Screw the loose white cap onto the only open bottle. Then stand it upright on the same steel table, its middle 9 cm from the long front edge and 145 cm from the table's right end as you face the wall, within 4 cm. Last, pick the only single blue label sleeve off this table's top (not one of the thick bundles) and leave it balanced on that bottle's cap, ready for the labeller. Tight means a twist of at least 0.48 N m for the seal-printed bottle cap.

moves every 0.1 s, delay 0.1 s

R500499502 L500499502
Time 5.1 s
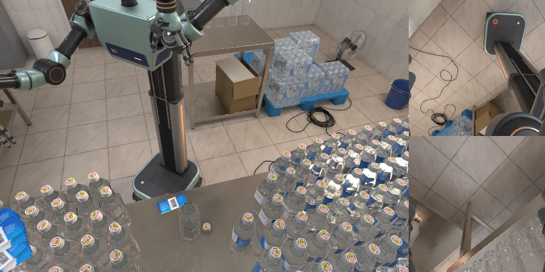C547 R296681421500600500587500450126t500425646i512574647m488574647e333649486 L470607448500600500413500550126t500575645i512426647m488426647e533559496

hold
L500499501
R500499501 L499500500500499500500
L499500499499497501500
L498500497499496501500
L498500496499496502500
L497500496499495502500
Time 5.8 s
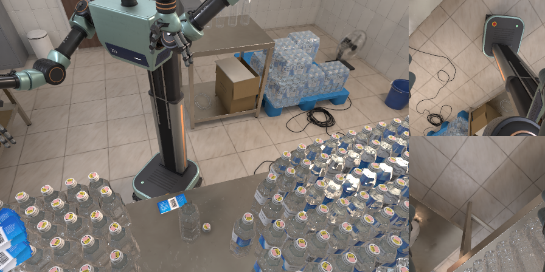C547 R296681421500600500587500450126t500425646i512574647m488574647e333649486 L469607447499600500411499546126t500575645i512426647m488426647e533559495

L496500495499493502500
L496500493499492502500
L495500492499491503500
L494501491499491504500
L494501490499490504500
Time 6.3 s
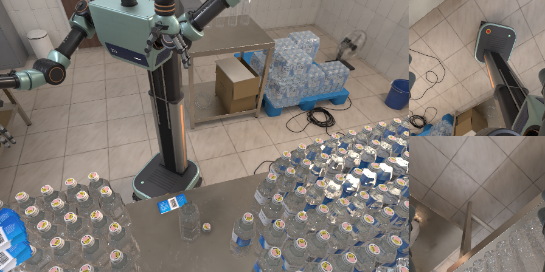C547 R296681421500600500587500450126t500425646i512574647m488574647e333649486 L467608443494600498406495534126t500575645i512426647m488426647e533560492

L494501489499488504500
L493501488499487505500
L492502488499486505500
L491502487500486506500
L491502485500485506500
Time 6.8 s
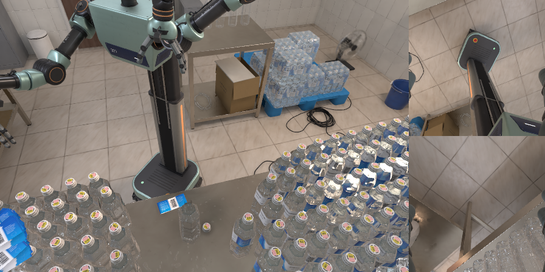C547 R296681421500600500587500450126t500425646i512574647m488574647e333649486 L463609436487599495401488512126t500575645i512426647m488426647e535561485

L490502484500483507500
L490503484501482507500
L489503484502482508500
L489503483502481508500
L488504481502480509500
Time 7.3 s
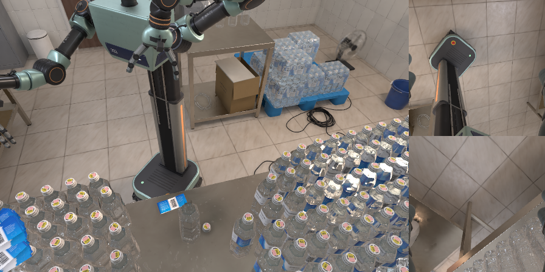C547 R296681421500600500587500450126t500425646i512574647m488574647e333649486 L457611426476597492405475481126t500575645i512426647m488426647e536564477

L488504481503479509500
L488505481504479510500
L488505479505477511500
L488505479506477511500
L488506479507477511500
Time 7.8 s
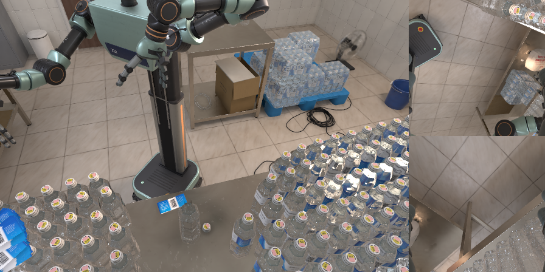C547 R296681421500600500587500450126t500425646i512574647m488574647e333649486 L450613415463592488426463444126t500575645i512426647m488426647e537569468

L488507479508476512500
L488507479509475513500
L488508478510474513500
L489508477511474514500
L489509477512474514500
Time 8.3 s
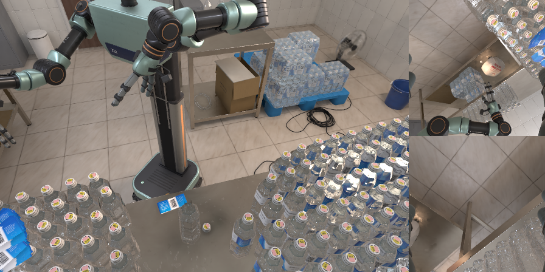C547 R296681421500600500587500450126t500425646i512574647m488574647e333649486 L443618402450585484467464413126t500575645i512426647m488426647e537576459

L490510477513474515500
L491510477515473516500
L491511475518472518500
L492512472521471520500
L494512468525469523500
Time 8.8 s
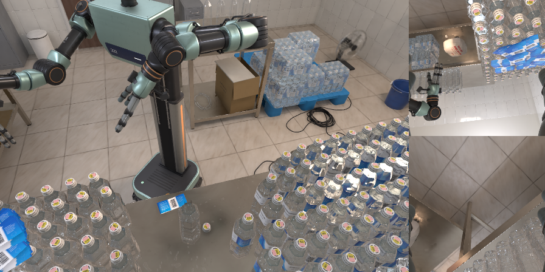C547 R296681421500600500587500450126t500425646i512574647m488574647e333649486 L437623388435574480521491403126t500575645i512426647m488426647e538587450

L499513463530467527500
L506517453538463534500
L514523446544460540500
L519525448545463543500e500550494
L517520462537472541500e499545498
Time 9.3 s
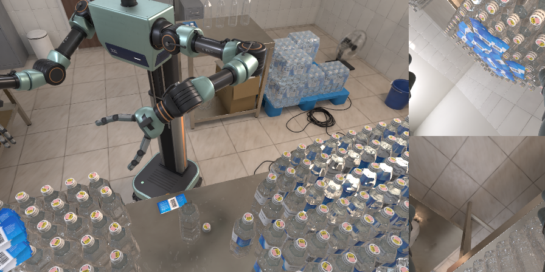C547 R296681421500600500587500450126t500425646i512574647m488574647e333649486 L439632364416546472554569451126t500575645i512426647m488426647e538606443

L512512474529479538500
L506504485520485532500
L505501489516487530500
L507502489514488529500
L511506487515488528500
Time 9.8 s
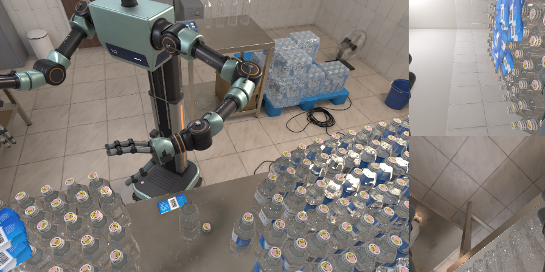C547 R296681421500600500587500450126t500425646i512574647m488574647e333649486 L443637350411506456505600504126t500575645i512426647m488426647e537627444

L514511486516488526500
L516515486517487525500
L517519487518487524500
L516520488519487522500
L513515488521488519500
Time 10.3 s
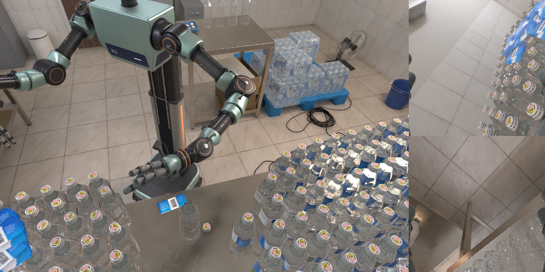C547 R296681421500600500587500450126t500425646i512574647m488574647e333649486 L452645340426486435457585530126t500575645i512426647m488426647e534644448

L507503489522490515500
L499487492522492510500
L491473498521495505500
L486467506519497500500
L485470513518498497500
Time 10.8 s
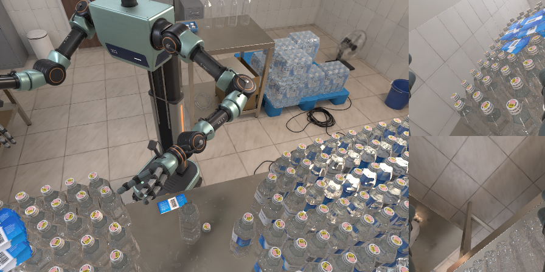C547 R296681421500600500587500450126t500425646i512574647m488574647e333649486 L452642335438501422438559551126t500575645i512426647m488426647e534642447

L486474519518498495500
L488481524518498494500
L492487527518496493500
L498493526518494493500
L507498522517492493500
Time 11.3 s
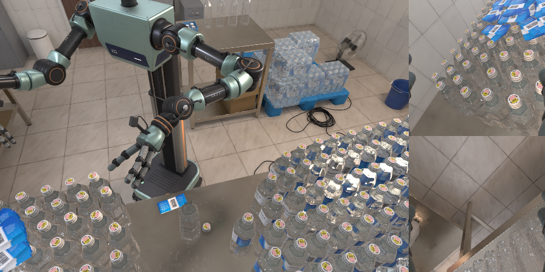C547 R296681421500600500587500450126t500425646i512574647m488574647e333649486 L446633344444533424440547565126t500575645i512426647m488426647e537621443

L515502516516490495500
L522505510515487497500
L527507505514484499500e501499500
L532508501513481501500e497509497
L532511499513481503500e497516497
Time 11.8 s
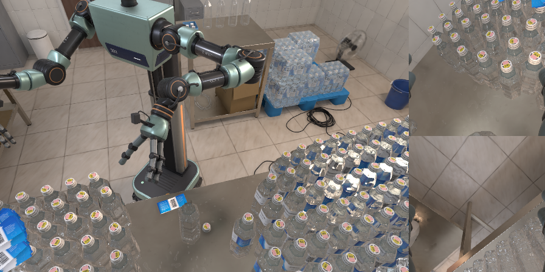C547 R296681421500600500587500450126t500425646i512574647m488574647e333649486 L456635348463556426428533561126t500575645i512426647m488426647e538613443

L533512498513480504500e497519497
L531513499512481504500e495520496
L528513502511482504500
L526513504511482504500
L523513506511483503500
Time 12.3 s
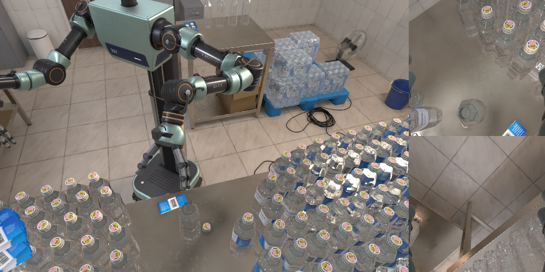C547 R296681421500600500587500450126t500425646i512574647m488574647e333649486 L472643346484571431409515538126t500575645i512426647m488426647e536620442

L520513507511485503500
L518513508510486503500
L516512509510486503500
L513511510509487502500
L511509509508489502500
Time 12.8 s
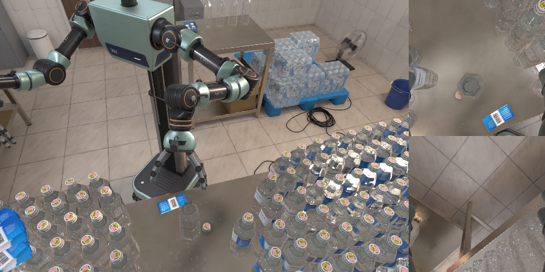C547 R296681421500600500587500450126t500425646i512574647m488574647e333649486 L481650349496583444401505514126t500575645i512426647m488426647e533628439

L510509509508490502500
L508508510508491502500
L506506510507492502500
L506506509506493501500
L505505508505494501500
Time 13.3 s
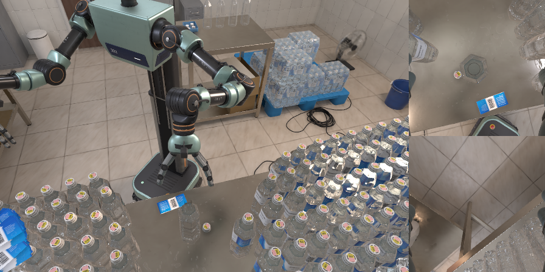C547 R296681421500600500587500450126t500425646i512574647m488574647e333649486 L485655353501590456400500498126t500575645i512426647m488426647e530633438

L503503507504495501500
L503502507504495500500
L502502506503496500500
L501501504502498500500
L501500504501499500500
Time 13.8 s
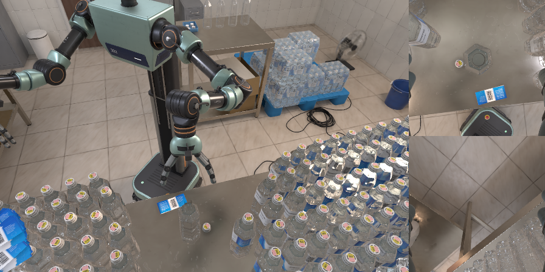C547 R296681421500600500587500450126t500425646i512574647m488574647e333649486 L487658355504593462401500489126t500575645i512426647m488426647e528636436

hold
hold
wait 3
L500498503
L500498504
L500498504
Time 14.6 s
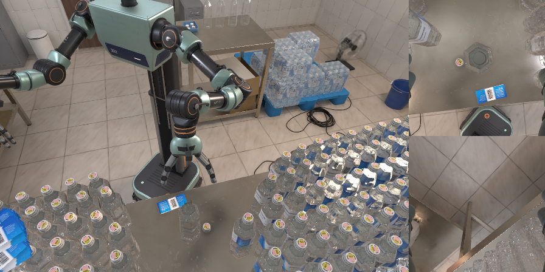C547 R296681421500600500587500450126t500425646i512574647m488574647e333649486 L487658356504593463401500489126t500575645i512426647m488426647e527636436

hold
hold
hold
L501502503502512497500t500492500i500508500m500508500
L503506504504525493500t500488500i500512500m500512500
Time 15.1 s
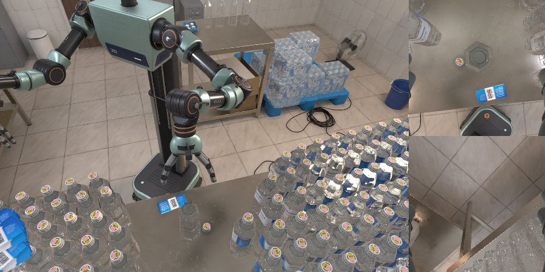C547 R296681421500600500587500450126t500425646i512574647m488574647e333649486 L487658356504593463401500490126t500575646i512426647m488426647e528636437

L505510506506538490500t500489500i500511500m500511500
L505512506506546488500t500491500i500511500m500511500
L506512506506550488500t500493500i500511500m500511500
L505511506505550489500t500494500i500511500m500511500
L506510507504552490500t500494500i500511500m500511500
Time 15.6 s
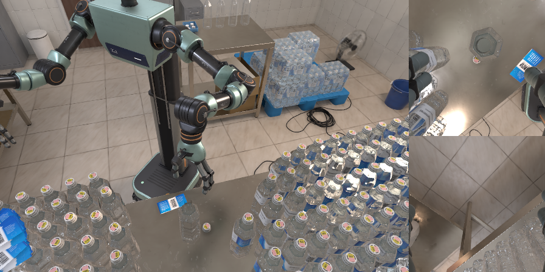C547 R296681421500600500587500450126t500425646i512574647m488574647e333649486 L490664358498596472422516560096t500558646i512445647m488445647e531633438

L505510507503553492500t500494500i500511500m500511500
L506508506502552493500t500493500i500511500m500511500
L506508506501553494500t500492500i500504500m500504500
L506507506499552495500t500491500i500505500m500505500
L506507506498552496500t500491500
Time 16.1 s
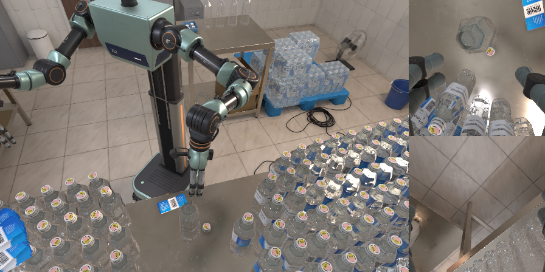C547 R296681421500600500587500450126t500425646i512574647m488574647e333649487 L492669360489598482505518598073t500548646i512458647m488458647e533630440

L506506506496551497500t500502500i500501500m500501500
L506505506495553498500t500495499i500508499m500508499
L507504505494553498500t500497500i500501500m500501500
L507504505492552499500
L507503504491552500500t500497500
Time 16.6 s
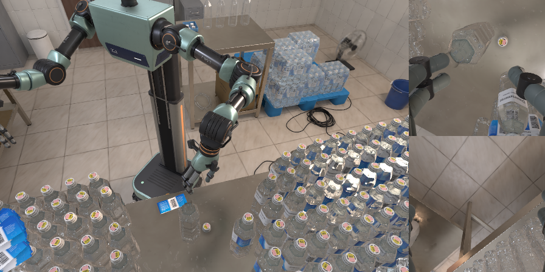C547 R296681421500600500587500450126t500425646i512574647m488574647e333649486 L495673361479597489582523552061t500541646i512464647m488464647e535625442

L507501504489552500500i500499500m500499500
L506501503487552500500
L507500503486550500500
L507499503485549501500
L507500501484547501500
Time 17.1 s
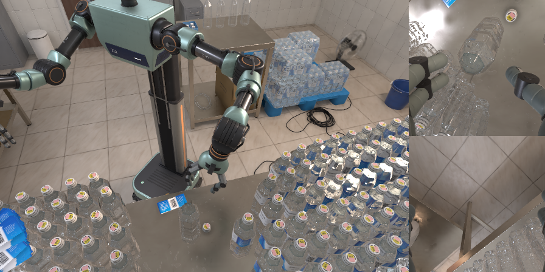C547 R296681421500600500587500450126t500425646i512574647m488574647e333649486 L498674361469595492589526462060t500539646i512462647m488462647e537619443

L511512497482545501500
L514529492480541501500
L517546490481532500500
L516556492484523499500
L511562496489512499500
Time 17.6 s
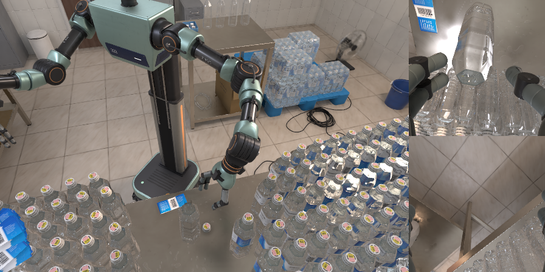C547 R296681421500600500587500450126t500425646i512574647m488574647e333649486 L505688356461591487542505409060t500539646i512462647m488462647e537626443

L505563501494502499500
L499562505499496499500
L495561509501495499500
L492555510501496498500
L492544510501497498500
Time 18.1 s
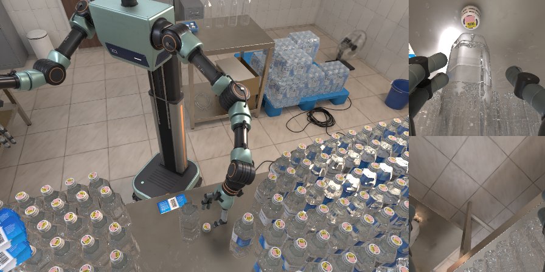C547 R296681421500600500587500450126t500425646i512574647m488574647e333649487 L506722357461590483540499408060t500539646i512462647m488462647e528649445

L493531509501498499500
L495521508501498499500
L497509505
L499502503
hold
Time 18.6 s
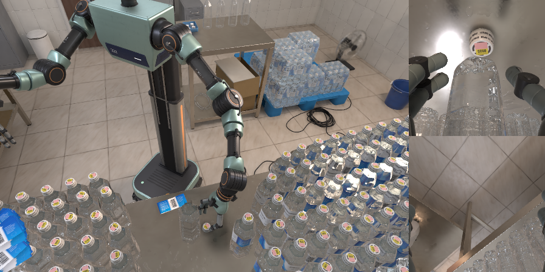C547 R296681421500600500587500450126t500425646i512574647m488574647e333649486 L503735360463591483543500410060t500539646i512462647m488462647e523657447

hold
hold
hold
L499498501
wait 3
L500507500500499500500t500495500i500505500m500505500
L501517499500497500500
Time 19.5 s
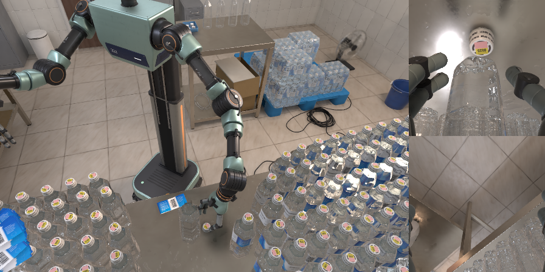C547 R296681421500600500587500450126t500425646i512574647m488574647e333649486 L503735360463591483543500410060t500539646i512462647m488462647e523658447

L501523499500496500500t500495500i500505500m500505500
L500522498500496500500t500495500i500505500m500505500
L500518499499497500500t500493499i500505499m500505499
L500512500499498499500t500497500i500503500m500503500
Lt500494499i500505499m500505499
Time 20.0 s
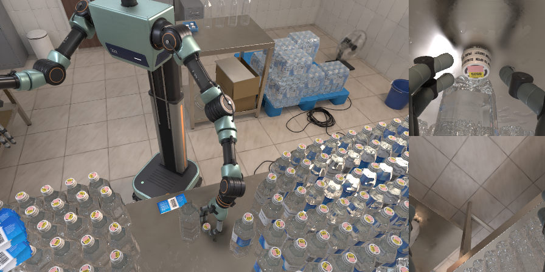C547 R296681421500600500587500450126t500425646i512574647m488574647e333649486 L503745358464591481548501412045t500531646i512469647m488469647e515662444

L500500501500499500500t500501500i500501500m500501500
hold
Li500498500m500498500
Lt500496500i500503500m500504500
hold
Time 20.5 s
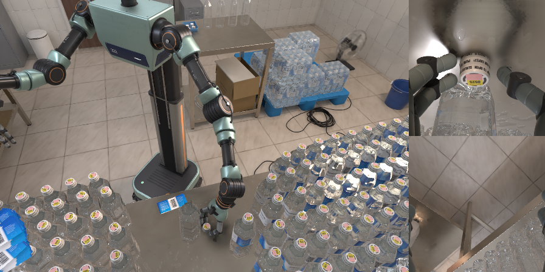C547 R296681421500600500587500450126t500425646i512574647m488574647e333649486 L504747358464591481549501413042t500530645i512472646m488471646e513663443

L499498502
Lt500496500i500504500m500504500
L500496501t500496500m500504500
L500485501499501500500t500496500i500504500m500504500
L500472501499502500500t500496500m500504500
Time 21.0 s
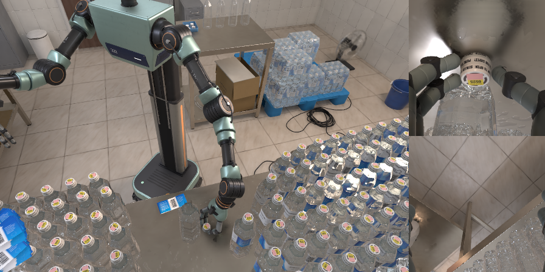C547 R296681421500600500587500450126t500425646i512574647m488574647e333649486 L503746358464591481549500413030t500524645i512476646m488477646e514663443

L500458501500504500500t500501500i500504500m500499500
L500449502500505500500m500499500
L500445502500505500500i500504501
L499444502500505500500
L498445501500505501500i500504500
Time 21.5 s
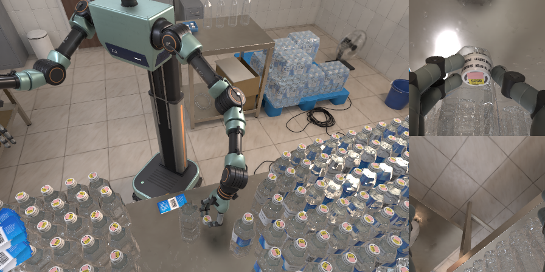C547 R296681421500600500587500450126t500425646i512574647m488574647e333649486 L504726358464591482543500410028t500524645i512480646m488477647e526653446

L498445501500506501500t500499500i500501500m500501500
L497444500500508500500t500489497i500508497m500508498
L497444500500509500500t500479492i500515494m500516495
L496444500500509501500t500479492i500516494m500515495
L495446501501508501500t500482493
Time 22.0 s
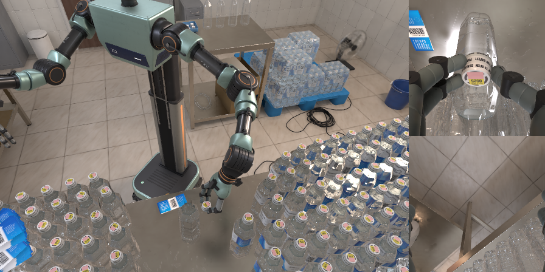C547 R296681421500600500587500450126t500425646i512574647m488574647e333649486 L502697357462591487532499405024t500521645i512482646m488480646e535635444

L488451498500507500500
L480458494500506500500t500480491i500518493m500517494
L472477490500502500500t500477490i500520492m500519493
L469492488500498500500t500475488i500521491m500521492
L474501491
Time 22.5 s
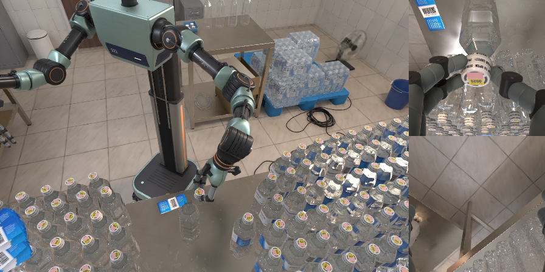C547 R296681421500600500587500450126t500425646i512574647m488574647e333649486 L495675354460591491522500402022t500521645i512483646m488480646e529636437

L482501494500498500500t500480492i500517494m500516495
L491500499t500483493i500515494m500514495
hold
L500499503
hold
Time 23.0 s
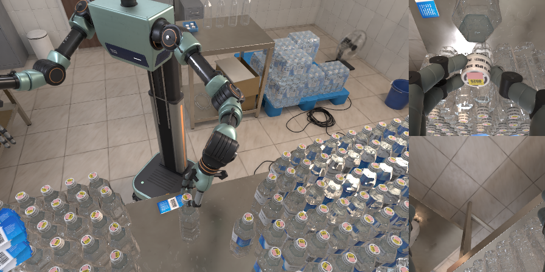C547 R296681421500600500587500450126t500425646i512574647m488574647e333649487 L487676351461591490524500403023t500521645i512483646m488480646e521642433

hold
hold
L499499502
L500500502
hold
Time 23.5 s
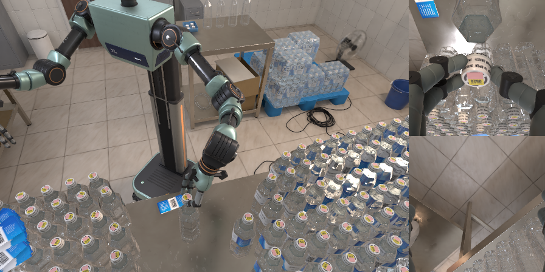C547 R296681421500600500587500450126t500425646i512574647m488574647e333649487 L486676351461591490525500403023t500521645i512483646m488480646e521642433

hold
hold
hold
L501500503501500503500
L502502504502500505500
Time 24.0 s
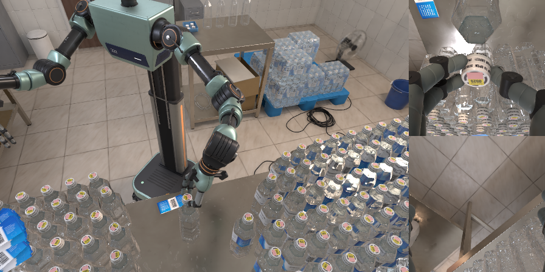C547 R296681421500600500587500450126t500425646i512574647m488574647e333649487 L487677351460591490524500403023t500521645i512483646m488480646e521642433

L504503505503500506500
L504503504502501508500
L504504504499501510500
L502503503498500508500
L501501503
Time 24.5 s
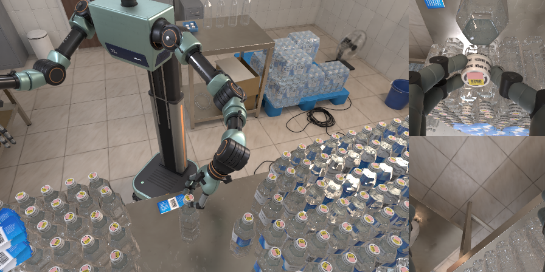C547 R296681421500600500587500450126t500425646i512574647m488574647e333649487 L488679352448585493523506403023t500521645i512483646m488480646e523641434

L499499502
L497499502
hold
L497499502
L497499502
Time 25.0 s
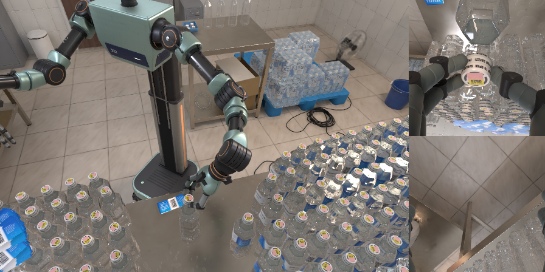C547 R296681421500600500587500450126t500425646i512574647m488574647e333649487 L488679352447584493523506403023t500521645i512483646m488480646e524641435

hold
L498500502
L498501502
L498501502501500497500
L497501501502500494500m500515495
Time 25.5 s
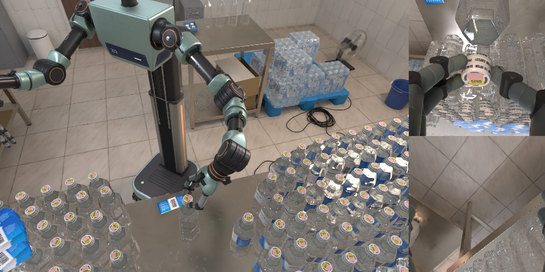C547 R296681421500600500587500450126t500425646i512574647m488574647e333649486 L487680351447584493523506403023t500521645i512483646m488480646e523642435

L496499501502500491500t500481493i500516494m500516494
L497500501502500490500t500479491i500518493m500518493
L498500502502500490500t500476490i500520492m500520492
L498500502502500492500t500475489i500521492m500521492
L499501502502500494500
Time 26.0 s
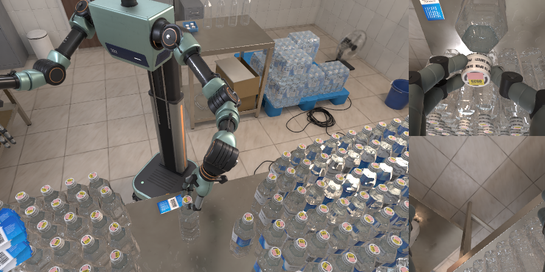C547 R296681421500600500587500450126t500425646i512574647m488574647e333649486 L486681351461592496524506403022t500521645i512483646m488480646e518644432

L499503502t500478491i500518493m500518493
L500505502t500480492i500516494m500516494
L500505502t500482494i500514495m500514495
L500504502
L499504502
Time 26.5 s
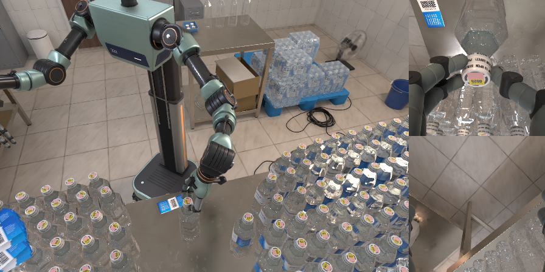C547 R296681421500600500587500450126t500425646i512574647m488574647e333649487 L487683351464593497524507403023t500521645i512483646m488480646e515646431

L499504502
L499505503t500481492i500515494m500515494
L499506502t500478490i500518493m500517493
L500499501500500500500t500474488i500520491m500520492
L499499501
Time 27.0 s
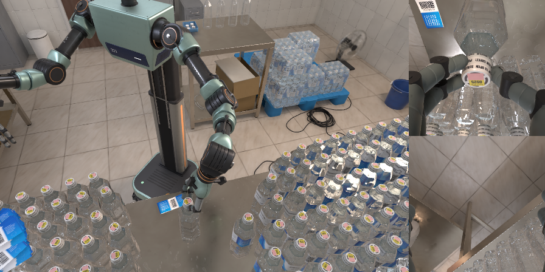C547 R296681421500600500587500450126t500425646i512574647m488574647e333649486 L487684351464593497524506403022t500521645i512483646m488481646e515646431

hold
hold
hold
hold
Lt500477490i500518493m500518493
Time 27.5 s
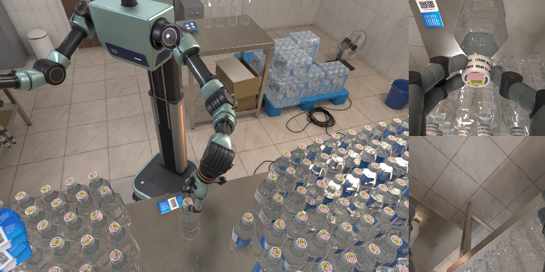C547 R296681421500600500587500450126t500425646i512574647m488574647e333649486 L487684351464593497524506403022t500521645i512483646m488481646e516646431

L499499502t500489496i500509497m500508497
Lt500501500i500499500m500499500
Lt500502500i500498500m500498500
Lt500503500i500497500m500497500
Lt500503500i500497500m500497500
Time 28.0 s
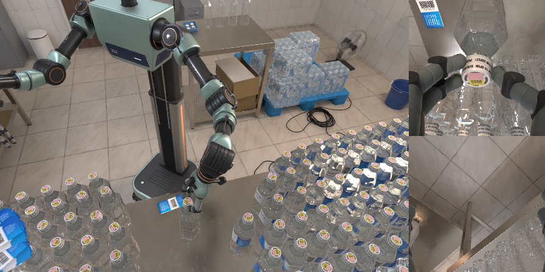C547 R296681421500600500587500450126t500425646i512574647m488574647e333649486 L487684351464593497524506403027t500523645i512481646m488478646e516646431

Lt500510500i500487500m500491500
Lt500518501i500476500m500483501
Lt500524501i500473500m500476501
Lt500526500i500473500m500473500
Lt500526500i500476500m500472500
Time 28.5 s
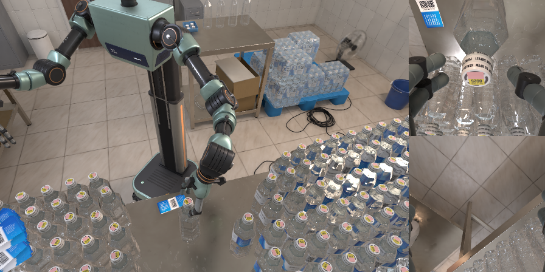C547 R296681421500600500587500450126t500425646i512574647m488574647e333649487 L486684351464593497524506403071t500545646i512456647m488458647e516646431

Lt500521500i500481500m500480500
Li500486499m500486499
Lt500506499
hold
Li500499500
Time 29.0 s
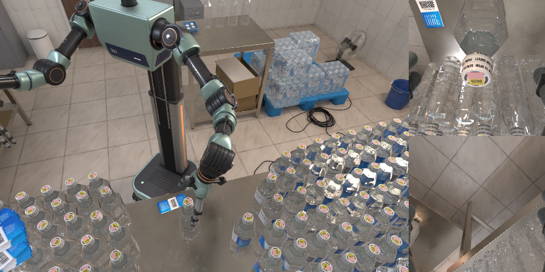C547 R296681421500600500587500450126t500425646i512574647m488574647e333649487 L487684351464593497524506403121t500570646i512432646m488432647e516646431

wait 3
Lt500499500
L499498502
L503488502
L508474503500499500500
L513472508501492493500
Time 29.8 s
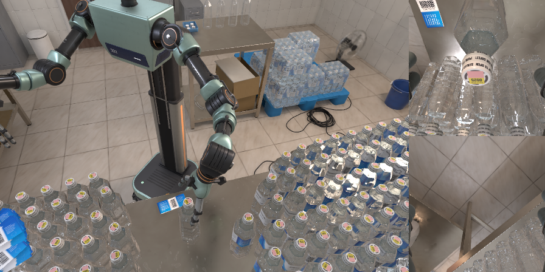C547 R296681421500600500587500450126t500425646i512574647m488574647e333649487 L487683351464593497524506403122t500570645i512431646m488431647e516645431

L514481515502482484500
L510496520500473478500
L504507523497469476500
L496515525492468478500
L490519527486467481500
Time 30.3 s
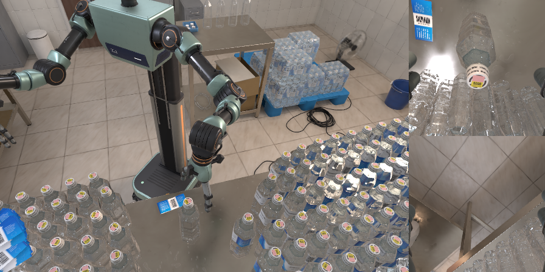C547 R296681421500600500587500450126t500425646i512574647m488574647e333649487 L493677357494599489556494417122t500570645i512431646m488431647e523642436

L484524524479469488500
L480529519474471495500
L479532513471473502500
L480530507469475507500
L481526506468477511500
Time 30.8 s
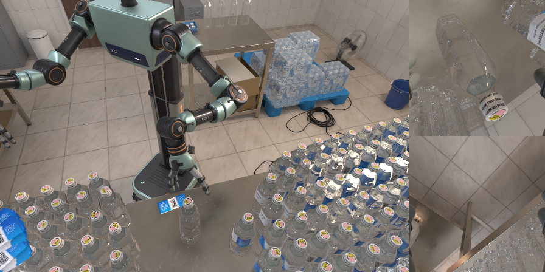C547 R296681421500600500587500450126t500425646i512574647m488574647e333649486 L486691367525587458586460468122t500570645i512431647m488431646e526654448

L482521509467479513500
L487513513466481514500
L492505515466482514500
L499505511466484512500
L505510504467487508500
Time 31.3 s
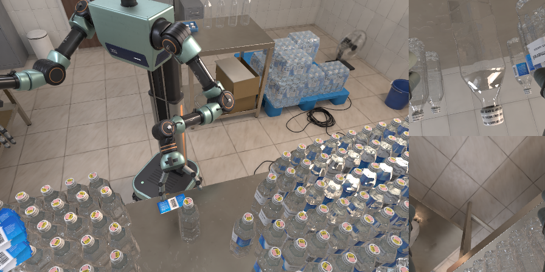C547 R296681421500600500587500450126t500425646i512574647m488574647e333649486 L478700371529559425596481522122t500570645i512431647m488431646e517676471

L507518497471491504500
L505528490478497499500
L502532488487502496500
L499527492493504496500
L499518497
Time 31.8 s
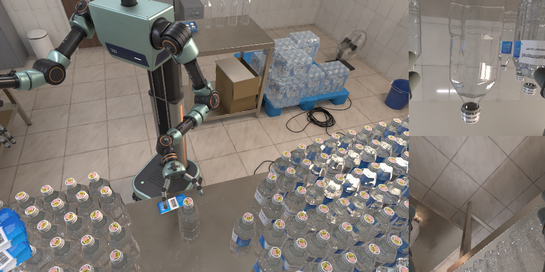C547 R296681421500600500587500450126t500425646i512574647m488574647e333649486 L480710368536524410593501537122t500570645i512431647m488431646e503686487

L500508500499502499500
hold
hold
hold
hold
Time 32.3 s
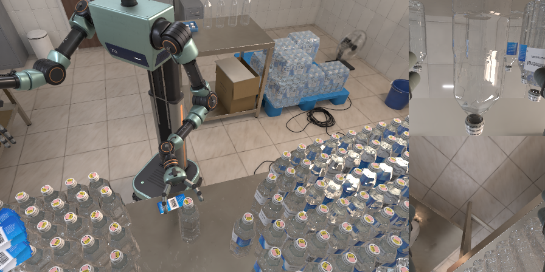C547 R296681421500600500587500450126t500425646i512574647m488574647e333649486 L480715367533521408594500534122t500570645i512431647m488431646e501687487

hold
L501498500
hold
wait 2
L505501490t500495500i500505500m500505500
L510503478499500500500
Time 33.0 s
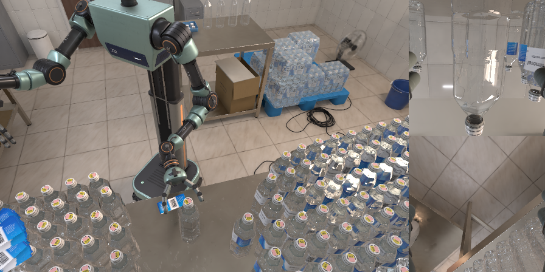C547 R296681421500600500587500450126t500425646i512574647m488574647e333649486 L480715366533521408594500534122t500570645i512431647m488431646e501687487

L514506467t500496500i500505500m500505500
L517508462t500497500i500505500m500505500
L516508464499500500500i500505500m500505500
L514506470t500498500i500505500m500505500
L510504479t500497500i500505500m500505500
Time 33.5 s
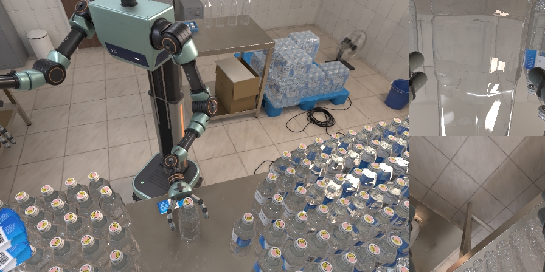C547 R296681421500600500587500450126t500425646i512574647m488574647e333649486 L487718350534520408594500534107t500563645i512439647m488439647e500685473

L507501487t500497500i500505500m500505500
L503500495t500496500i500505500m500505500
L501499499t500496500i500505500m500505500
Lt500496500i500505500m500505500
Lt500496500i500505500m500505500
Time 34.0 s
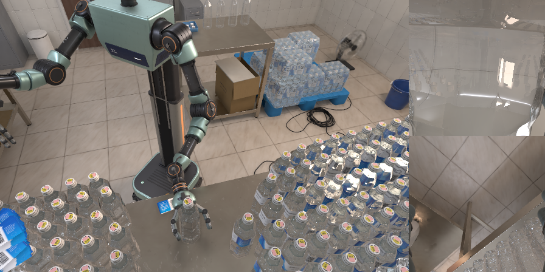C547 R296681421500600500587500450126t500425646i512574647m488574647e333649486 L490720343533519408594500534095t500558646i512447647m488447646e499684467

Lt500496500i500505500m500505500
Lt500496500i500505500m500505500
Lt500496500i500505500m500505500
Lt500496500i500505500m500505500
Lt500496500i500505500m500505500
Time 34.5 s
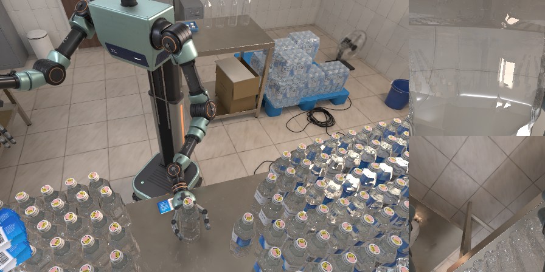C547 R296681421500600500587500450126t500425646i512574647m488574647e333649486 L490720343533519408594500534082t500553645i512454646m488454646e499684467

Lt500496500i500505500m500505500
Lt500496500i500505500m500505500
Lt500496500i500505500m500505500
Lt500496500i500505500m500505500
Lt500496500i500505500m500505500
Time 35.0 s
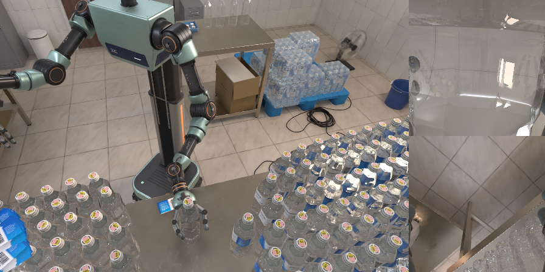C547 R296681421500600500587500450126t500425646i512574647m488574647e333649486 L490720343533519408594500534069t500547645i512461646m488461646e499684467

Lt500495500i500505500m500505500
Lt500495500i500505500m500499500
Lt500495500i500499500m500498500
Lt500495500
Lt500495500
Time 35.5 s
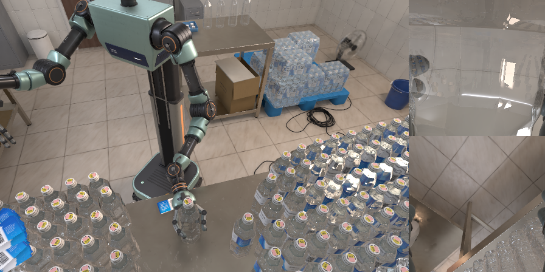C547 R296681421500600500587500450126t500425646i512574647m488574647e333649486 L490720343534519408594500534058t500540645i512466647m488464646e499684467

Lt500495500
Lt500495500
Lt500495500
Lt500495499i500504500m500504500
Lt500486496i500513498m500513498
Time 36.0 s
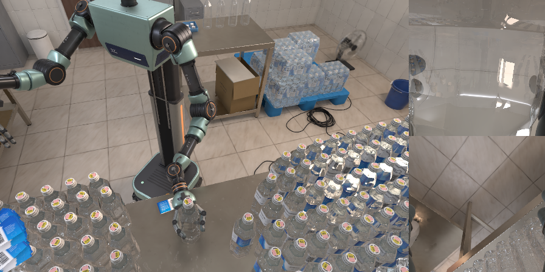C547 R296681421500600500587500450126t500425646i512574647m488574647e333649486 L490720343534519408594500534053t500533646i512464646m488463646e499684467

Lt500476492i500521495m500521495
Lt500475491i500520495m500520495
L500498502500500500500t500473491i500520496m500516497
Lm500509500
Lt500476492
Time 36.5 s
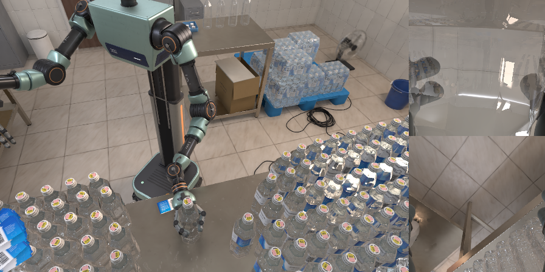C547 R296681421500600500587500450126t500425646i512574647m488574647e333649486 L490720343534519408594500534032t500525643i512474644m488478643e499684467

Lt500477492m500508499
hold
L499498502
hold
hold
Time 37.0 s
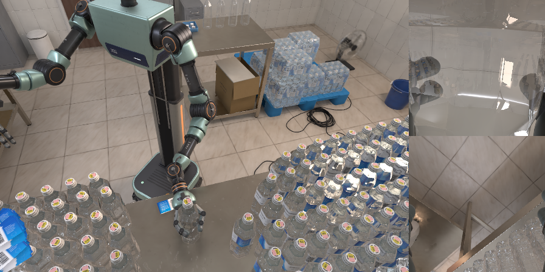C547 R296681421500600500587500450126t500425646i512574647m488574647e333649486 L490720343534519408594500534032t500525643i512474644m488478644e499684467

Rt500504500i500496500m500496500 L497486508500501500500
Rt500512500i500488500m500488500 L494473515500503500500
L490463527500507500500
Rt500510499i500490499m500490499 L485462539500511500500
Rt500507499i500490499m500490499 L481467549501514500500
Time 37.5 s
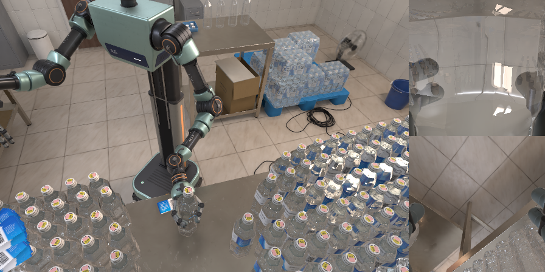C547 R296681420500600501587500450109t500436646i512562647m488562647e333649486 L487711350528520406596499528029t500523643i512474644m488480643e506683473

Rt500506500i500489500m500489500 L480473550501515501500
Rt500506500i500488500m500488500 L479477551501516501500i500518496
Rt500506500i500487500m500487500 L478479548501517500500
Rt500508500i500488500m500488500 L473480544501517500500
R500499501500499500500t500508500i500489500m500489500 L467480541502518500500
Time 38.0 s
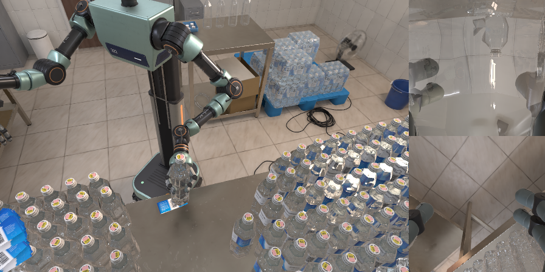C547 R296681421500600501587500450081t500446645i512545646m488545646e333649486 L477700375501521402600499501029t500523643i512475644m488480643e529669487

R500497500499495499500t500509500i500495500m500495500 L460481533502519501500
R501494497499491498500t500509500i500496500m500496500 L455483524502520500500
R502491493499487498500t500509500 L451486516502519500500
R503489491498483497500t500501500i500497500m500497500 L447487512502519500500
R504487490497481497500t500509499i500490499m500490499 L446486511502519500500
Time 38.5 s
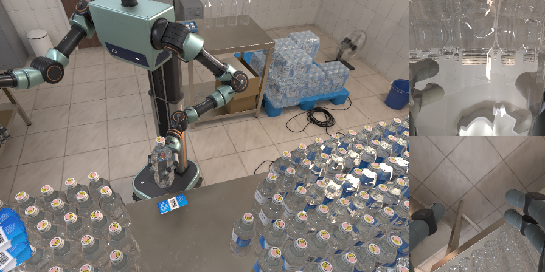C547 R297679418502600500593498464060t500459646i512537647m488537647e333646485 L454693389469523408595500468029t500523643i512475644m488480643e534662491

R503487492497482497500t500502500i500499500m500499500 L449487511501518500500
R504487493498483497500t500511499i500494499m500494499 L451486512501517500500
R504488494498484497500t500501500i500504500m500504500 L454487511502516500500
R504488494497485498500 L455488510502516500500
R504489495497485498500 L457490508502516500500m500505500
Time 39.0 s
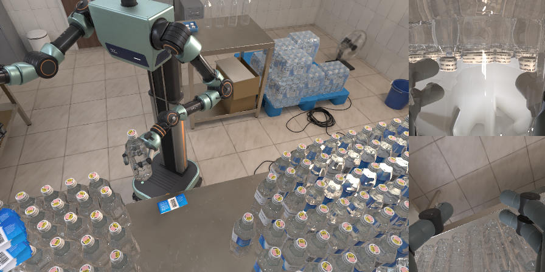C547 R299673413508600497599492494049t500466645i512532646m488532646e332637482 L429689394445525420582500443029t500523643i512475644m488480643e519676498

R505488495497485498500 L456490507502517500500
R505487494497484498500t500499500 L453491506502518499500
R506486494496482497500 L451492505502520498500
R507485494496481497500 L451494504502521498500
R507484495496482497500 L451494502502521498500
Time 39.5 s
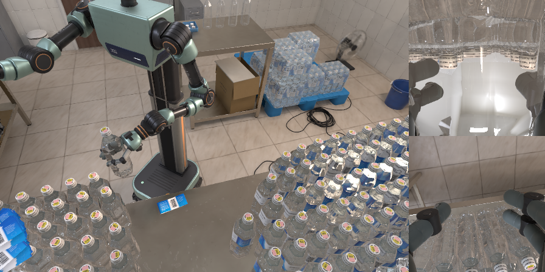C547 R302667408514599495596488525054t500464645i512535646m488535646e331630480 L405687397424527441562501421029t500523643i512475644m488480644e498687496

R508484496496482498500 L452495500502520498500
R508484497495482498500 L453495499501520498500
R509485497495481498500 L453496499501520497500
R509484497495481498500 L452496498501520497500
R510484498495482498500 L451496496501520497500
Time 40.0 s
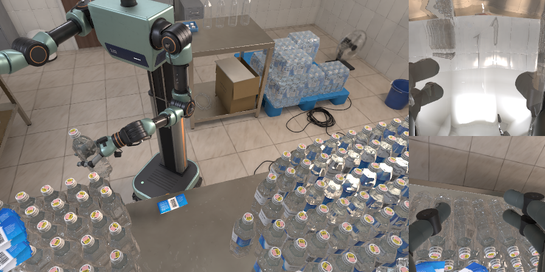C547 R306659404519598493582488556054t500464645i512535646m488535646e331621478 L380688398410531471531500405029t500523643i512475644m488480644e475692483

R510483499494482497500 L450497494501520496500
R511483500494482497500 L448497493500519495500
R511484500494482498500 L447499493500518494500
R516483500494482498500 L445500494499517493500
R521482498494483498500 L445500495498516492500
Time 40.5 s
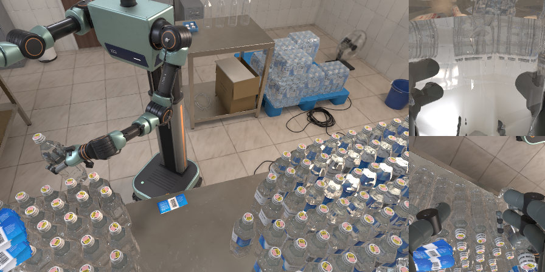C547 R310651401526596491559492581054t500464645i512535646m488535646e332612477 L353690395407537502498499400029t500523643i512475644m488480644e450685464

R528487496496488499500 L452499498498513492500
R533491494498494500500 L460498500498509493500
R530496496499498500500 L472498502498506495500
R524496499 L480497502498504496500
R514498503 L489495502499502497500
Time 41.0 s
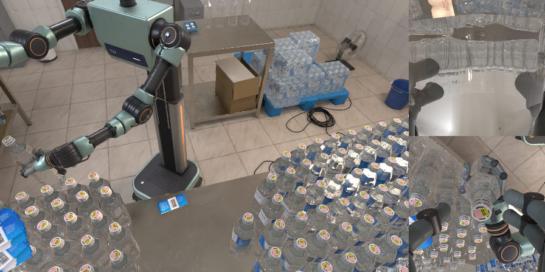C547 R323647397529595490546496589054t500464645i512535646m488535646e337611474 L332693394413546517479497402028t500523643i512475644m488480644e432669450

L496494502499501498500
hold
hold
L502496501500500498500
hold
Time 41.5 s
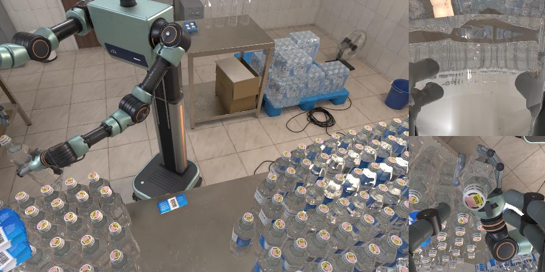C547 R325647396529595490546495589054t500464645i512535646m488535646e338613474 L329692394414547518478496403028t500523643i512475644m488480644e429666448

R505500504t500505500i500496500m500496500 L503496501
R508503503501500500500 L505497502499500498500
R513506503i500496500m500496500 L508497503498501497500
R516508503501500499500t500501500i500499500m500499500 L510497503
R518513502501500499500t500508498i500494499m500494499 L511496503499501498500
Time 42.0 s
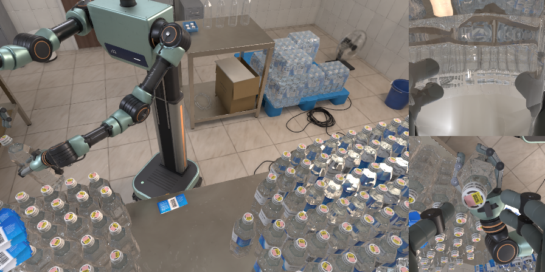C547 R328649396529595491546494589046t500468645i512532646m488532646e339614474 L331693395415549518477496403028t500523643i512475644m488480644e430666448

R515514501t500501500i500499500m500499500 L510498503499501498500
R512515502t500507499i500494500m500494500 L508497503499501498500
R508513503500500500500t500498501i500500501m500500501 L506497503499501498500
R506511503 L504496503499501498500
R504508503
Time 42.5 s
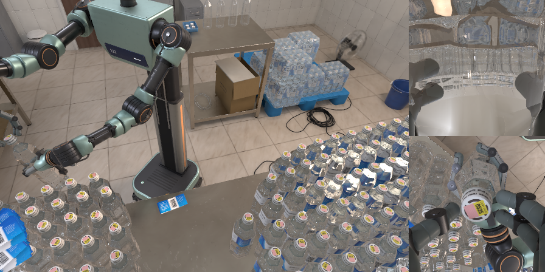C547 R334656395530595492546493589038t500473645i512528646m488528646e343621473 L335693395416550519475495403028t500523643i512475644m488480644e431668449

R504505504
hold
hold
hold
hold
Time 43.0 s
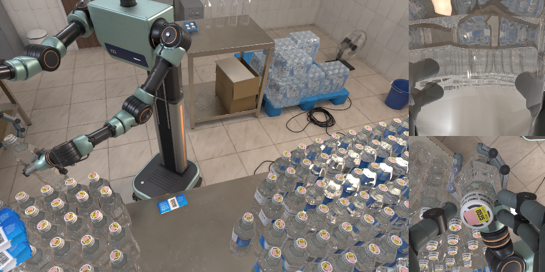C547 R334659395530595492546493589041t500470645i512529647m488529647e343624473 L335693395416551519475495403028t500523643i512475644m488480644e432669449

hold
hold
hold
hold
R499496503t500504500i500495500m500495500
R498494504
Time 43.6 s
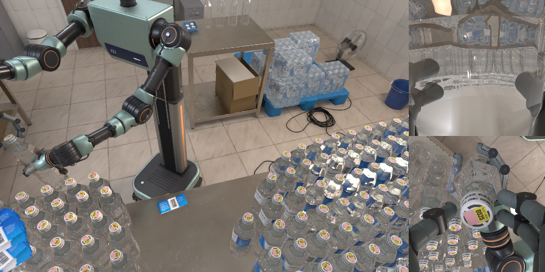C547 R334659395530595492546493589041t500471645i512528647m488528647e343624473 L335693395416551519475495403028t500523643i512475644m488480644e432669449

R498495504t500504500i500495500m500495500
Rt500504500i500495500m500495500
Rt500504500i500495500m500495500
R502498504t500504500i500495500m500495500
Rt500504500i500499500m500499500
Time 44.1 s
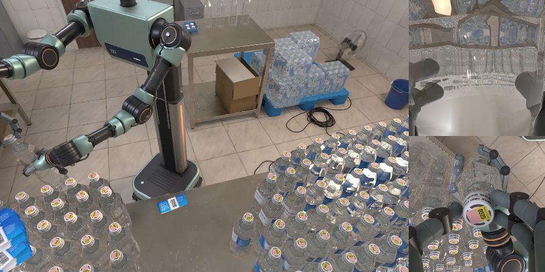C547 R333657395530595492546493589027t500477645i512521647m488521647e343622473 L335693395416551519475495403028t500523643i512475644m488480644e432668449

Rt500505499i500496499m500496499
Rt500515495i500488496m500488496
Rt500524489i500480492m500480492
Rt500525488i500478491m500479491
Rt500526487i500477491m500478491
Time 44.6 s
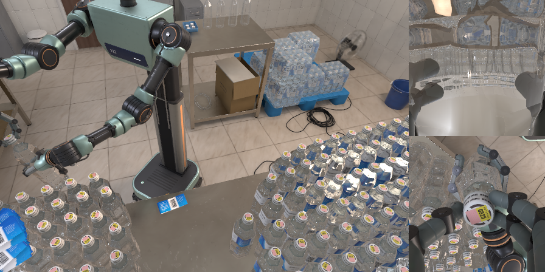C547 R333657395530595492546493589023t500480645i512520646m488519646e343622473 L335693395416551519475495403028t500523643i512475644m488480644e432668449

Rt500526488
hold
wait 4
R502498504501503500500
R502499504505516499500
R502500504509530498500
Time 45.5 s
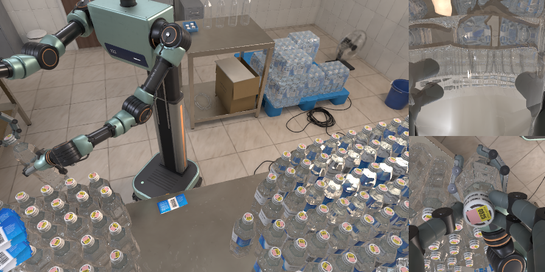C547 R333657395530595492549491587022t500480645i512520646m488519646e343622473 L335693395416551519475495403028t500523643i512475644m488480644e431668449

R502501504512538497500
R502501504513539497500
R502501503512539497500
R502502504512540497500
R502502504512539497500
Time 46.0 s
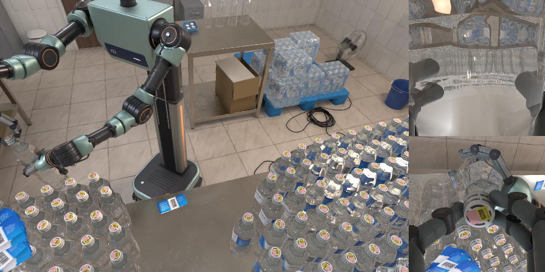C547 R333658395530595492590474534022t500480645i512520646m488519646e343622473 L335693395416551519475495403028t500523643i512475644m488480644e432669449

R501501504513539497500
R502500504513540497500
R502500505512539497500
R502501505512540497500 L502495502
R502501504512539497500
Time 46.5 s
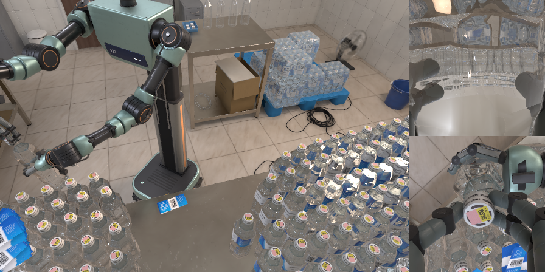C547 R333658395530595492587469462022t500480645i512520646m488519646e343623473 L335693395416550519475495403028t500523643i512475644m488481644e432668449

R502502504513539497500
R502501504513539497500
R503501504512540497500
R503501504512539497500
R503501504512540497500
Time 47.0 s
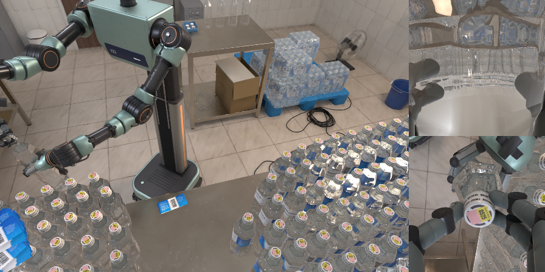C547 R333658396530595492538480410022t500480645i512520646m488519646e343624473 L335693395416551519475495403028t500523643i512475644m488481644e432668449

R502500504512540497500
R502501504512539497500
R502501503513539497500 Lt500480493m500506498
R503500503513539497500
R503500503512539497500
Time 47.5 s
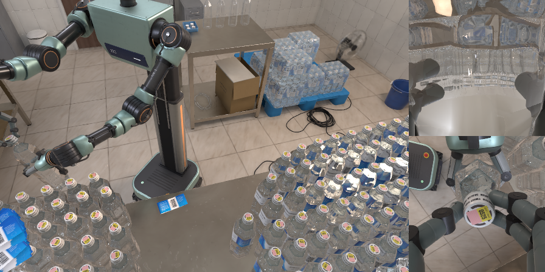C547 R333658396530595493470503405022t500480645i512520646m488519646e343624473 L335693395416551519475495403028t500523643i512475644m488481644e432668449

R503500504512540497500
R502501504512539497500 Lm500504500
R502501503512539497500
R502500503512539497500
R502500503513539498500
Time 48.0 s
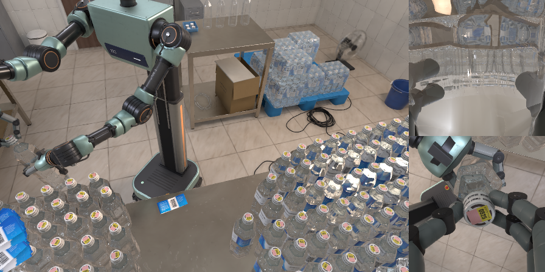C547 R334658396531595492416523450022t500480645i512520646m488519646e343625473 L335693395416550519475495403028t500523643i512475644m488481644e432669449

R502500503513539498500
R502500503512539498500
R502501503512540497500
R502501503512539497500
R502500503513540497500
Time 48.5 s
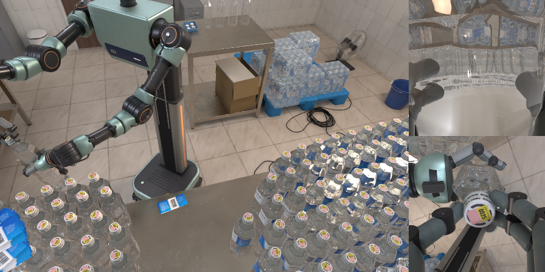C547 R334658396531595492408532521022t500480645i512520646m488519646e343624473 L335693395416550519475495403028t500523643i512475644m488481644e432669449

R502500503513539497500
R502501503513539497500
R502501503513539498500
R502501503513540498500
R502500503512539497500
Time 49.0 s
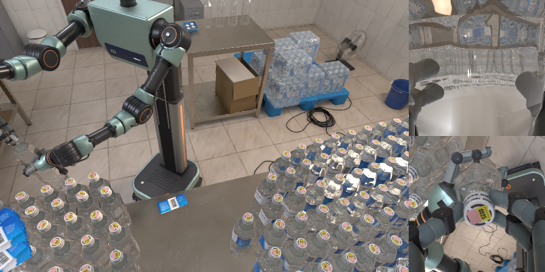C547 R334658395530595493447523582022t500480645i512520646m488519646e343623473 L335693395416550519475495403028t500523643i512475644m488481644e432669449

R501500503512539497500
R501501504512538497500
R502501504509526498500
R502501504504512499500
hold
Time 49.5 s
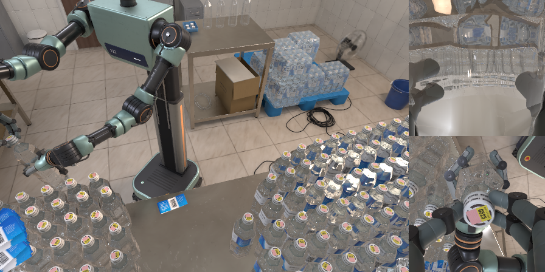C547 R334659395530595493503507600022t500480645i512520646m488519646e343623473 L335693395416550519475495403028t500523643i512475644m488481644e432669449

R502500504
Rt500522491i500480493m500482494
R502499504t500509497i500492498m500492498
R502499504499498500500t500499500i500501500m500501500
R502499504494482501500t500498500i500502500m500502500
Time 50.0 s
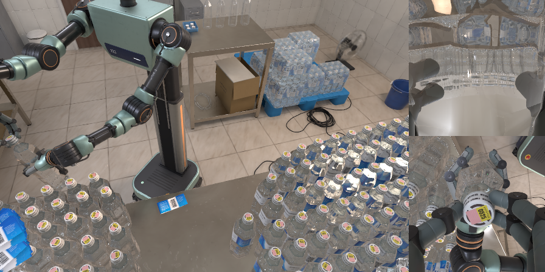C547 R334658395530595492504507600024t500479645i512520647m488520646e343623473 L335693395416550519475495403028t500523643i512475644m488481644e432669449

R502499504488462503500t500498500i500503500m500503500
R502499504484450504500t500497500i500504500m500504500
R502498505482446504500t500491500i500509500m500509500
R502498505482446504500m500508500
R502498505482446504500
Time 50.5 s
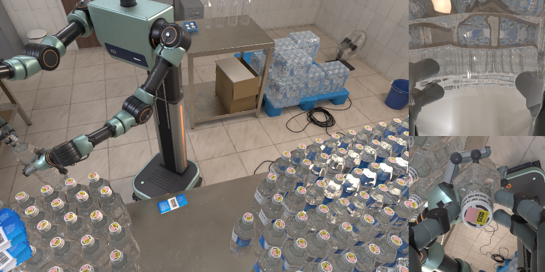C547 R334658395531595493435526572038t500472645i512528647m488527647e343623473 L335693395416550519475495403028t500523643i512475644m488481644e432669449

R502499504482446504500i500502500
R502499504482447504500
R501499505482446505500
R501499505482446505500
R501498504483446504500
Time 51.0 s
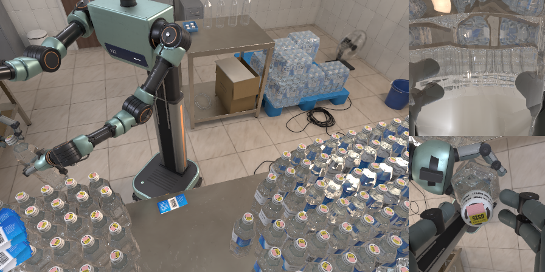C547 R334659396530595492406528478045t500468645i512531647m488530647e343625473 L335693395416551519475495403028t500523643i512475644m488481644e432669449

R501498504483445504500
R501498504483446504500
R501499504482445504500
R500499503482447504500
R500499503483448504500
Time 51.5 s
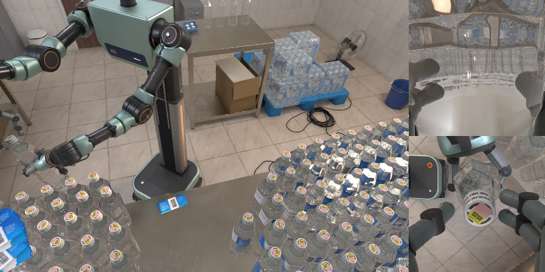C547 R334659396530595493468503405045t500468645i512531647m488530647e343625473 L335693395416551519475495403028t500523643i512475644m488481644e432669449

R501499503488464503500
R502498503494484502500
R502499504
R502498504500499500500
hold
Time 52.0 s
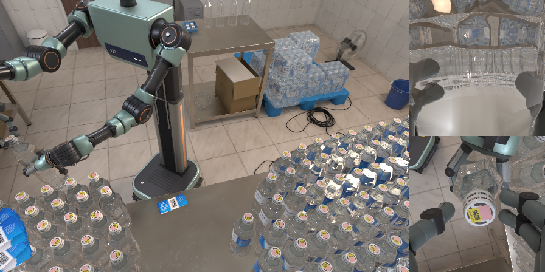C547 R333659396530595492510489401045t500468645i512531647m488530647e343625473 L335693395416551519475495403028t500523643i512475644m488481644e432669449

hold
hold
hold
R502498503t500504501i500495500m500495500
R503497502
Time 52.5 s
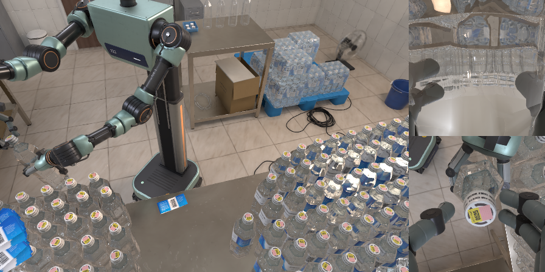C547 R333659396530595493510489401045t500468645i512531647m488530647e343624473 L335693395416551519475495403028t500523643i512475644m488481644e432669449

Rt500504500i500494500m500495500
Rt500506500i500494500m500495500
R502499504t500506500i500494500m500495500
Rt500505500i500494500m500495500
R502499504t500505500i500494500m500495500
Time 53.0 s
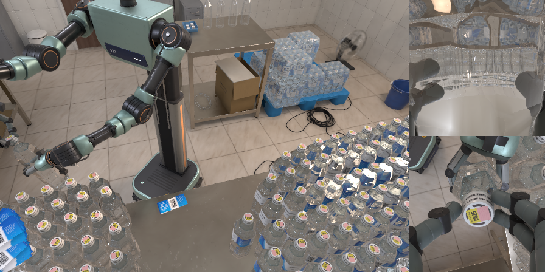C547 R334658396530595493510489401029t500476646i512522647m488522647e343624473 L335693395416551519475495403028t500523643i512475644m488481644e432669449

Rt500501500i500499500m500495500
Rm500495500
Rt500507498i500494498m500496499
Rt500518493i500485495m500489496
Rt500522491i500483494m500486494
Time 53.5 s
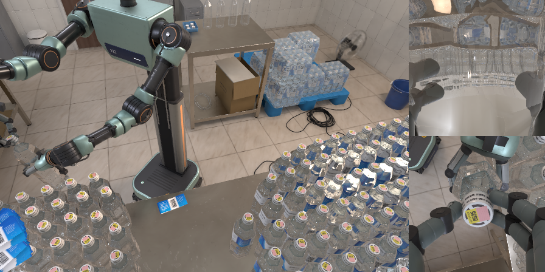C547 R334658396530595492510489401024t500478646i512520647m488519647e343624473 L335693395416551519475494403028t500523643i512475644m488481644e432669449

Ri500483494
Rm500486495
hold
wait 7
R502499504501503500500
R502499504504514499500
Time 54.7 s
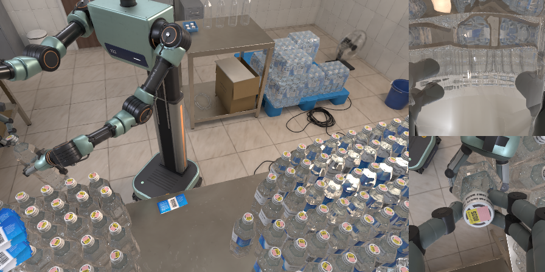C547 R334658396530595492510489401022t500479645i512520647m488518646e343624473 L335693395416551519475495403028t500523643i512475644m488481644e432669449

R503500504508525498500
R503500503510532498500
R503500503511533498500
R503500504510533497500t500522491i500480493m500484494
R502500504510533497500t500524489i500478492m500482493
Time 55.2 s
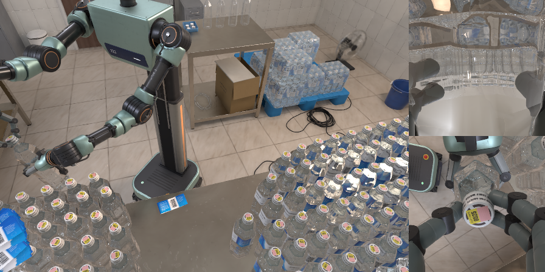C547 R334659396530595493468503405022t500480645i512520647m488518646e343624473 L335693395416550519475495403028t500523643i512475644m488481644e432669449

R502500504511533498500t500527487i500476490m500480491
R502500503511533498500m500480492
R503500503511533497500
R503500503510533497500i500477491
R502500504510534498500
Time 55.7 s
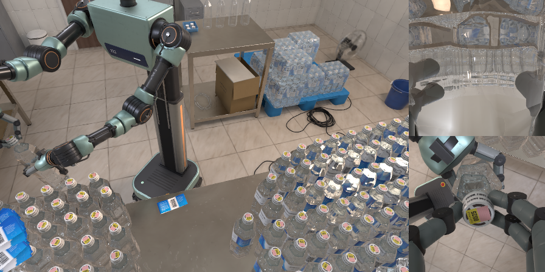C547 R334659396530595493421521442022t500480645i512520647m488518646e343624473 L335693395416550519475495403028t500523643i512475644m488481644e432669449

R502500504511534498500
R502500503511534497500
R503500503510533497500
R503501503510533497500
R502501503511533497500
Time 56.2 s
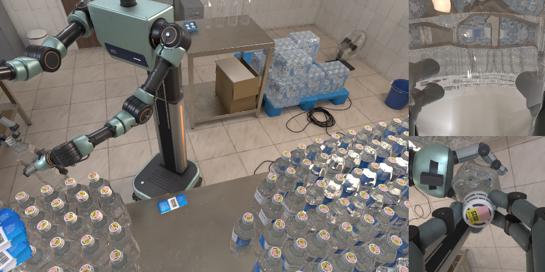C547 R334659395530595492405530501022t500480645i512519647m488518646e344625473 L335693395416550519475495403028t500523643i512475644m488481644e432669449

R502500503511533497500
R502500503511533497500
R502500504508525498500
R501498504496490501500m500478491 L502496502500500499500
Ri500481492m500477490 L502497503
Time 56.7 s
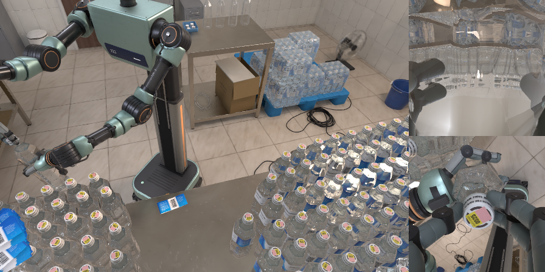C547 R335659395530595492421530554021t500480645i512517646m488520646e344624473 L335693395416550521473495404026t500522643i512477644m488481644e432668448

hold
hold
hold
Rt500514495i500489496m500488496
R501498503t500499500i500500501m500499500 L502497502500501498500
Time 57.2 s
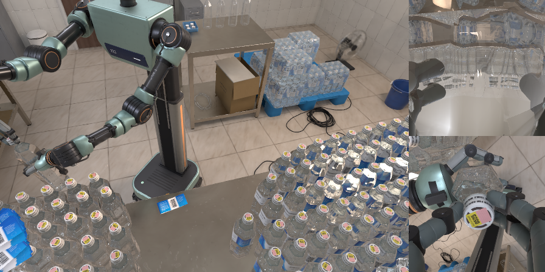C547 R335659395530595492413531539022t500480645i512518646m488519646e344625473 L335693395416550520474495403026t500522643i512478644m488481644e432669449

Rt500499500i500501500m500501500
Rt500498500i500503500m500503500
Rt500498500i500504500m500504500
Rt500493500i500509500m500508500
Rt500484500i500516500m500516500
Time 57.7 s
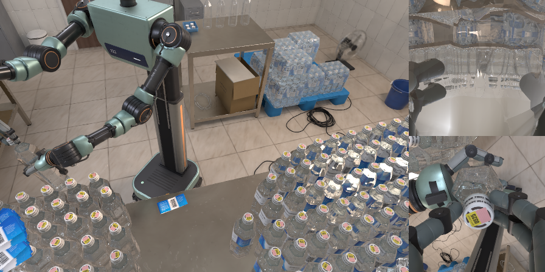C547 R334659395530595492413531538028t500476645i512521647m488523647e343625473 L335693396416551521474496404026t500522643i512478644m488481644e432668449

Rt500486500i500515500
Rt500491500m500509500
hold
hold
hold
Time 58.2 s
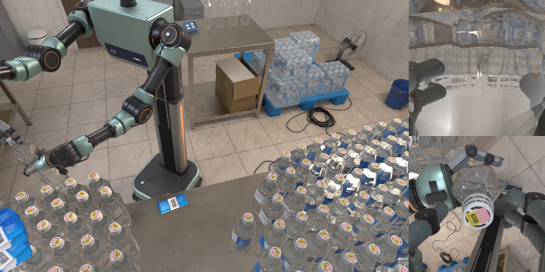C547 R334659395530595492413531538060t500461646i512538647m488538647e343625473 L335693396416551521473496404026t500522643i512478644m488481644e432668449

Li500514497m500505499
hold
R500493504
R497484505
R489478507
R478478510
R468484513 L508496503499498500500
R463494514498500501500 L519494505499494503500
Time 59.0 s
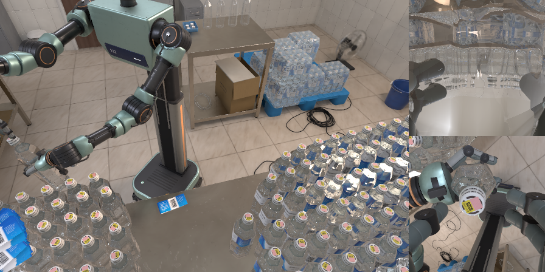C547 R329652397530595492413531538060t500461646i512538647m488538647e340618473 L335693395416550521473496404025t500522643i512477644m488482644e432668449

R464501515 L533494507499490506500
R471502513497500501500 L544492509500486508500
R479500511497500501500 L550491510500484509500
R486501509498500501500 L550490511499484510500
R493500507498500501500 L548491510498483509500
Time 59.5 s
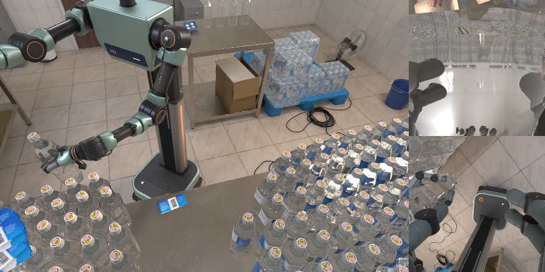C547 R312652401529595489413531537060t500461646i512538647m488538647e331615477 L352691398408540503494494400025t500522643i512477644m488482644e446684463

R498499505 L547492508499482508500
L547493506499482506500
R501499503 L550494504500481505500
L553495503500480503500
L553495501500481502500
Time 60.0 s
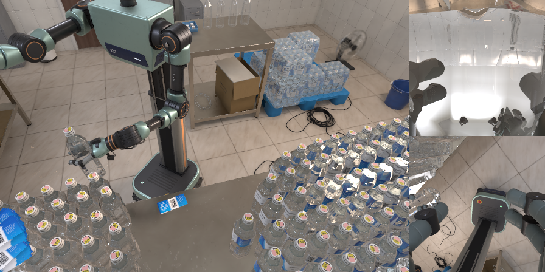C547 R309652402529595487412531536060t500461646i512538647m488538647e330616478 L377689400407526473527494404025t500522643i512477644m488482644e471692483

L552495500500480502500
L551496499500480502500
L550497498500480501500
L549498497499480501500
L544499497499481501500
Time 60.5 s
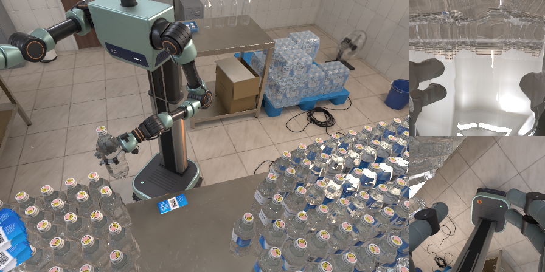C547 R310652402529595487412531536060t500461646i512538647m488538647e330616478 L405688398421522443558497419025t500522643i512478644m488482644e498688495

L539501496499482500500
L535502494499483499500
R500499504 L534503493499484499500
L535505491499484499500
L536507489499483499500
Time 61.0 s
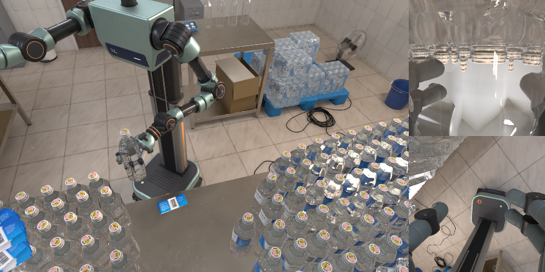C547 R310652402529595487412531536060t500461646i512538647m488538647e330616478 L425690394441520422580497440025t500522643i512478644m488482644e512680501

L540509487499481499500
L544509486500480499500
L547509486500479499500
L550510487500479499500
L550509491499479499500
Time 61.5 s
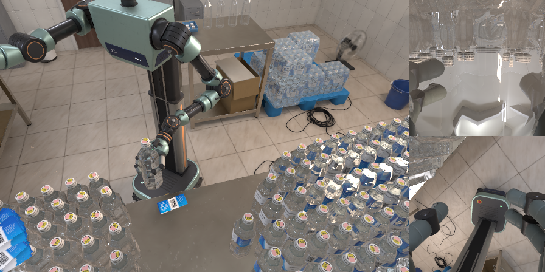C547 R310652403529595487412531536060t500461646i512538647m488538647e330617478 L446696387468519407594497467025t500522643i512478644m488482644e518677500

L551508495499479499500
L553506501500478498500
L553505505500478498500
L553504508499478498500
L553504509499478498500
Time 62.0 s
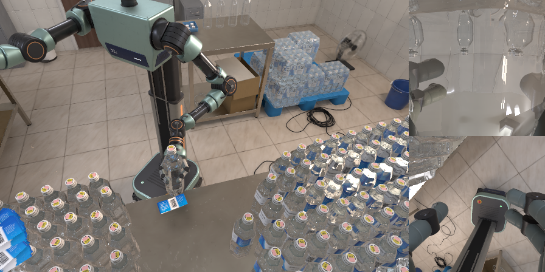C547 R310652402529595487412531536060t500461646i512538647m488538647e330617478 L473702384502518402600497501025t500522643i512478644m488482644e524672499

L552503509500478499500
L553503509500478499500
L553503508500478498500
L553503508499479498500
L553503507499479499500
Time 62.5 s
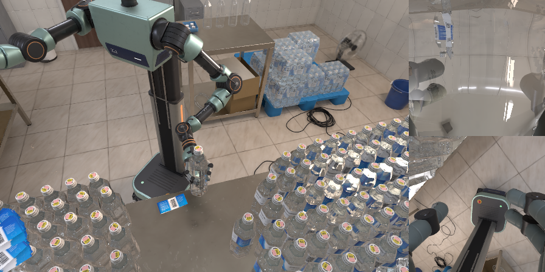C547 R310652403529595487412531536060t500461646i512538647m488538647e330616478 L501706387537517409593496537025t500522643i512478644m488482644e529668496

L553505506500478500500
L551507502500478500500
L547508500500479500500
L539508497500482499500
L530507496501485500500
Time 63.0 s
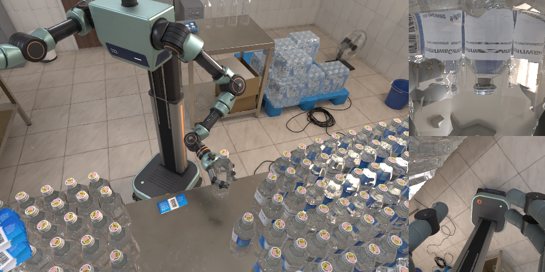C547 R310652403528595487412531536060t500461646i512538647m488538647e330616478 L528711389567516428574497568025t500522643i512478644m488482644e532666488

L522505497501489500500
L515502499500492500500
L507499501
hold
hold
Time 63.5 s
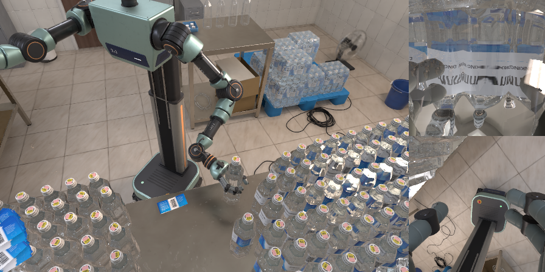C547 R310652402528595487412531536060t500461646i512538647m488538647e330617478 L538715387579515440561496579025t500522643i512478644m488482644e528669483

L500496502501499502500
hold
L499496501502500502500
R499498505
R499498506
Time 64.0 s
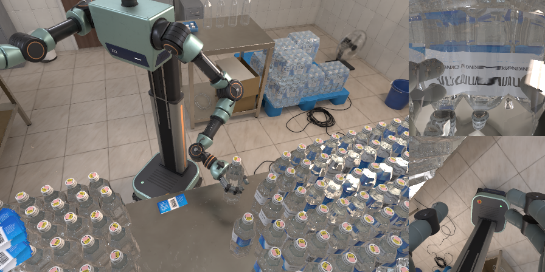C547 R310652403529595487412531536060t500461646i512538647m488538647e330617478 L539715387579517441560496580025t500522643i512478644m488482644e529668483

R499499506 L499497503500500502500
hold
hold
L499497502501500501500
L500497501
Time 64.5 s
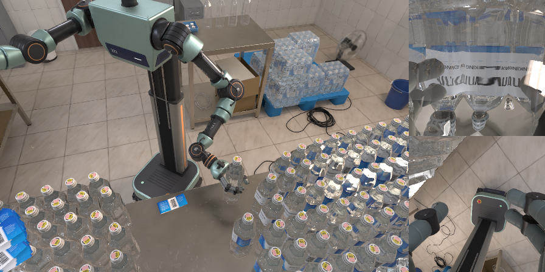C547 R310652403529595487412531536060t500461646i512538647m488538647e330618478 L539715387579518441561497579025t500522643i512478644m488482644e529668482

L502497500
L503497499t500480491i500513497m500504499
L504497499
L504498499
L504498499501501500500
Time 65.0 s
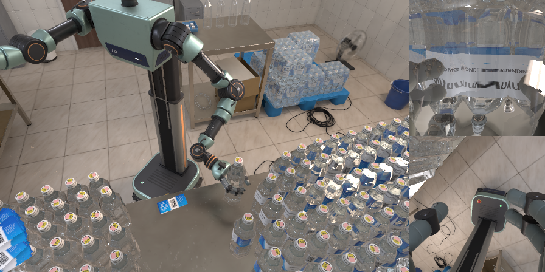C547 R310652403529595487412531536060t500461646i512538647m488538647e330618478 L540716386579518441561496579025t500521643i512478644m488482644e530667482

L504498499
L504499499
L503500500
L501501501
L500502502501500501500
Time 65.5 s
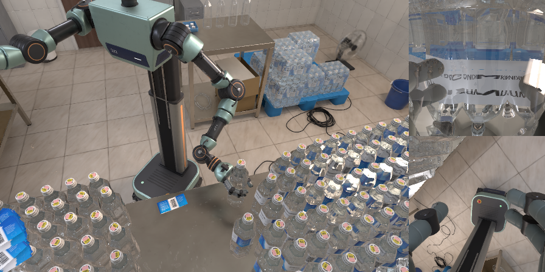C547 R310652403529595487412531536060t500461646i512538647m488538647e330618478 L543717384578517440561496579025t500521643i512478644m488482643e530667481

L499503502
L499502502
L499502502
L499504502
L499497502
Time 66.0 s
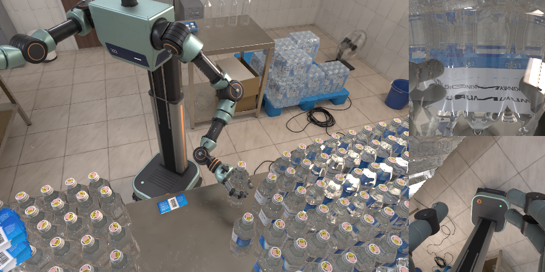C547 R310651403529595487412531536060t500461646i512538647m488538647e330618478 L543719384578517440561495579025t500521643i512478644m488482643e528668481

hold
hold
hold
hold
hold
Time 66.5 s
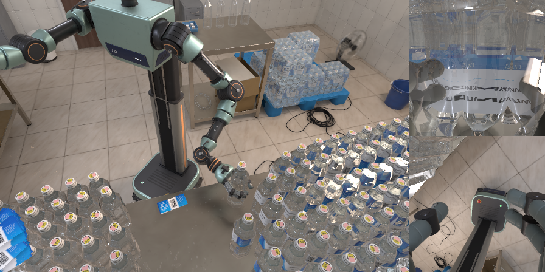C547 R310652403528595488412531536060t500461646i512538647m488538647e330618478 L543719384578518440561495579025t500521643i512478644m488482643e529668481

L499498502499500499500t500485495i500510498m500503500
Lt500495499i500503500m500501500
Lt500501500i500499500m500499500
Lt500501500i500498500m500498500
Lt500501499i500498500m500497500
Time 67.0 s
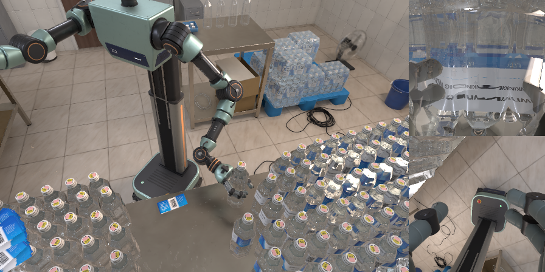C547 R309652404529595487412531536060t500461646i512538647m488538647e330618478 L543719384578517440561496579029t500525644i512476644m488481644e528669481

Lt500501499i500497500m500497500
Lt500511501i500486502m500484502
Lt500523501i500473502m500471502
Lt500533500i500463500m500462500
Lt500524500i500474500m500470500
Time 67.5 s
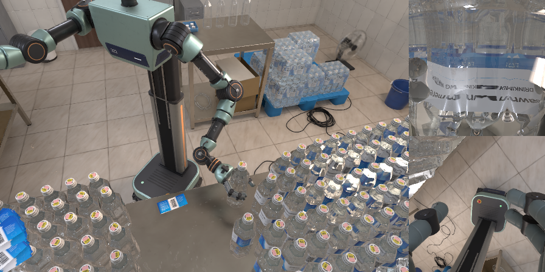C547 R310652404529595487412531536060t500461646i512538647m488538647e330618478 L543718384578517440561496579058t500538645i512462646m488464646e528669481

Lt500514500i500489500m500486500
Lt500504500i500500501m500498500
Li500502500
Lt500499500m500502500
Li500501500
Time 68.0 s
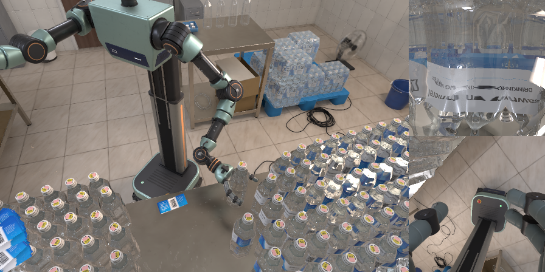C547 R310652403529595487412531536060t500461646i512538647m488538647e330618478 L543719384578517440561495579106t500562645i512439647m488439646e528669481

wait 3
L498498503
L491496508
L483495514
L475493520
L470492524
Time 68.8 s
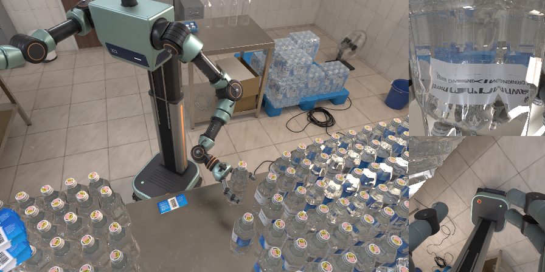C547 R310652403529595487412531536060t500461646i512538647m488538647e330618478 L540718387578517440561495579105t500561645i512440647m488439646e528669483

L467491525
L466491525
L471492523
L476494519
L483496513
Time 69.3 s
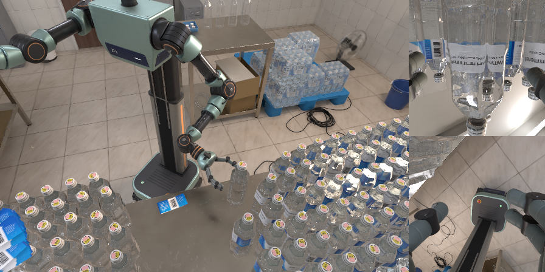C547 R309652404529595487412531536060t500461646i512538647m488538647e330618478 L524714399578517440561495579105t500561645i512440647m488439646e521675494

L489497509
L494497505
hold
hold
hold
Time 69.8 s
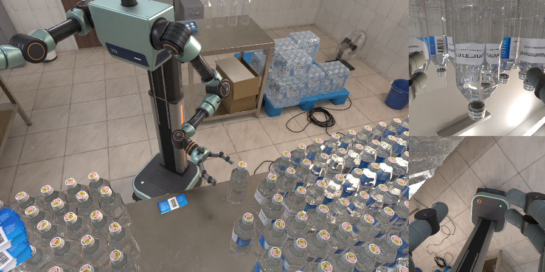C547 R309652404529595487412531536060t500461646i512538647m488538647e330618478 L518713403578517440561495579105t500561645i512440647m488439646e517678499

hold
hold
L499500501
L499501501
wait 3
L497499497502499506500t500492501i500508500m500510501
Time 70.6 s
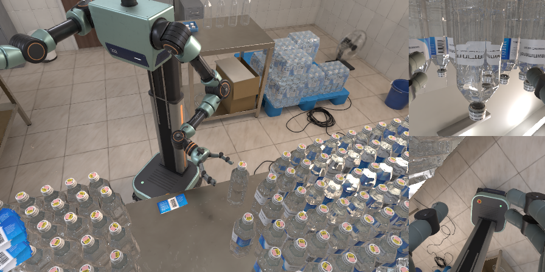C547 R309652404529595487412531536060t500461646i512538647m488538647e330618478 L518713403578517440561495579105t500561645i512440647m488439646e516678499

L493499493505498512500t500488501i500512500m500513501
L486499490508499517500i500512500m500512500
L479499490511501519500t500493500i500512500m500511500
L471497491513503521500i500512500m500511500
L468496495514505520500t500496500i500512500m500512500
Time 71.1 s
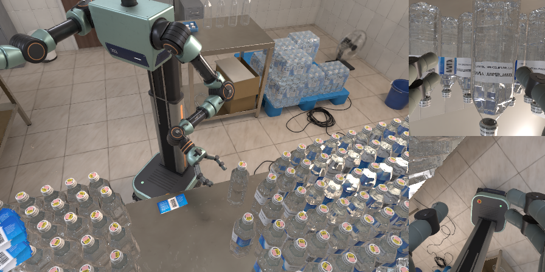C547 R309652404529595487412531536060t500461646i512538647m488538647e330618478 L511714398571544445562500579078t500549646i512455647m488455647e520676492

L465495499515507518500t500494500i500512500m500512500
L465496503516508516500t500491500i500511500m500511500
L468504500519508514500t500491500i500505500m500505500
L474514495521508512500t500489500i500504500m500504500
L478522490522507510500t500499500
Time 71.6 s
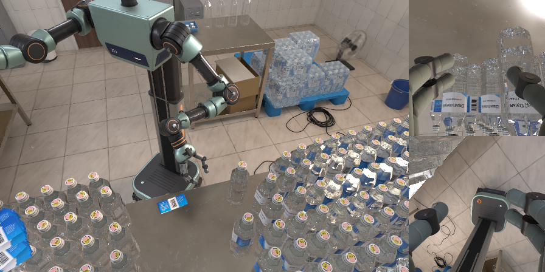C547 R310651404529595487412531536060t500461646i512538647m488538647e330618478 L493715398547577456571496570053t500539646i512469647m488469647e524672479

L479525487522507510500t500493499i500508499m500508499
L476523486521508512500t500496500i500501500m500501500
L473518487519509514500t500495500
L470513488517510515500t500497500
L468509488515511516500
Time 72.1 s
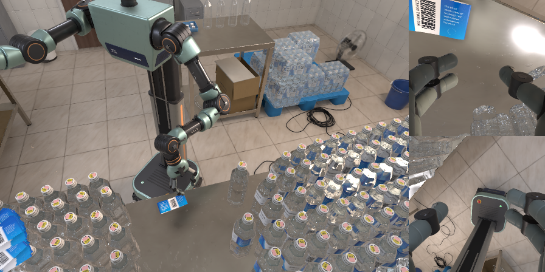C547 R309652403529595487412531536060t500461646i512538647m488538647e330618478 L480728391525595483583488555043t500532646i512472647m488472647e514676466

L470504489512510515500
L474501491509508513500
L480499495506506510500
L486499497503504507500
L493498499
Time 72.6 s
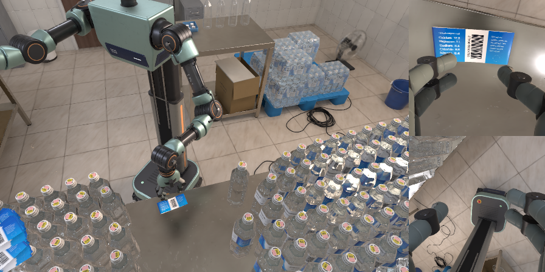C547 R309652403529595487412531536060t500461646i512538647m488538647e330618478 L466730387502600500591498541042t500531646i512471647m488471647e505677456

L498498501500501501500
hold
hold
L501506501
L501514501
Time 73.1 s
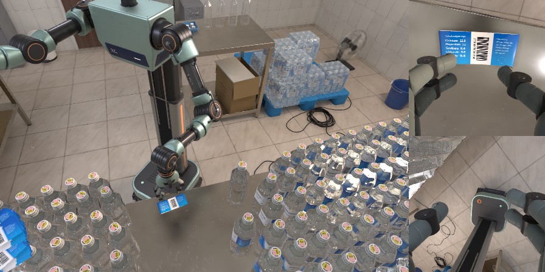C547 R309652403529595487412531536060t500461646i512538647m488538647e330618478 L464730386500600500592500539042t500531646i512471647m488471647e504677456

L501522502
L501525502
L501523502
L501519502
L501514502
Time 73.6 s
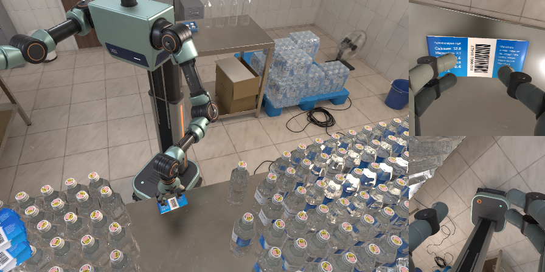C547 R309652403529595487412531536060t500461646i512538647m488538647e330618478 L465742387500600500592500539042t500531646i512471647m488471647e501680458

L501509501
L500504501
hold
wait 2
L500500502
L500503501
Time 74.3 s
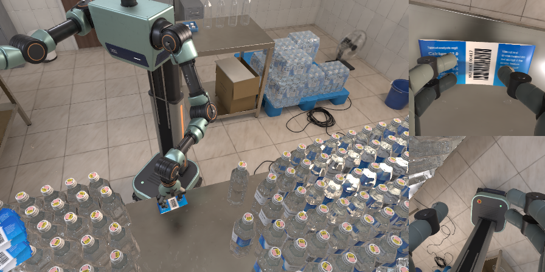C547 R309652403529595487412531536060t500461646i512538647m488538647e330618478 L465745387500600500592500539042t500531646i512471647m488471647e499681459

L500505501
L500504501
L500504501
L500504501
L500499502
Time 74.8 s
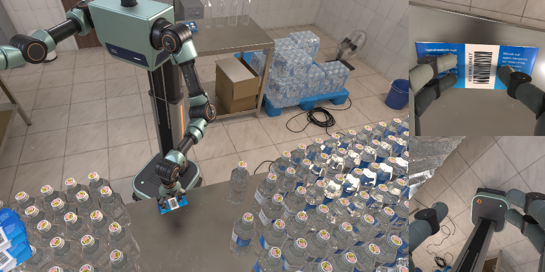C547 R309652403529595487412531536060t500461646i512538647m488538647e330618478 L465748386500600500592500539042t500531646i512472647m488472647e498681459

Lm500499500
L501499500i500499500
hold
hold
hold
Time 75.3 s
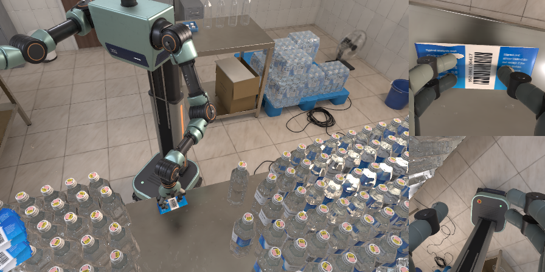C547 R309652403529595487412531536060t500461646i512538647m488538647e330618478 L465748386500600500592500539042t500530645i512471647m488471646e498681459

hold
Lt500495500i500505500m500505500
hold
L500500502t500495500i500505500
Lt500495500i500505500m500505500
L500501502t500495500i500505500m500505500
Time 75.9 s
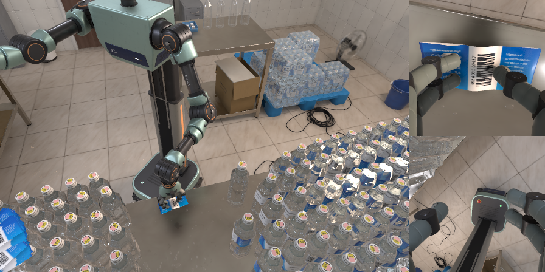C547 R309652403529595487412531536060t500461646i512538647m488538647e330618478 L465748387500600500592500539033t500525645i512476646m488476646e498681459

Lt500495500i500505500
L500500501t500495500i500504500m500504500
Lt500495500i500504500m500504500
Lt500495500i500504500m500504500
Lt500496500i500504500m500504500
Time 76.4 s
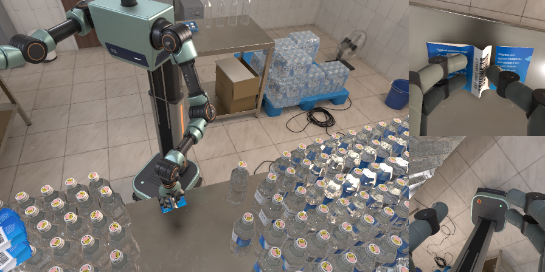C547 R309652404529595487412531536060t500461646i512538647m488538647e330618478 L465748387500600500592500539018t500518645i512483646m488482646e498681459

Lt500496500i500504500m500504500
Lt500496500i500504500m500504500
Lt500496500i500504500m500504500
Lt500496500i500504500m500504500
Lt500496500i500504500m500504500
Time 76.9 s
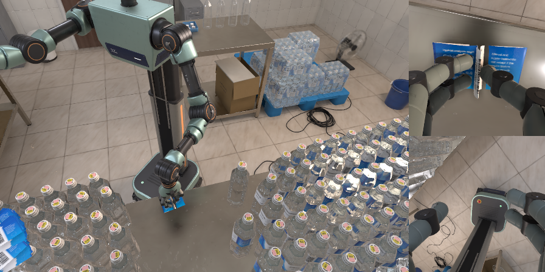C547 R309651404529595487412531536060t500461646i512538647m488538647e330618478 L465748387500600500592500539006t500511645i512488646m488488646e498681459

Lt500496500i500504500m500504500
Lt500496500i500504500m500504500
Lt500496500i500504500m500504500
Lt500496500i500505500m500505500
Lt500501500i500506500m500506500
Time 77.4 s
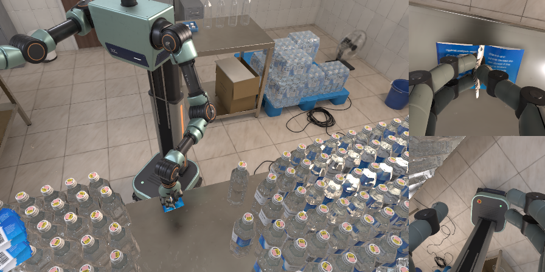C547 R309652404529595487412531536060t500461646i512538647m488538647e330618478 L465748387500600500592500539000t500508646i512492647m488491647e498681459

L501500501t500500499i500507499m500506499
Lt500500499i500507499m500507499
Lt500494498i500503498m500503498
Lt500490496i500504497m500505497
Lt500487495i500506496m500506496
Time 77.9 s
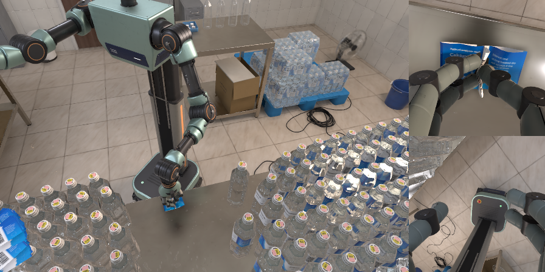C547 R309652404529595487412531536060t500461646i512538647m488538647e330618478 L465747387500600500592500539000t500510646i512495647m488495647e498681459

L500499501
hold
L499500501
hold
hold
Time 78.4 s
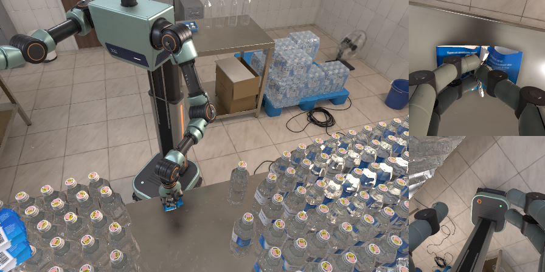C547 R309652403529595487412531536060t500461646i512538647m488538647e330618478 L465748387500600500592500539000t500507646i512494647m488495647e498681459

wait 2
L501495501
L500489501
L500482501
L500477502
L500470502
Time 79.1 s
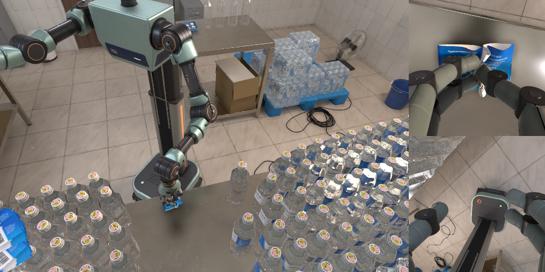C547 R309652403529595487412531536060t500461646i512538647m488538647e330618478 L465744386500600500592500539000t500507646i512494647m488495646e500681459

L500468501
L500477501
hold
hold
hold
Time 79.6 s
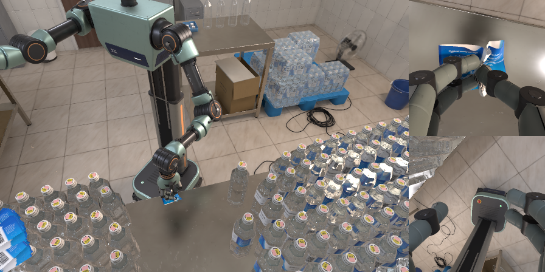C547 R309652403529595487412531536060t500461646i512538647m488538647e330618478 L465733387500600500592500539000t500507646i512494647m488495646e504678457

hold
R500497503 L500496501
R501490503e500488500 L500489501e497491499
R501481503e500479500 L500481501e497482499
R501475503e500473500 L500476502e497477499
R500477503e500474500 L500476503e498478499
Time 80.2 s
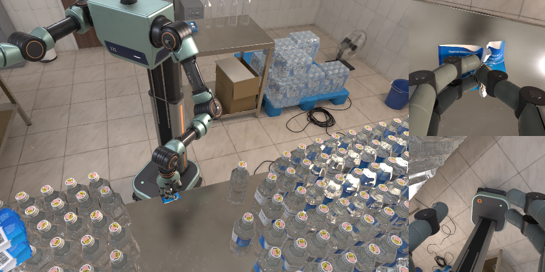C547 R309647403529595487412531536060t500461646i512538647m488538647e330614478 L465729386500600500592500539000t500507646i512494647m488495646e504674456

R500480503e500476500 L500479502e497480499
R500488503 L500488501e497488499
hold
hold
hold
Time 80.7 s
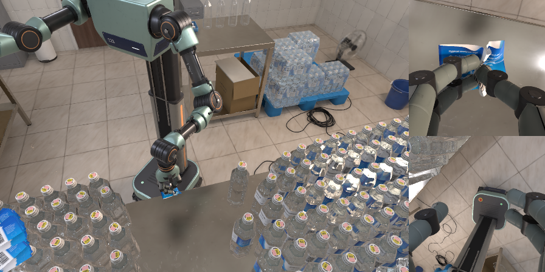C547 R309640404529595487412531536060t500461646i512538647m488538647e330606478 L465721387500600500592500539000t500507646i512494647m488495646e504666457

hold
hold
L501496502
L502486501
L505474501500501500500
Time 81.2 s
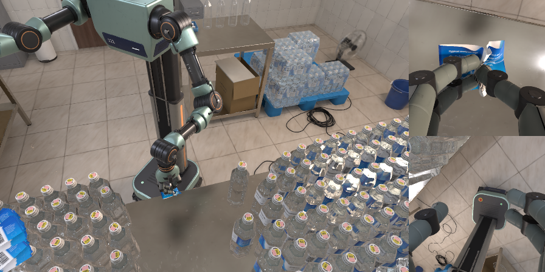C547 R309640403529595487412531536060t500461646i512538647m488538647e330607478 L465721387500600500592500539000t500507646i512494647m488495646e504666457

L513462500502503500500
L521456499504506501500
L527455498505507501500
L530455499505507501500
L530457499504507501500
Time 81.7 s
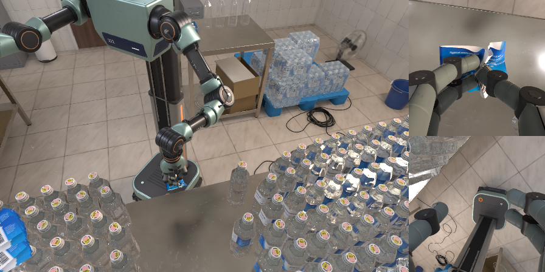C547 R309640403529595487412531536060t500461646i512538647m488538647e330607478 L473702386500600504595499533000t500507646i512494647m488495646e517654450

L532457499505507501500
L534459499505507501500
L537463498505508501500
L543470498505509501500
L547478498506509501500
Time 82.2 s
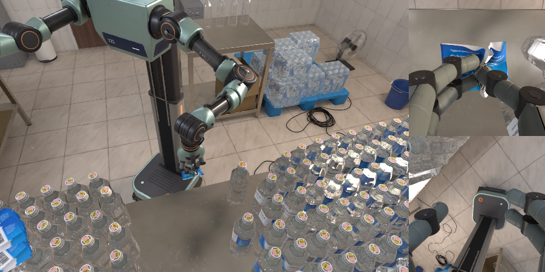C547 R309640403529595487412531536060t500461646i512538647m488538647e330607478 L490682384499599513598498520000t500507645i512494647m488495646e533627444

L551484498506509501500
L551490499506509501500
L552492499506510501500
L550492500505509501500
L544493501504508500500
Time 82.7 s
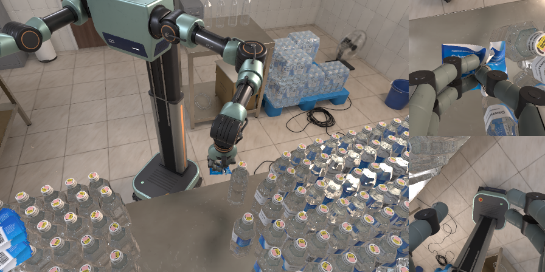C547 R310640403529595487412531536060t500461646i512538647m488538647e330606478 L516675381500597523600499503000t500507645i512494647m488495646e538608444

L538494502504507500500
L526497503503505500500
L517497504502503499500
L508498504501502499500
L502498503
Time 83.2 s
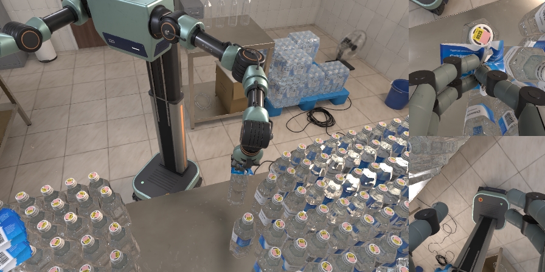C547 R310640403529595487412531536060t500461646i512538647m488538647e330606478 L534673380502596529600500493000t500507645i512494647m488495646e536613443

hold
hold
hold
hold
L500498505
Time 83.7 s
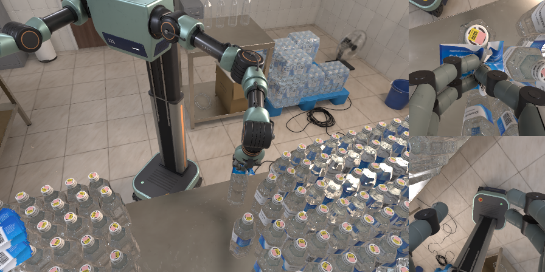C547 R309640403529595487412531536060t500461646i512538647m488538647e330606478 L534673380502595530600500492000t500507645i512494647m488495646e536615443

hold
L499497505
hold
hold
hold
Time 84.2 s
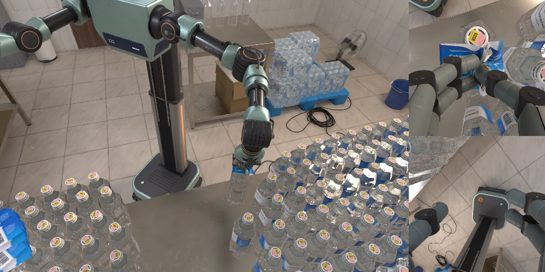C547 R310640403529595487412531536060t500461646i512538647m488538647e330606478 L534672380502596529600500492000t500507645i512494647m488495646e537612443

L502502514503500500500
L503504523507500499500
L503505523508500499500
L501506518506500500500
L501504511
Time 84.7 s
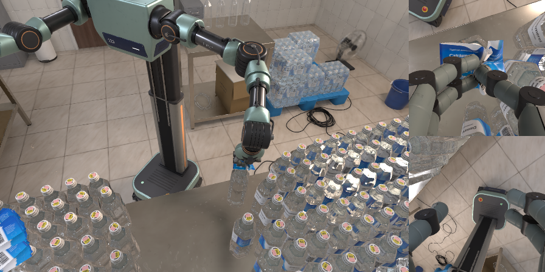C547 R310640403529595487412531536060t500461646i512538647m488538647e330606478 L535674386503593537600500492000t500507645i512494647m488495646e538608444

hold
hold
hold
hold
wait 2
L499498505
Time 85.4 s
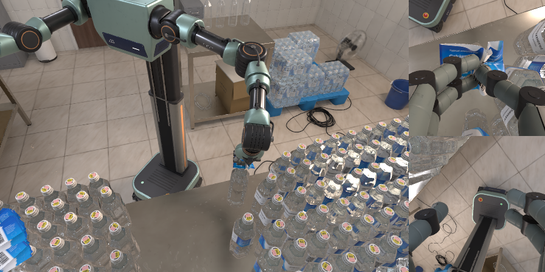C547 R309640403529595487412531536060t500461646i512538647m488538647e330606478 L536676388503592539600500492000t500507645i512494647m488495646e538608444

hold
hold
hold
L500500504
L500502505
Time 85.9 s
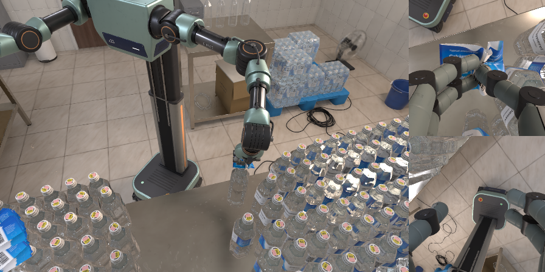C547 R309640403529595487412531536060t500461646i512538647m488538647e330606478 L536676388503592539600500492000t500507645i512494647m488495646e538606444

L499503505
L499503506
L499504506
L500503506
L500503506
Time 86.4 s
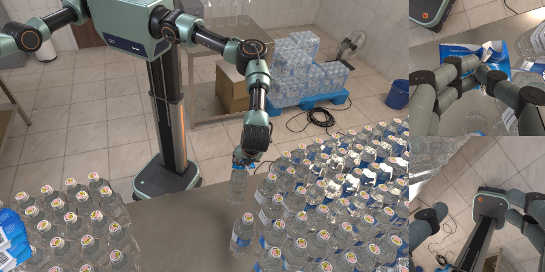C547 R310640403529595487412531536060t500461646i512538647m488538647e330606478 L535678389503592539600500492000t500507645i512494647m488495646e538606444

L500503506
L500504505
L500498504
hold
hold
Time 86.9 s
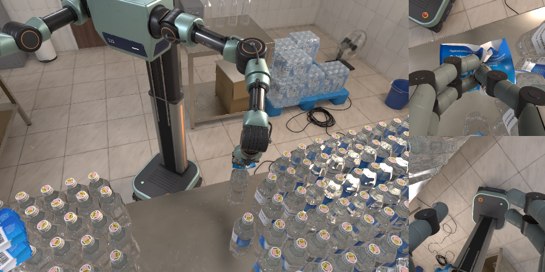C547 R309640404529595487412531536060t500461646i512538647m488538647e330606478 L535679389503592539600500492000t500507645i512494647m488495646e538605444

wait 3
Lt500491496
Lt500497498i500502498m500501499
Lt500507499i500493499m500492500
Lt500513500i500487500m500487500
Lt500514501i500487501m500486501
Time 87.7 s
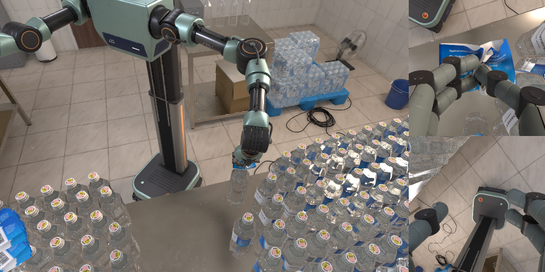C547 R310640403529595487412531536060t500461646i512538647m488538647e330606478 L536679389503592539600500492000t500508645i512493646m488494646e538605444

Lt500508501m500491501
Li500497500m500496500
Lm500499500
L500497505e499495498
L500495504e498486496
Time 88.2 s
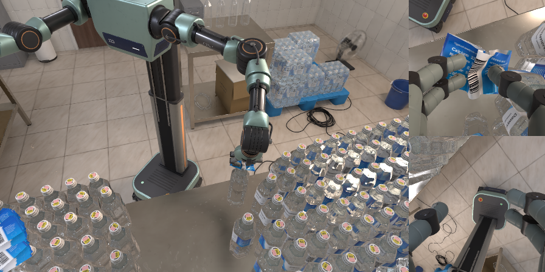C547 R309640403529595487412531536060t500461646i512538647m488538647e330606478 L536679389503592539600500492022t500520646i512481647m488481646e538605444

L500492502e497479494
L499490500e495478492
L498486499
L498484498
L499482496
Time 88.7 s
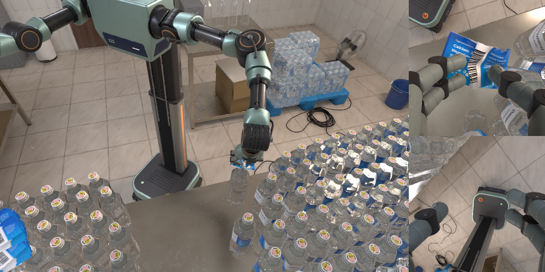C547 R309640403529595487412531536060t500461646i512538647m488538647e330606478 L536676388503592539600500492022t500520646i512481646m488481646e537597441

L500480496
L499479496
L498476495
L498472494
L498473495
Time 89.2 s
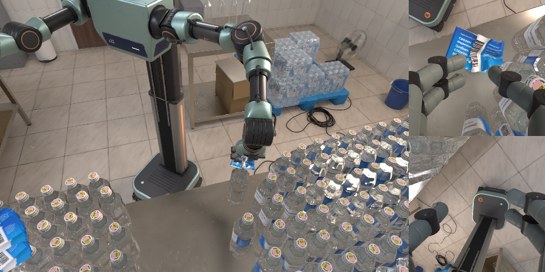C547 R310640403529595487412531536060t500461646i512538647m488538647e330606478 L535666384503592539600500492022t500520646i512481646m488481647e533588438

L498478497
L499484499
L499489500
L499494501
hold
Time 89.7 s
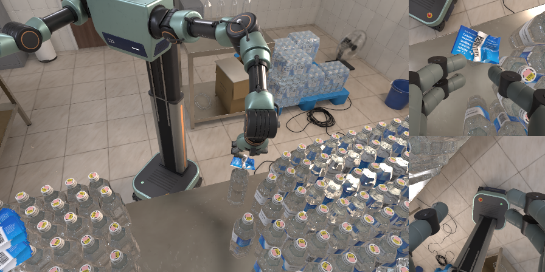C547 R309640403529595487412531536060t500461646i512538647m488538647e330607478 L534657381503592539600500492022t500520646i512481646m488481647e530582436

L500498503
hold
hold
hold
hold
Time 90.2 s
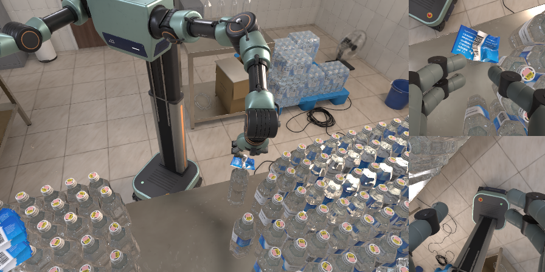C547 R310640403529595487412531536060t500461646i512538647m488538647e330607478 L535656381503592539600500492022t500520646i512481646m488481646e529582436

hold
hold
hold
hold
hold
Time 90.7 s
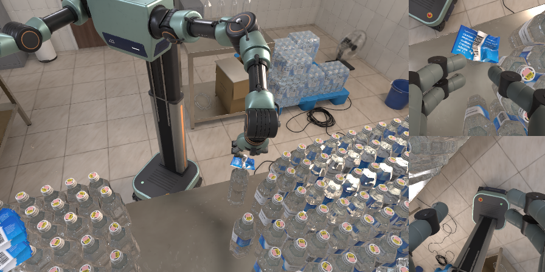C547 R310640403529595487412531536060t500461646i512538647m488538647e330607478 L535656381503592539600500492022t500520646i512481646m488481646e529582436

done
